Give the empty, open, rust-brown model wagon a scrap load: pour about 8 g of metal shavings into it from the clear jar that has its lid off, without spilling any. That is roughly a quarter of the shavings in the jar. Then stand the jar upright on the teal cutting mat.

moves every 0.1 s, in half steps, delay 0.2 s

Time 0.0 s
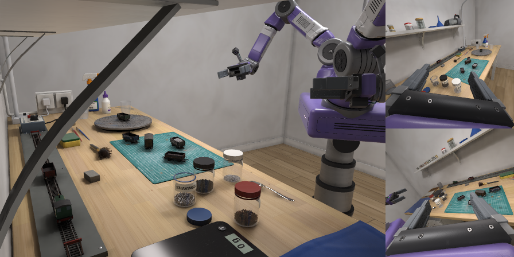C516 R539532573447507415419525553094e609465620 L575530440405507531532535588094e621452428

hold
L500502500
L498508500500502496500
L494516499499504492500
L487528495500504486500
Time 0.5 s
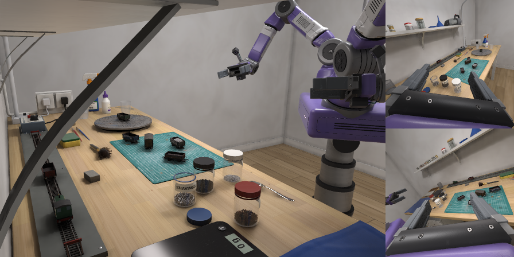C516 R539532573447507415419525553094e609465620 L575530440405507531532535588094e621452428

L485540492500504480500
L481548490499506474500
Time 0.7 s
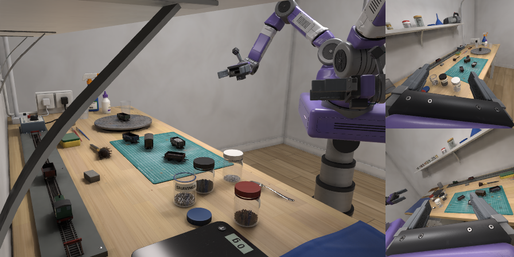C516 R539532573447507415419525552094e609465620 L574532439406511533535534588094e620452428

L478556485496506470500
L475564479496504466500
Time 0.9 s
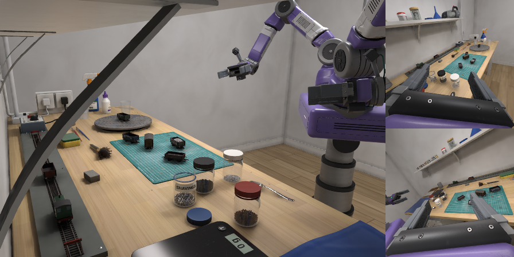C516 R539532573447507415419525553094e609465620 L573537438408519535539531587094e619452428

L472568471493500463500
L467568464491498459500e485496506
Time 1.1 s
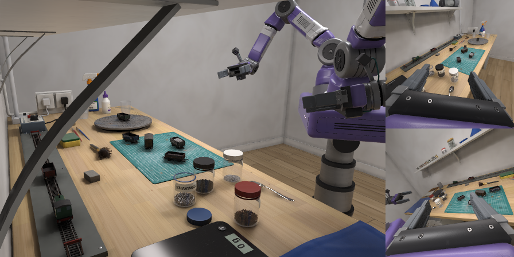C516 R539532573447507415419525553094e609465620 L570544437412530537544527586094e617453427

L462566456489494457500
L461560446487488457500
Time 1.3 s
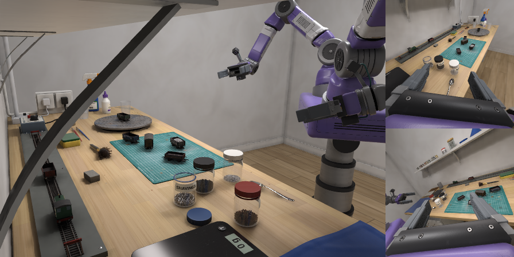C516 R539532573447507415419525553094e609465620 L567551433417543536548522585094e615453428

L455552441485482459500
L450544436483478462500
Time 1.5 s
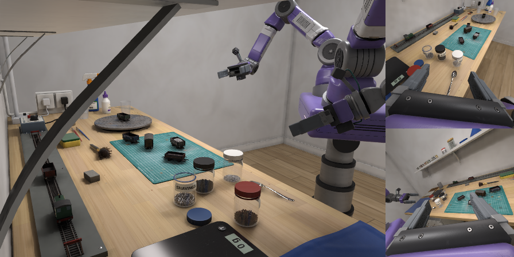C516 R539532573447507415419525553094e609465620 L562559428424557532549517585094e612452428

L447532432482474466500
L434518433484466470500e477500509
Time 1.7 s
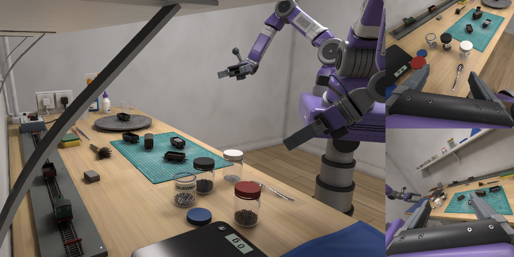C516 R539532573447507415419525553094e609465620 L557564421432569523545515588094e609452429

L409508446491456477500
L389500467498448484500
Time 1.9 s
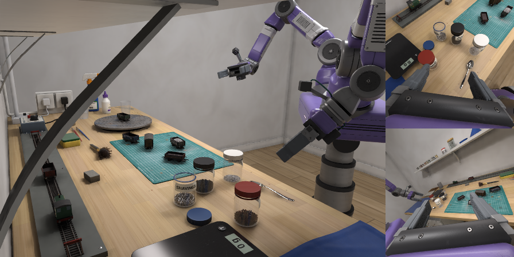C516 R539532573447507415419525553094e609465620 L551567414439578512538516591094e607453430

L386494488503446490500
L392484503505446491500
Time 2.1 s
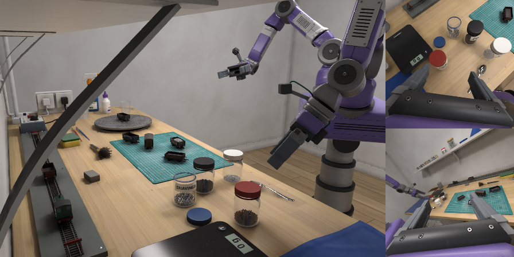C516 R539532573447507415419525553094e609465620 L540568408444583500522515596094e602454430

L401478518507448495500e455514509
L411474529510450497500
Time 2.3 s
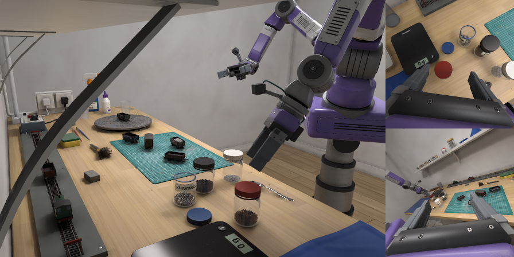C516 R539532573447507415419525553094e609465620 L528567408448585490503513599094e597456431

L422472538510452497500
L437474548510458497500
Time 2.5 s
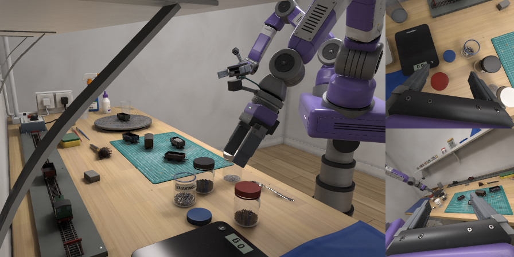C516 R539532573447507415419525553094e609465620 L518565410452586483484510598094e592457432

L449474548510462499500
L461478547510468499500
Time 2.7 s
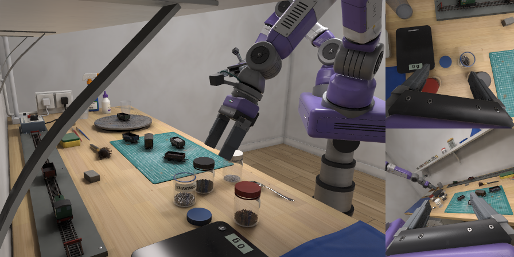C516 R539532573447507415419525553094e609465620 L510562415457588479467506594094e588458434

L471482544508474497500
L480486537506478497500e483506508
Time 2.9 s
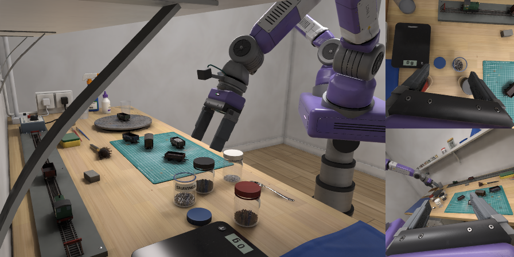C516 R539532573447507415419525553094e609465620 L504559420460589477454503589094e585459436

L485488528504484498500
L492494515502492500500
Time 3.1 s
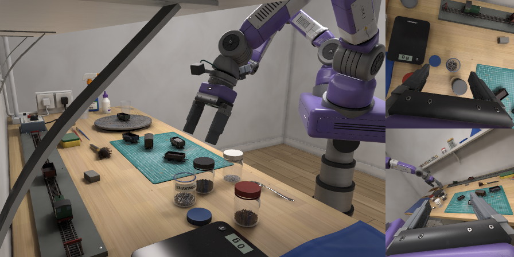C516 R539532573447507415419525553094e609465620 L502557425464590476446501584094e583459437

L497496508
L500500502
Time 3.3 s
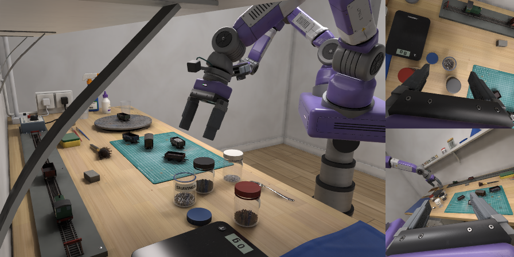C516 R539532573447507415419525553094e609465620 L500556427466591475442500581094e582460437

L500500500500500500500
hold
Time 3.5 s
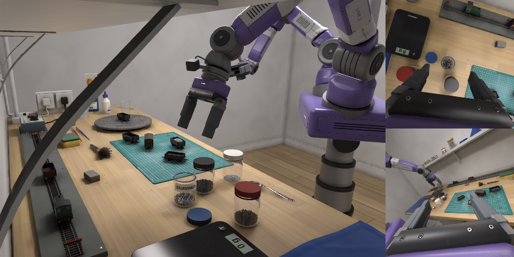C516 R539532573447507415419525553094e609465620 L500556428466590475441500581094e582459438

L500500500500500500484
L498512498
L498528496
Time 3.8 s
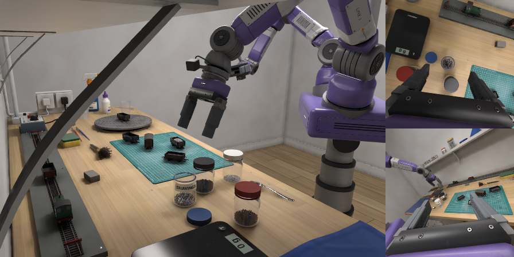C516 R539532573447507415419525552094e609465620 L500556428466590475441500581094e582460438

L495552493
L491574489
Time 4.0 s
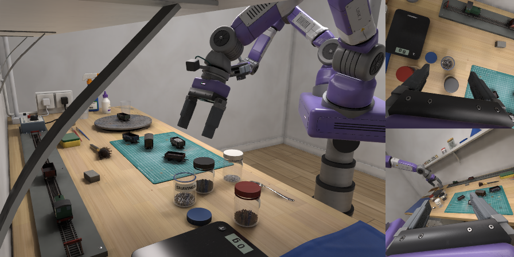C516 R539532573447507415419525552094e609465620 L500558428466590475441500581083e580461437

L488590485502500500500
L486594484
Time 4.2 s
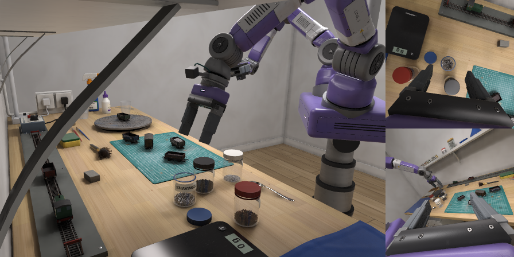C516 R539532573447507415419525553094e609465620 L499564427466591475441500581078e577465436

L486586486
L484572488
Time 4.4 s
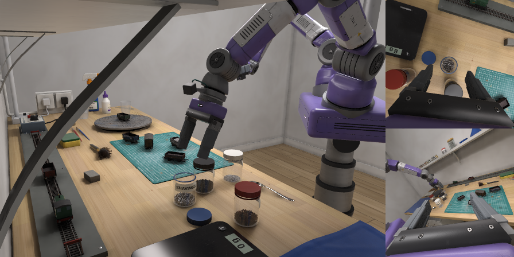C516 R539532573447507415419525553094e609465620 L498574425466591476441500581078e572472435

L487552490
L491536491
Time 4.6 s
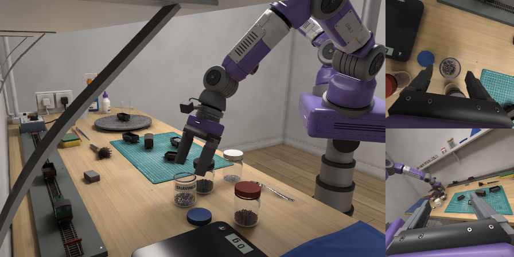C516 R539532573447507415419525553094e609465620 L496583424466591476441500581078e569478434

L493520495
hold
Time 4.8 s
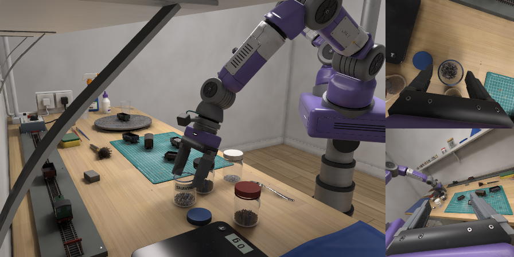C516 R539532573447507415419525553094e609465620 L495589422466591476441500581078e567482434

hold
L500498500500498500460
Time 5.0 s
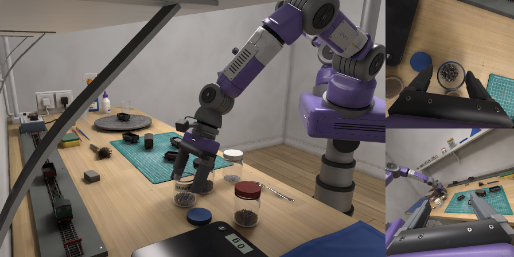C516 R539532573447507415419525553094e609465620 L494590422466591476441500581078e566483434

L500500500500498500460
L500500500500500500460
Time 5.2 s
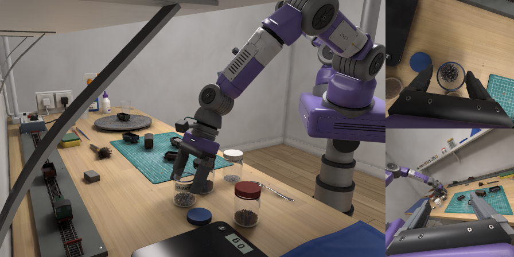C516 R539532573447507415419525553094e609465620 L494590422466591475441500581078e566483434

L500500500500502500460
L502500500500500500460
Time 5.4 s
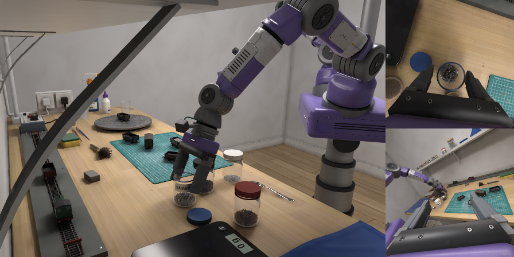C516 R539532573447507415419525552094e609465620 L494590422466591475441500581061e566483434

L500500500500500500490
L500500500500500500490
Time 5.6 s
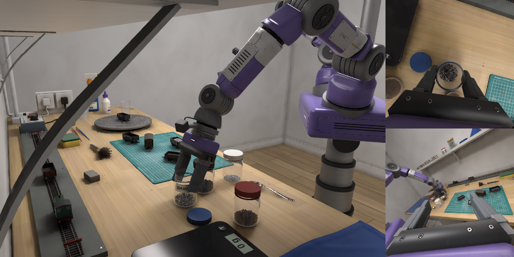C516 R539532573447507415419525552094e609465620 L494590422466591476441500581059e566483434

L500500500500500500490
hold
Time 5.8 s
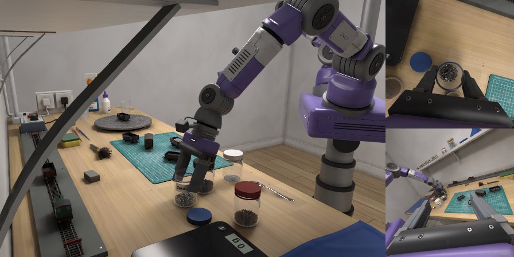C516 R539532573447507415419525552094e609465620 L494590422466591475441500581059e566483434

hold
hold
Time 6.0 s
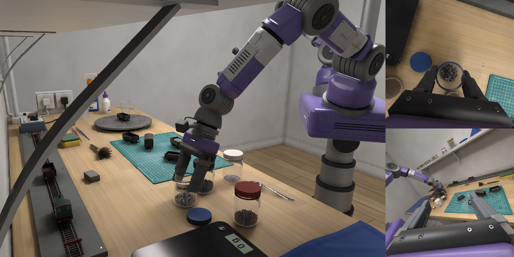C516 R539532573447507415419525552094e609465620 L494590422466591475441500581059e566483434

hold
L494488501
L482474502
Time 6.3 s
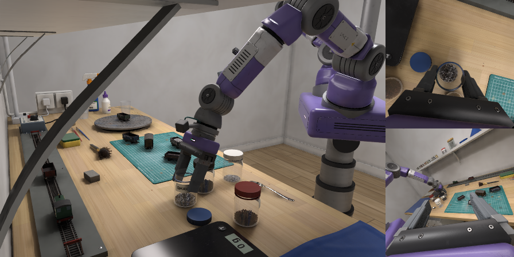C516 R539532573447507415419525552094e609465620 L494590422466591475441500581059e566483434

L461464515500502500500
L443462531500506500500
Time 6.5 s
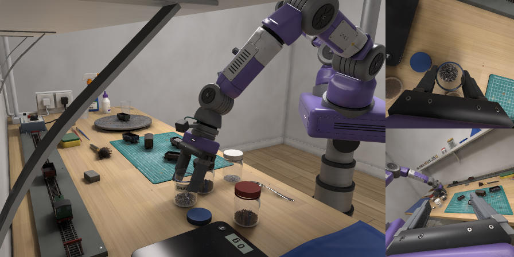C516 R539532573447507415419525553094e609465620 L493589422466591475441500581059e567482434

L427470547500508500500
L420478556500510500500
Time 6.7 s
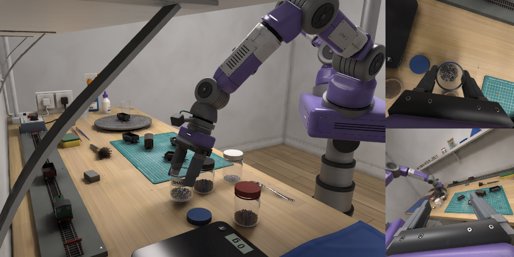C516 R539532573447507415419525553094e609465620 L489585424466591476442500582059e565483435

L419488560500512500500
L421494562498514502500
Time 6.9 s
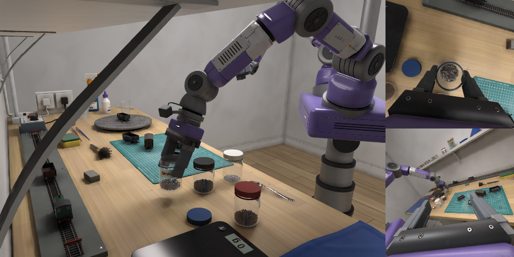C516 R539532573447507415419525553094e609465620 L480582429465591477445500583059e561487438

L425502563498516502500
L429510563500516500500
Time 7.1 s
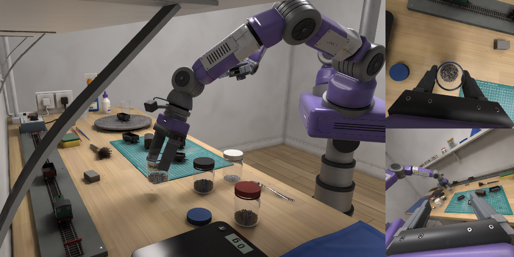C516 R539532573447507415419525553094e609465620 L472581436464591479449500586059e557492443

L442520553500516500500
L457528543500516502500
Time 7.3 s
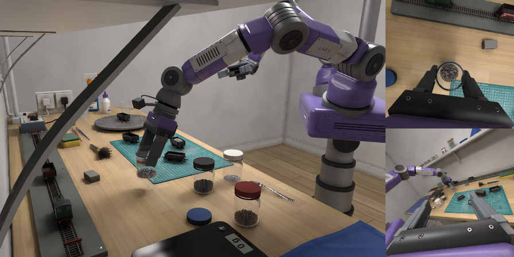C516 R539532573447507415419525553094e609465620 L463581443463591481454500589059e552499448

L475528527500512502500
L488528514500506502500
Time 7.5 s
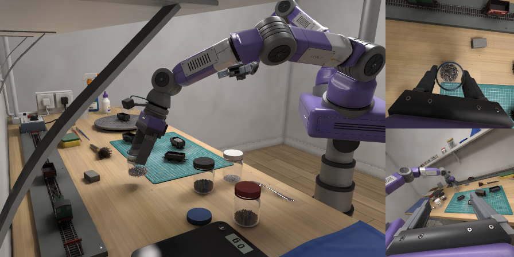C516 R539532573447507415419525553094e609465620 L458584449462591483460500592059e549505453

L497522504
L500516500
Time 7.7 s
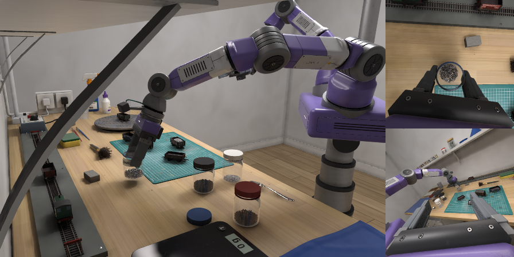C516 R539532573447507415419525553094e609465620 L455587451461591485463500593059e548509455

L500508500
hold
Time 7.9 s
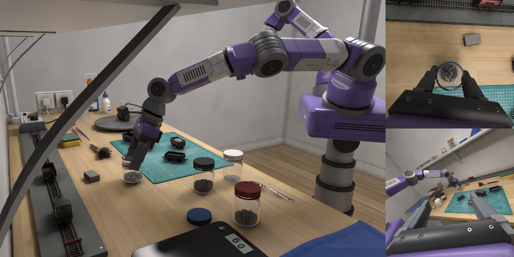C516 R539532573447507415419525553094e609465620 L455589452460591485464500593059e548510455

hold
hold
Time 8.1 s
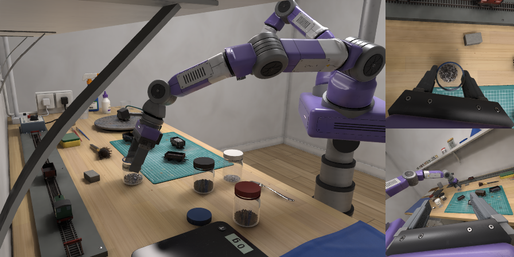C516 R539532573447507415419525553094e609465620 L455590452461591485464500593059e548510455

hold
hold
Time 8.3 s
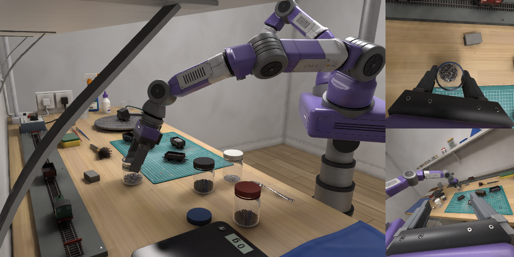C516 R539532573447507415419525552094e609465620 L455590452461591485464500593059e548510455

hold
hold
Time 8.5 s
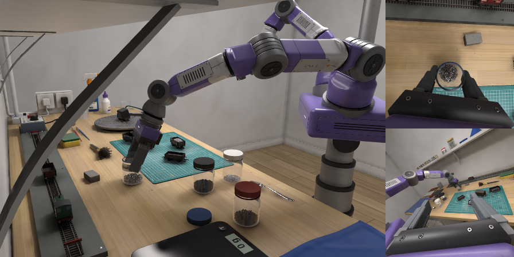C516 R539532573447507415419525552094e609465620 L455590452461591485464500593059e548510455

L500500500500500500517
hold
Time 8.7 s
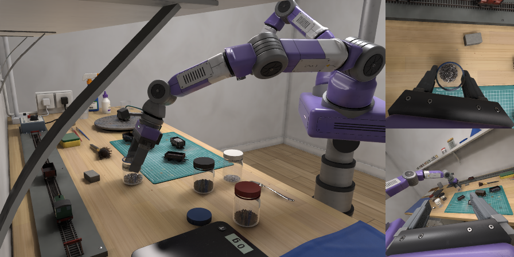C516 R539532573447507415419525552094e609465620 L455590452461591485464500593059e548510455

hold
hold
hold
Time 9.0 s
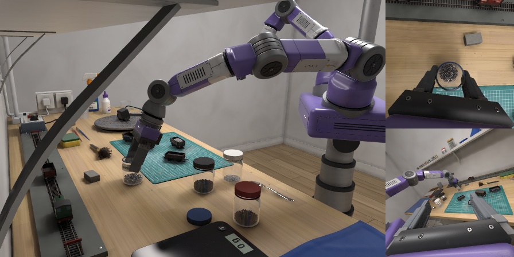C516 R539532573447507415419525552094e609465620 L455590452461591485464500593069e548510455

hold
L500502498498500502500
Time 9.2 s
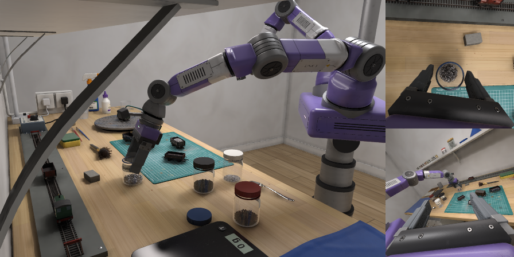C516 R539532573447507415419525552094e609465620 L455590452460591485464500593076e548510455

L498504498495500509500
L496506497492500519500
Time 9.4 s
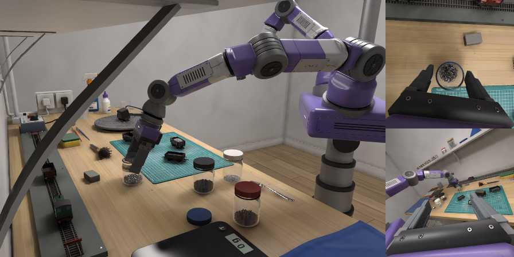C516 R539532573447507415419525552094e609465620 L455590451460590485464500593076e548510455

L496506497491500525500
L496506497489500527500
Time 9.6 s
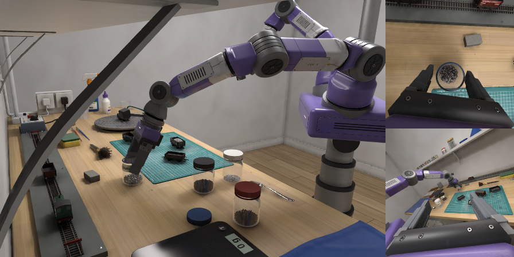C516 R539532573447507415419525552094e609465620 L454591451454587482464500593076e549507454

L496508498489500529500
L498508498489500529500e498484514
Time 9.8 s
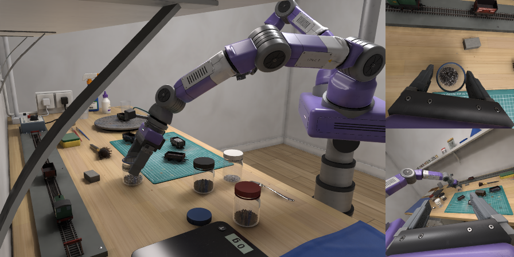C516 R539532573447507415419525553094e609465620 L454591451445581478464501593076e549504455

L498508498491500527500e500500502
L498508496491500527500
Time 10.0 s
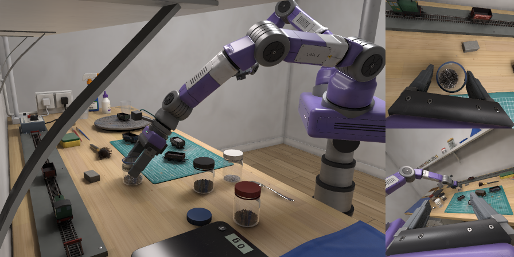C516 R539532573447507415419525552094e609465620 L454592450437573475464501593076e548502457

L496506498489500529500
L494502501489500529500
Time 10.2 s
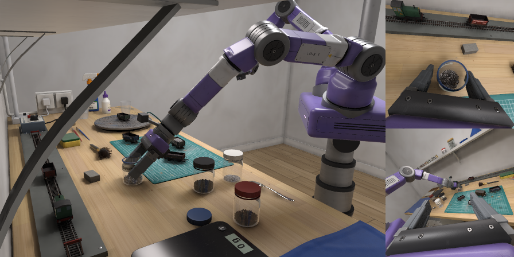C516 R539532573447507415419525552094e609465620 L454593450430566473464500593076e549503456

L496502500491500523500
L496500498494500517500
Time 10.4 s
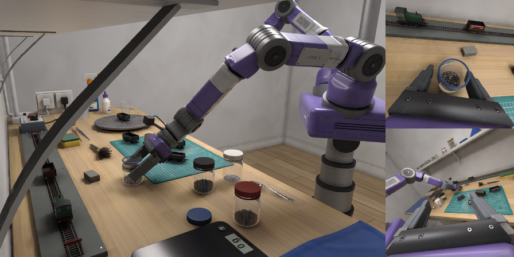C516 R539532573447507415419525552094e609465620 L453594450423557470464500593076e549507453

hold
hold
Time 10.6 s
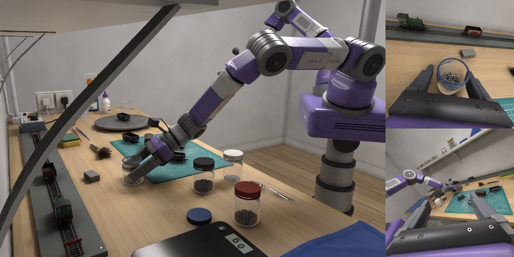C516 R539532573447507415419525552094e609465620 L453594450420551469464500593076e549509452

hold
L500500500500500500460
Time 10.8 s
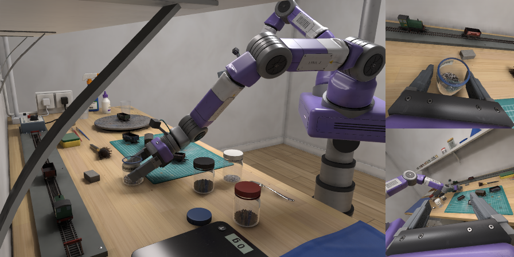C516 R539532573447507415419525552094e609465620 L453594450419550469464500593076e549510452

L500500500500500500460
L500500500500500500460
hold
L500500500500500500460
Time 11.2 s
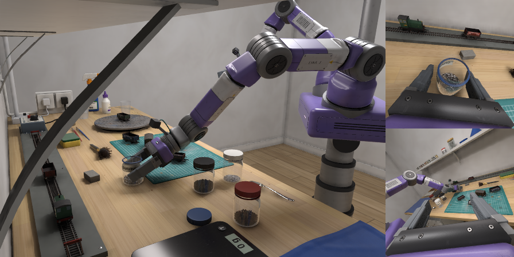C516 R539532573447507415419525553094e609465620 L453594450419550469464500593072e549510452

L500500500500500500490
L500500500500500500490
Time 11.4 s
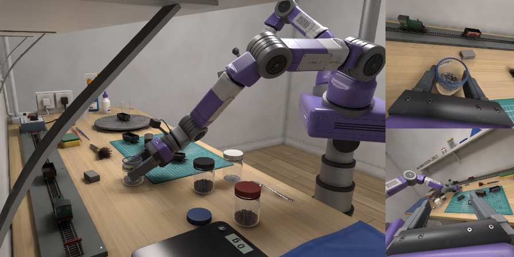C516 R539532573447507415419525552094e609465620 L453594450419550469464500593062e549510452

L500500500500500500490
hold
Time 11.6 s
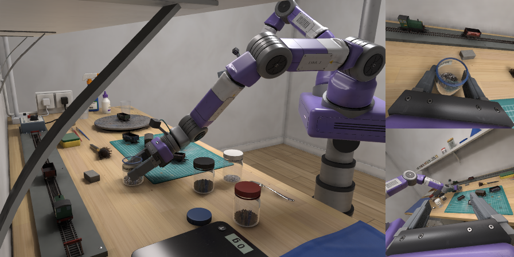C516 R539532573447507415419525552094e609465620 L453594450419550469464500593061e549510452

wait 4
L500484502
L503468506500502500500
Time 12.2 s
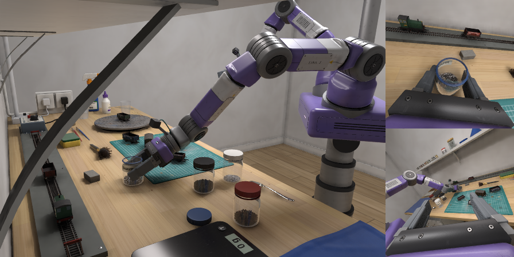C516 R539532573447507415419525552094e609465620 L453594450419550469464500593061e549510452

L501458512492508503500
L502458516485516508500
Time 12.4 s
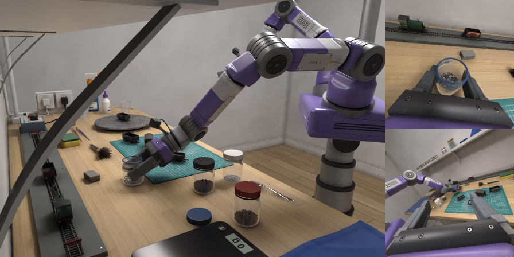C516 R539532573447507415419525552094e609465620 L453592450419550469464500593061e550506452

L502464518481522510500
L502470516479524511500
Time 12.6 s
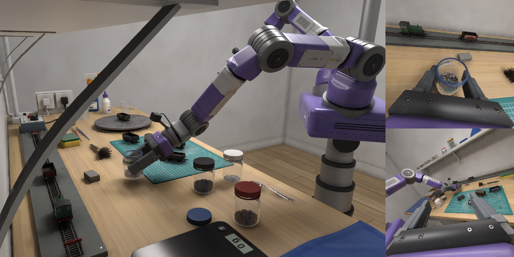C516 R539532573447507415419525552094e609465620 L453587452417548471468503595061e550503451

L502476520477526511500
L503476522475526511500
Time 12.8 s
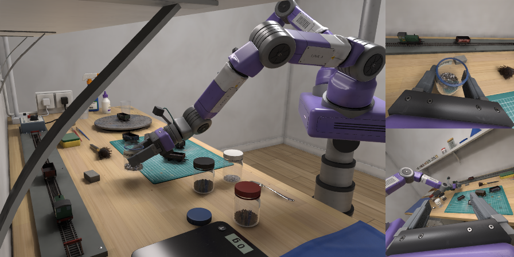C516 R539532573447507415419525552094e609465620 L454583454413543475476509597061e551502450

L503478524475526511500
L505480524477526511500
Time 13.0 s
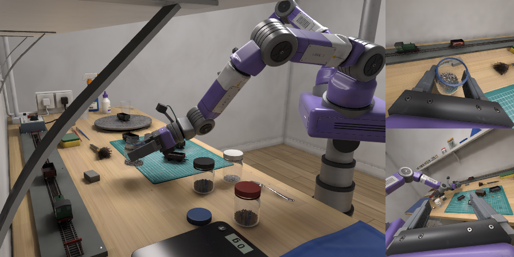C516 R539532573447507415419525552094e609465620 L454581456409537480485517597061e551501449

L505482522477526509500e502490500
L505484522475526509500
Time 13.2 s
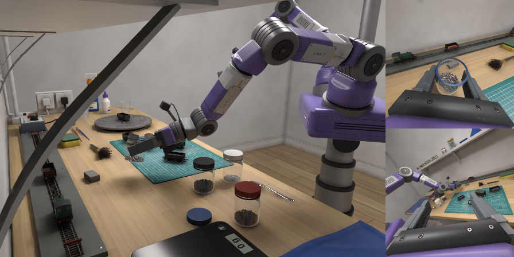C516 R539532573447507415419525552094e609465620 L454578459406532486494526596061e552500448

L505484526475526511500
L505486528477526511500
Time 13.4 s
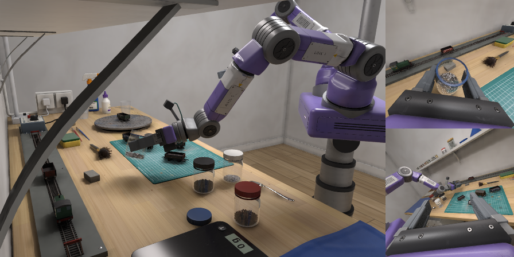C516 R539532573447507415419525552094e609465620 L455576461404528493503534594061e552499449

L505486526477526511500
L507488525477526511500
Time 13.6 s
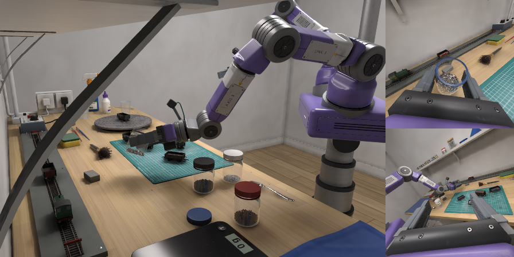C516 R539532573447507415419525552094e609465620 L455575464403523500510543590061e552499448

L507490527477528511500
L507492525477528511500
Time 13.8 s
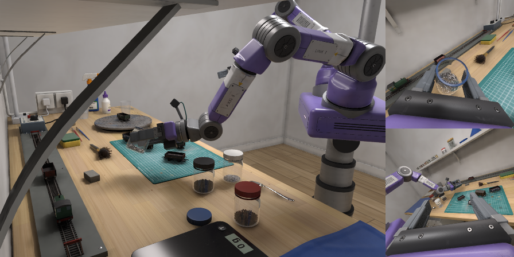C516 R539532573447507415419525552094e609465620 L456573467402520507517552584061e552499448

L507492525475526511500
L507492527475526511500
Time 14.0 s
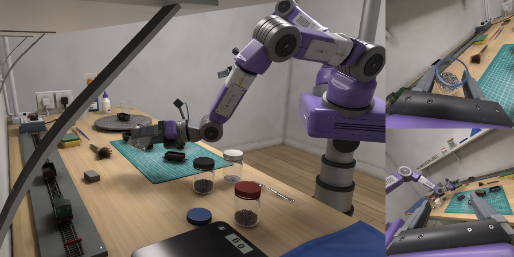C516 R539532573447507415419525552094e609465620 L457572470403517516523559577061e552499448

L507492527477526511500
L507494525477526511500
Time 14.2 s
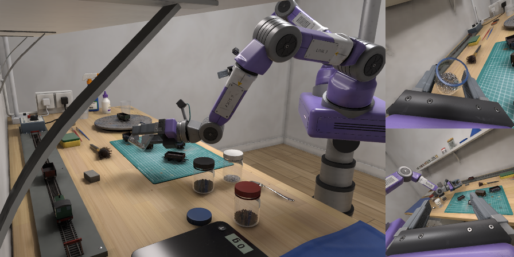C516 R539532573447507415419525552094e609465620 L458571473404515524528567568061e552499448

L507496525477526511500
L509496527477526509500
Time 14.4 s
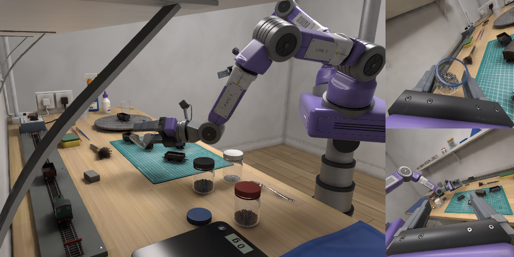C516 R539532573447507415419525552094e609465620 L458571475406513533531574559061e552499448

L509498527475526509500
L509498525475526511500
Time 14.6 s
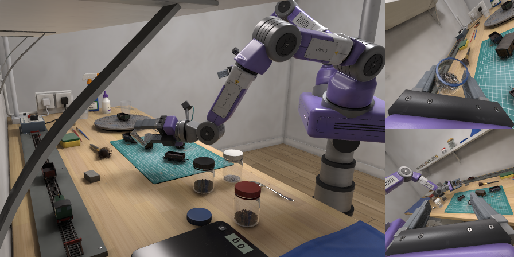C516 R539532573447507415419525553094e609465620 L459570478410513541534580549061e552499449

L509500525477526511500
L509500525477526511500e494500515
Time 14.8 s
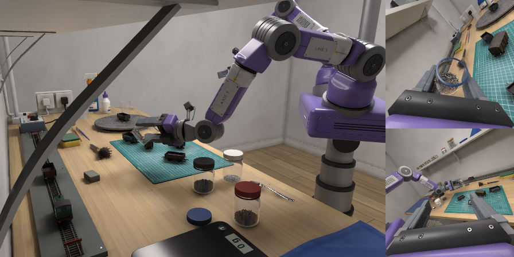C516 R539532573447507415419525552094e609465620 L460570481413514548535586538061e552499449

L509502525477526511500e492500519
L511502523477526511500
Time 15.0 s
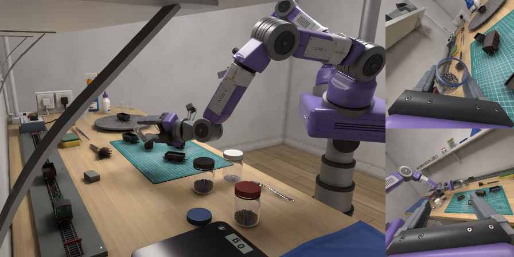C516 R539532573447507415419525553094e609465620 L461570484418515555535590527061e551499451

L509502523477526511500
L509504521475526509500
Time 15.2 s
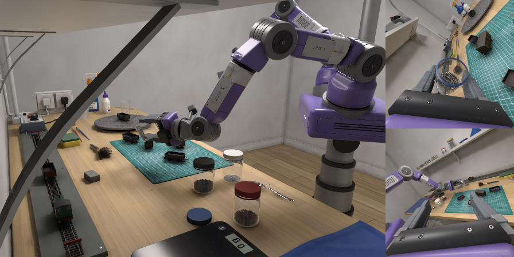C516 R539532573447507415419525553094e609465620 L462570487423517562533593515061e550499453

L509506521475526509500
L511506521477526511500
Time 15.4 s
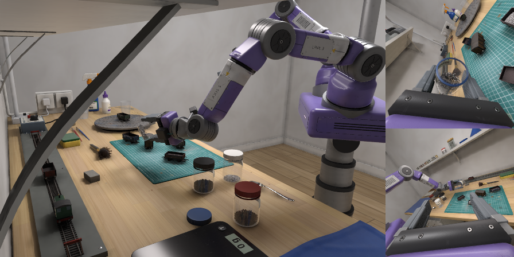C516 R539532573447507415419525553094e609465620 L463571489429520567530595503061e550499454

L511508521477526511500
L510510519477526511500
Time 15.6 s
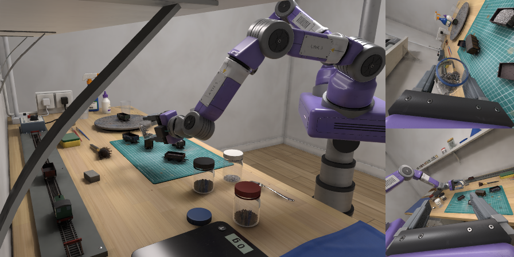C516 R539532573447507415419525553094e609465620 L464571491435524572526596491061e549499456

L510512517477526511500
L508512517477526511500
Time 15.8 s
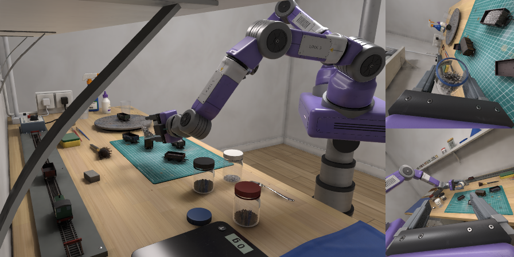C516 R539532573447507415419525553094e609465620 L465572494441528576521596481061e548499458

L508512515475526511500
L510514515475526509500
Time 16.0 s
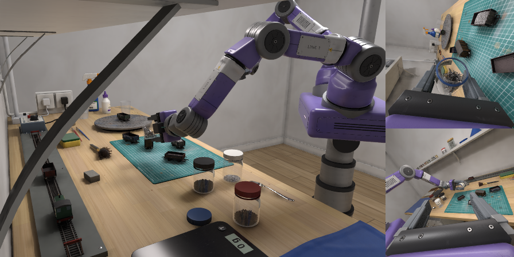C516 R539532573447507415419525553094e609465620 L467574495448533579515594471061e548500460

L508516513477526509500
L507518511477526511500
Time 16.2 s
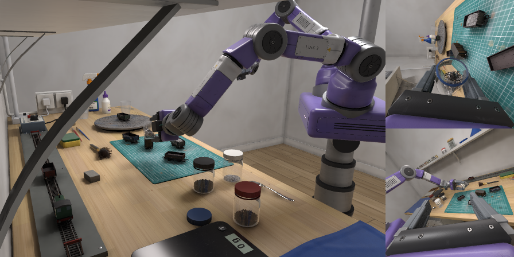C516 R539532573447507415419525553094e609465620 L468575497455538580507592460061e547501462

L507520507477526511500
L505520505477524511500
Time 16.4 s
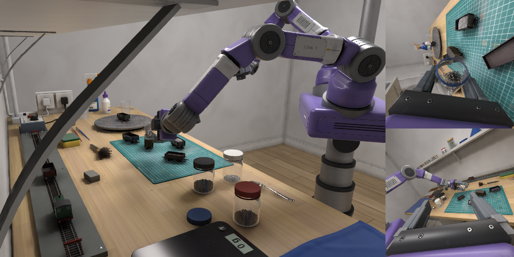C516 R539532573447507415419525553094e609465620 L468577498461544581500588452061e546502464

L504520503481520508500
L504516502485516506500
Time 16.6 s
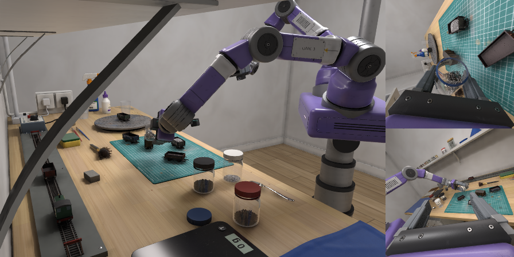C516 R539532573447507415419525553094e609465620 L469579499467550580491583445061e546504466

L502508500
L500502500498502502500
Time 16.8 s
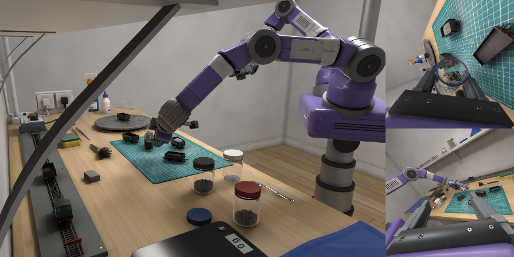C516 R539532573447507415419525553094e609465620 L470581499471554579485579440061e545506467

hold
L500500500500500500500
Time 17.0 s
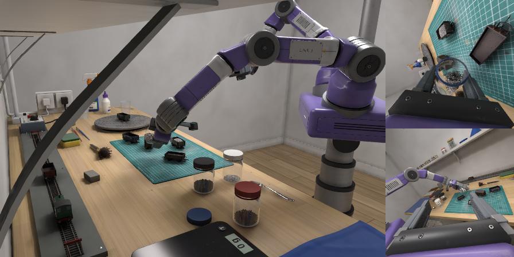C516 R539532573447507415419525553094e609465620 L470582500473556578483577439061e545506467

hold
hold
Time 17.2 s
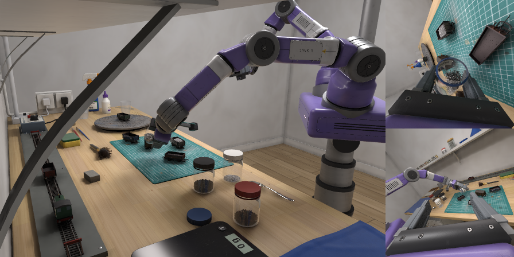C516 R539532573447507415419525553094e609465620 L470582500473556579482577439061e545506467

hold
hold
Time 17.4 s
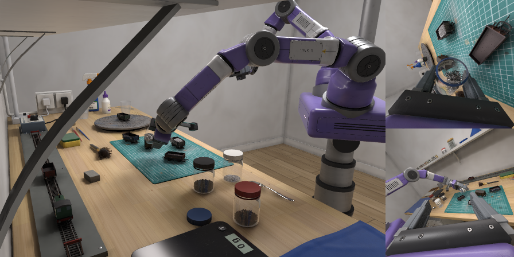C516 R539532573447507415419525553094e609465620 L470582500473556578482577439061e545506468

hold
hold
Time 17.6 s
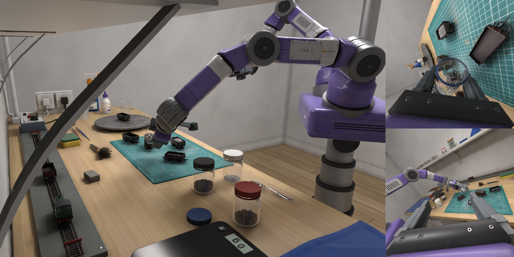C516 R539532573447507415419525552094e609465620 L470582500473556578482577439061e545506468

hold
hold
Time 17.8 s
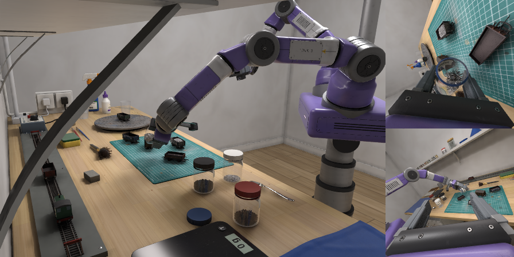C516 R539532573447507415419525552094e609465620 L470582500473556578482577439061e545506468

hold
L502502500499500508500
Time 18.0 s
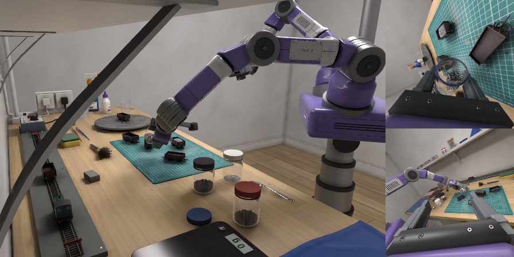C516 R539532573447507415419525552094e609465620 L470582500473556578482577439061e545506468

L506506499496502519500
L512510497495502529500
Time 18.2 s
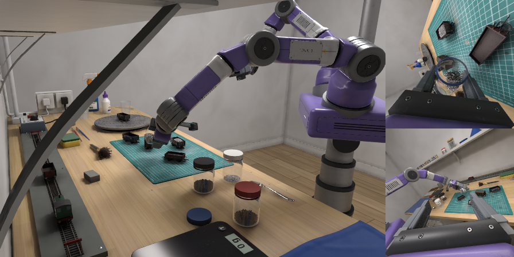C516 R539532573447507415419525552094e609465620 L470582500472556578482577439061e545505467

L514512496494500533500
L515508494490496533500
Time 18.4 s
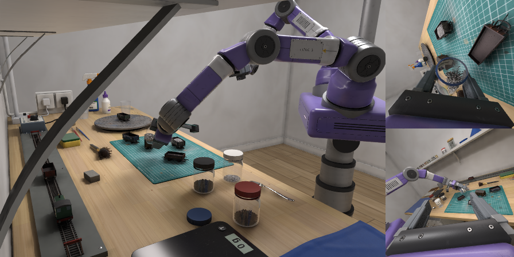C516 R539532573447507415419525552094e609465620 L471583500468554578475574438060e546503466

L517502492486494532500
L517500492481494528500
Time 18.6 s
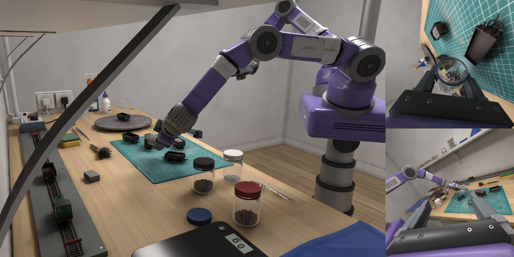C516 R539532573447507415419525552094e609465620 L472584499461552576466569436060e547499464

L515500492479494525500
L513500492477492523500
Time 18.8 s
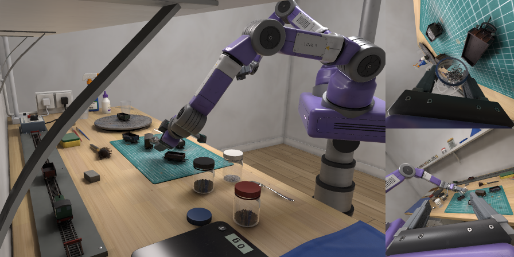C516 R539532573447507415419525552094e609465620 L474585498453551572460560431060e548495462

L511502491476490521500
L509502495476490515500
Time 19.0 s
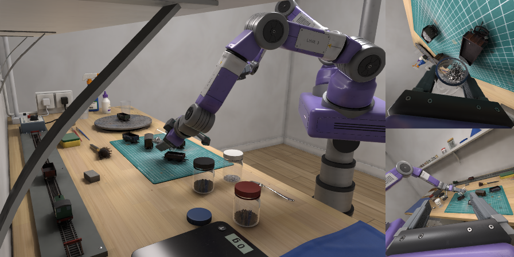C516 R539532573447507415419525552094e609465620 L476585497446552566457551425060e549491461

L505502495475490511500
L503500496475490509500
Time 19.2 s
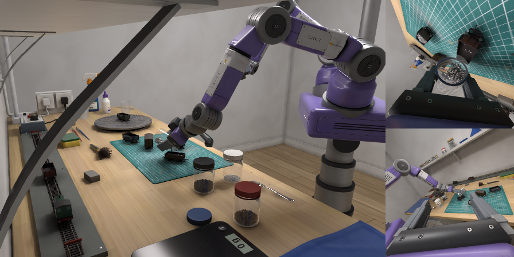C516 R539532573447507415419525552094e609465620 L477585496440554559457541419060e550488462

L501502494473490509500
L498502496473490509500
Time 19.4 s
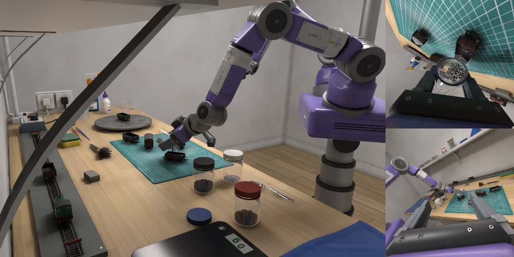C516 R539532573447507415419525552094e609465620 L477585496436557551459531414060e551485465

L492500499475488509500
L488500499475488507500
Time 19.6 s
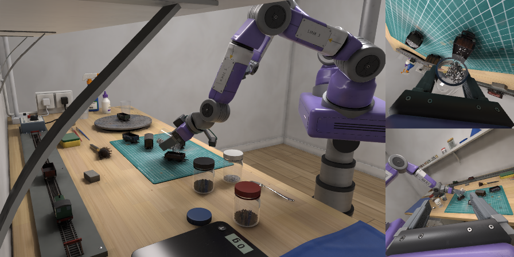C516 R539532573447507415419525552094e609465620 L477585495432559543461521410060e550483469

L488500499475490507500
L488500499473490509500
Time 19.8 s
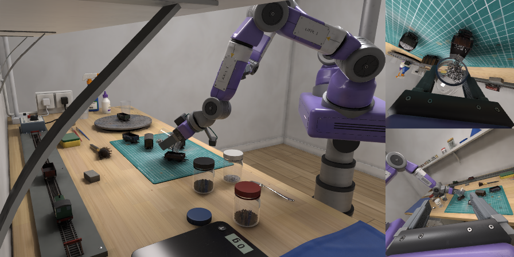C516 R539532573447507415419525553094e609465620 L476585495428561534465511407060e550481476

L488500499473488509500
L488500501475488509500
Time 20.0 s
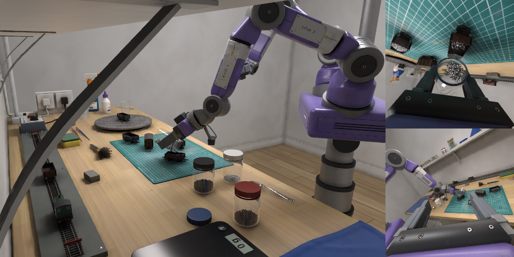C516 R539532573447507415419525553094e609465620 L475585495426562526468501405060e550481483

L488500499475488509500
L490500499479490509500
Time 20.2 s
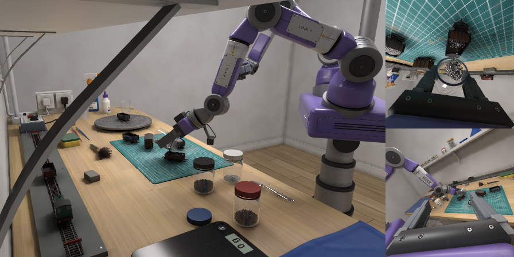C516 R539532573447507415419525553094e609465620 L474585495423561516472490404060e551482492

L490498501483492506500
L488498501
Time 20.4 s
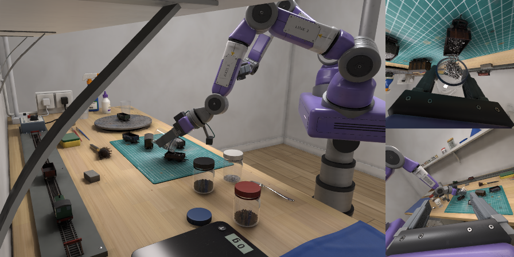C516 R539532573447507415419525553094e609465620 L472585495420560508477481405060e551483499

L488498503
L488500503
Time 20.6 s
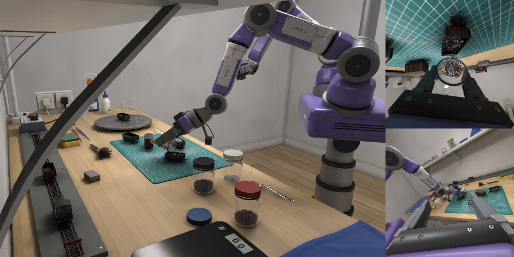C516 R539532573447507415419525553094e609465620 L471585495419559502479475405060e552484503

L491500505
L494500503
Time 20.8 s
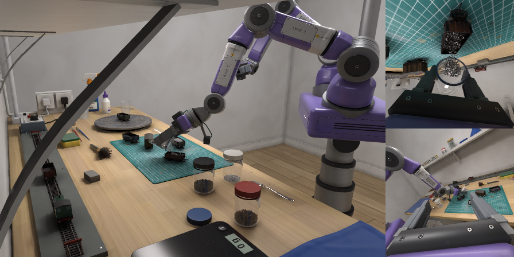C516 R539532573447507415419525553094e609465620 L470585495419559502479475405060e552485503

hold
hold
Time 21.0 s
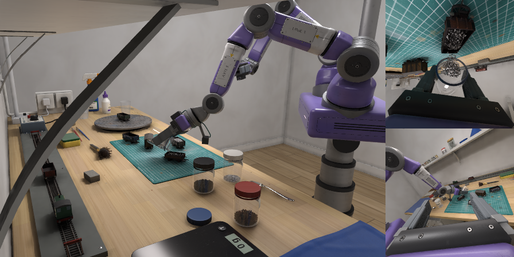C516 R539532573447507415419525553094e609465620 L469585496419559502479475405060e552485503

hold
hold
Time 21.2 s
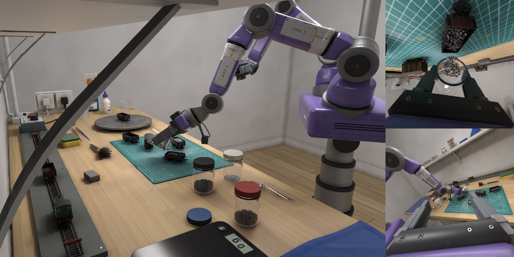C516 R539532573447507415419525553094e609465620 L469585496419559502479475405060e552485503

hold
hold
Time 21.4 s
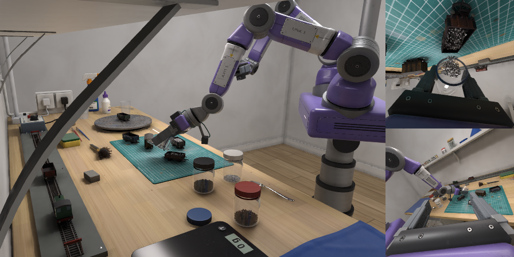C516 R539532573447507415419525552094e609465620 L469585496419559502479475405060e552485503

hold
L498502500495500493500
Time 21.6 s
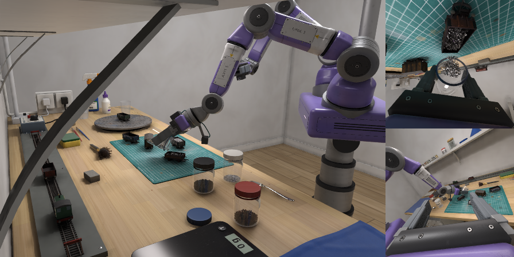C516 R539532573447507415419525552094e609465620 L469585496419559502479475405060e552485503

L496504502492500483500
L494506503491500473500
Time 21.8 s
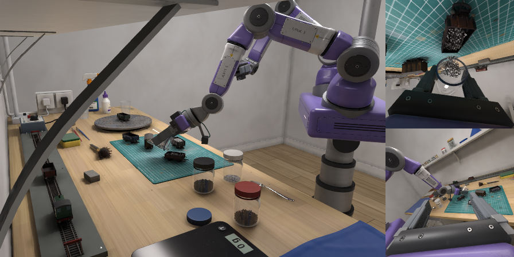C516 R539532573447507415419525552094e609465620 L469585496419559502479475405060e552485503

L494506503488500469500
L494502501481498472500
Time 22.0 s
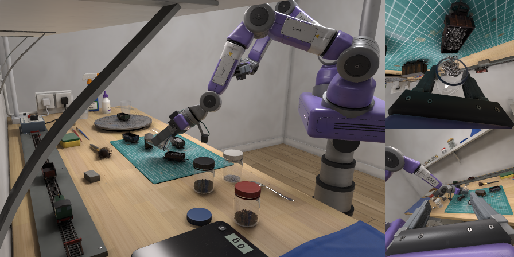C516 R539532573447507415419525552094e609465620 L469586496424565500477473406060e552484503

L496498498473498477500
L496494498467498480500
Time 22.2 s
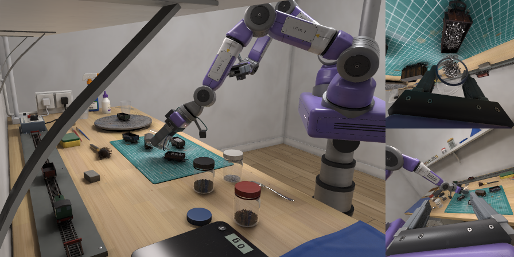C516 R539532573447507415419525553094e609465620 L468586496433574496474472408060e553484505

L496492498468498482500
L496492498468500482500
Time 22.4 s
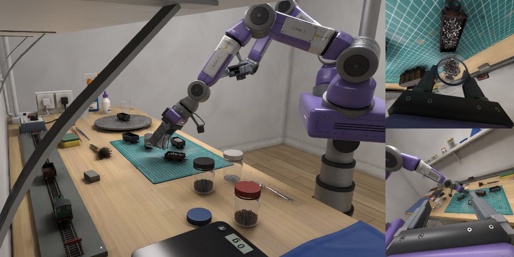C516 R539532573447507415419525553094e609465620 L467586496439578487472464411060e554486512

L498494498468502482500
L500492498468506482500
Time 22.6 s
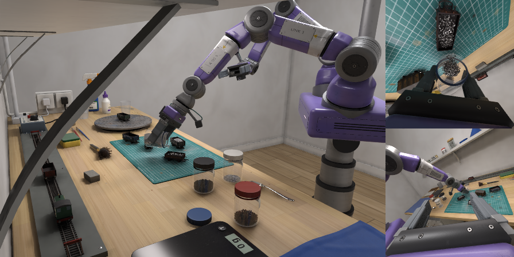C516 R539532573447507415419525553094e609465620 L467585496445580477470455416060e555490517

L502488498470510481500
L505484495472514483500
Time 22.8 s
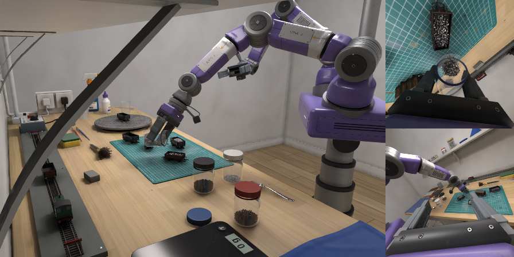C516 R539532573447507415419525553094e609465620 L467585495450581468465448422060e556493520

L511482495474520483500
L518480496476522483500
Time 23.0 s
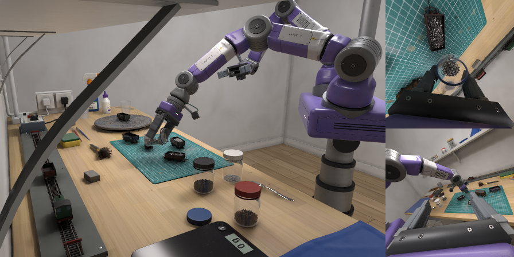C516 R539532573447507415419525553094e609465620 L467583495455580461458442430060e556495521

L524482495478522483500
L527484493476522483500
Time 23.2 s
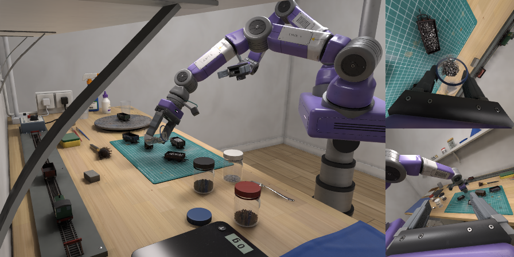C516 R539532573447507415419525553094e609465620 L468581495456579457449439440060e557493522

L532486494476522483500
L536488494476522483500
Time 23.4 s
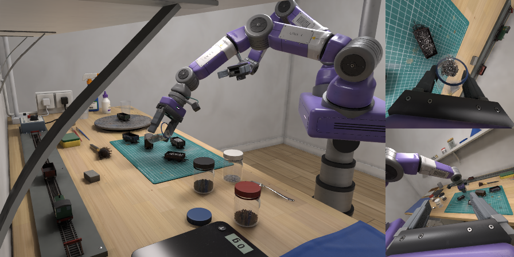C516 R539532573447507415419525552094e609465620 L471579494458578454440438450060e559491523

L537490493476522483500
L539492491476522483500
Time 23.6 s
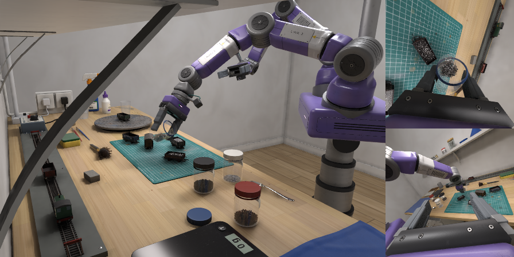C516 R539532573447507415419525552094e609465620 L475578493459576450432438461060e561489526

L541494491476522483500
L541496493476522483500
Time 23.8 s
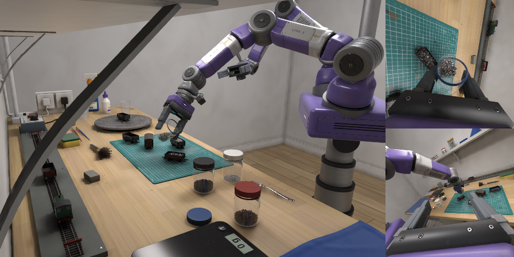C516 R539532573447507415419525552094e609465620 L479577493459574447425440473060e563488528

L543496493476522483500
L545498493476522481500
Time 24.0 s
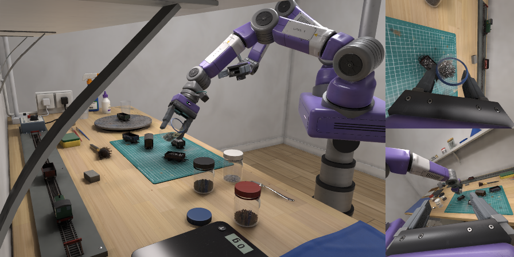C516 R539532573447507415419525552094e609465620 L484576492459572444419443485060e566487531

L545500491476522481500
L543504491476522483500
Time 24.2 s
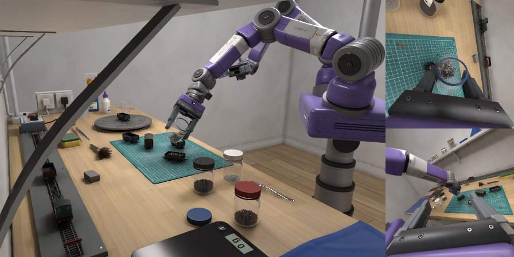C516 R539532573447507415419525552094e609465620 L488576491459569441415448497060e569486534

L543506493476522483500
L545508493476522483500
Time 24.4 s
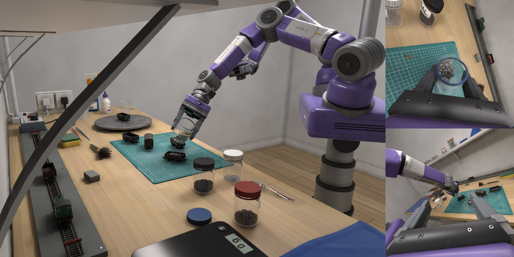C516 R539532573447507415419525552094e609465620 L493576490459567438412454509060e572486537

L543510493476522483500
L543512493476520483500
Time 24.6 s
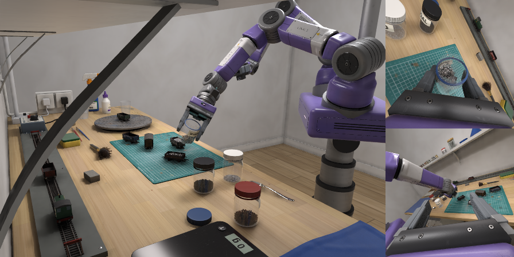C516 R539532573447507415419525552094e609465620 L498577489458564436410461521060e576487541

L541516493476520483500
L539518493476522483500
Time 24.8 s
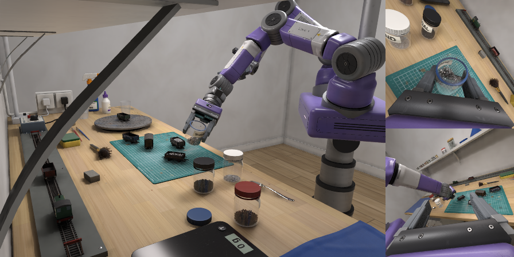C516 R539532573447507415419525552094e609465620 L503578488456561434410470532060e579490545

L536522494476522483500
L534526496476522483500
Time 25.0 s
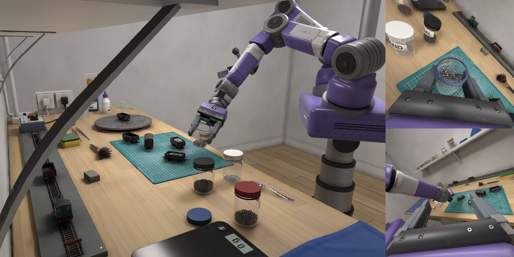C516 R539532573447507415419525552094e609465620 L507580487455557432411479541060e583493548

L530532496478520483500
L524536495485514490500
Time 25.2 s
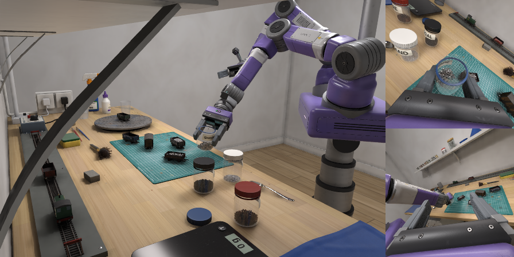C516 R539532573447507415419525552094e609465620 L511582487453554430414489550060e587498552

L518538496494506497500
L512532499
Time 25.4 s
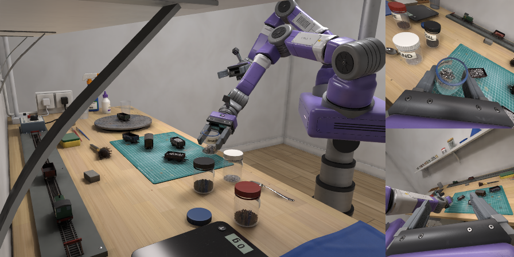C516 R539532573447507415419525552094e609465620 L514586487451551430418498557060e589503554

L506524501
L502516500500500498500
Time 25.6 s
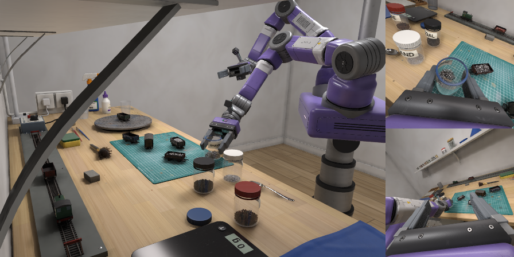C516 R539532573447507415419525553094e609465620 L516590486450550430418500558060e590507555

L500512500
hold
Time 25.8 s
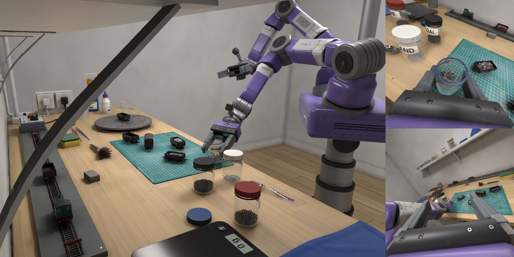C516 R539532573447507415419525553094e609465620 L516592486450551430418500558060e590509555

hold
L500506500502500500500
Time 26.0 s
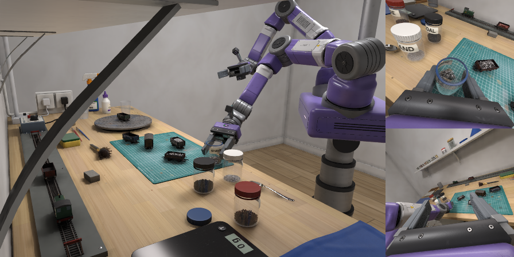C516 R539532573447507415419525553094e609465620 L516593486450550429418500558060e590509554

hold
hold
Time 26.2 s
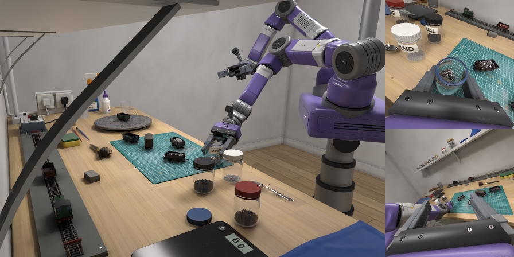C516 R539532573447507415419525553094e609465620 L516593486450550429418500558060e590509555

L500506500502500500525
hold
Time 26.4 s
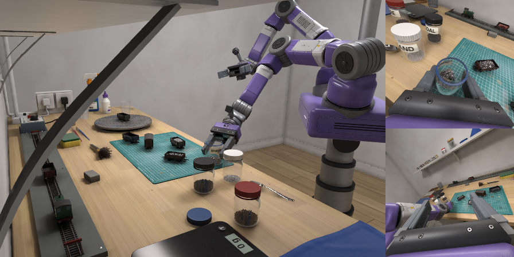C516 R539532573447507415419525552094e609465620 L516593486450550429418500558060e590509555

hold
hold
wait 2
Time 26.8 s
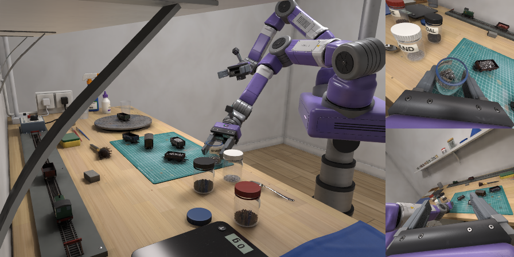C516 R539532573447507415419525552094e609465620 L516593486450551430418500558068e590509555

L502498502500500500509
L507490511
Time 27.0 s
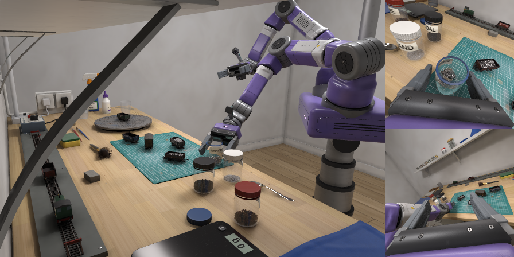C516 R539532573447507415419525552094e609465620 L516593486450551430418500558085e590509555

L515480520
L524466533
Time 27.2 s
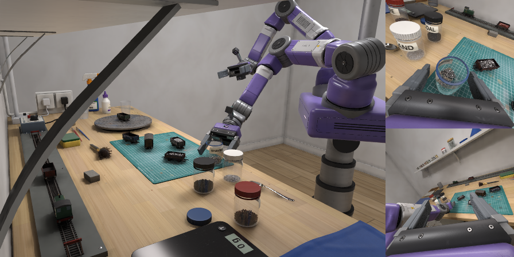C516 R539532573447507415419525553094e609465620 L517593486450551430418500558094e591508555

L529450543
L530438545
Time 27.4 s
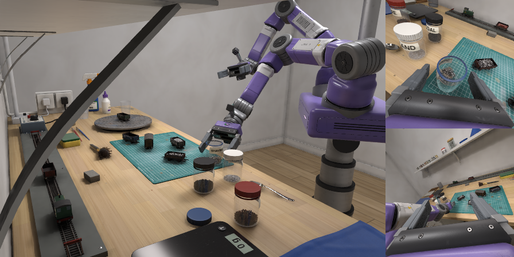C516 R539532573447507415419525552094e609465620 L518590489450551430419500558094e593504556

L529432539
L526432535
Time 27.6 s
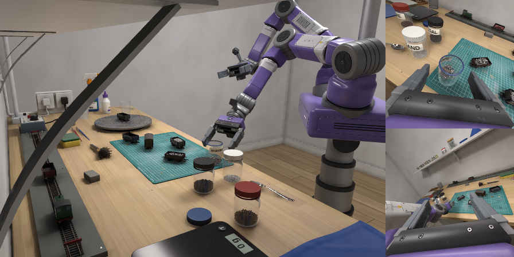C516 R539532573447507415419525552094e609465620 L522584494450551430419500558094e597496556

L522436530
L515450520e527456491
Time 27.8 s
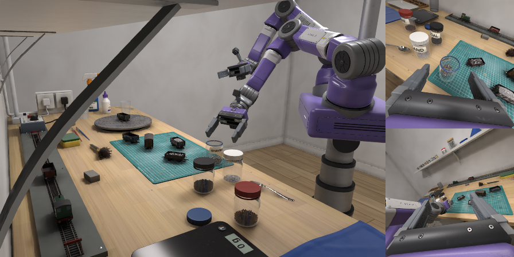C516 R539532573448507415419525552094e609465620 L525577498450551430419500558094e601488555

L507468511e517474494
L504486503
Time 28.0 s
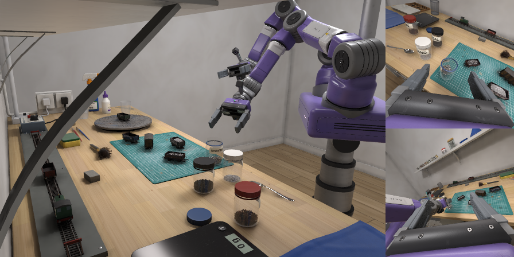C516 R539532573447507415419525552094e609465620 L527570502450551430419500558094e604482554

L500496502
hold
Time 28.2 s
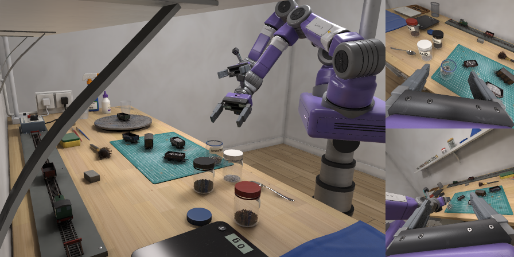C516 R539532573447507415419525552094e609465620 L528567502450551430418500558094e605480553

hold
hold
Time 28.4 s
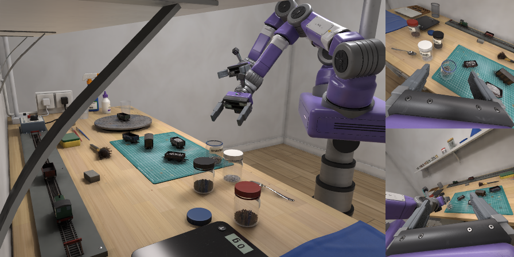C516 R539532573447507415419525552094e609465620 L528567502450551430418500558094e605480553

hold
hold
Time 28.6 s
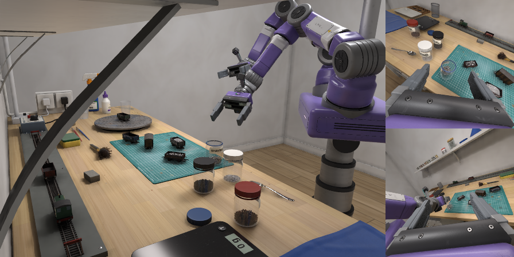C516 R539532573447507415419525553094e609465620 L528567502450551430418500558094e605480553

hold
hold
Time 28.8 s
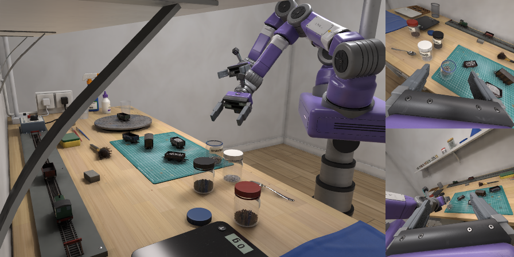C516 R539532573447507415419525553094e609465620 L528567502450551430418500558094e605480553

hold
hold
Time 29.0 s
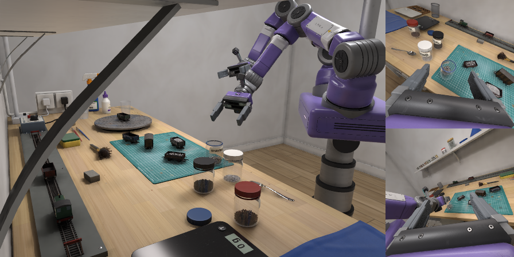C516 R539532573447507415419525553094e609465620 L528567502450551430418500558094e605480553

hold
hold
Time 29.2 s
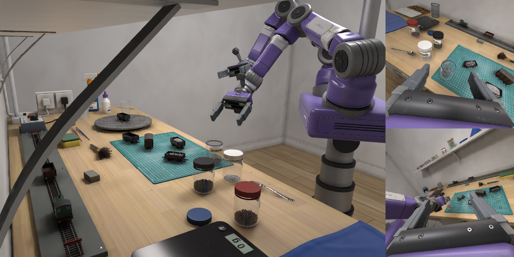C516 R539532573447507415419525553094e609465620 L528567502450551430418500558094e605480553

done
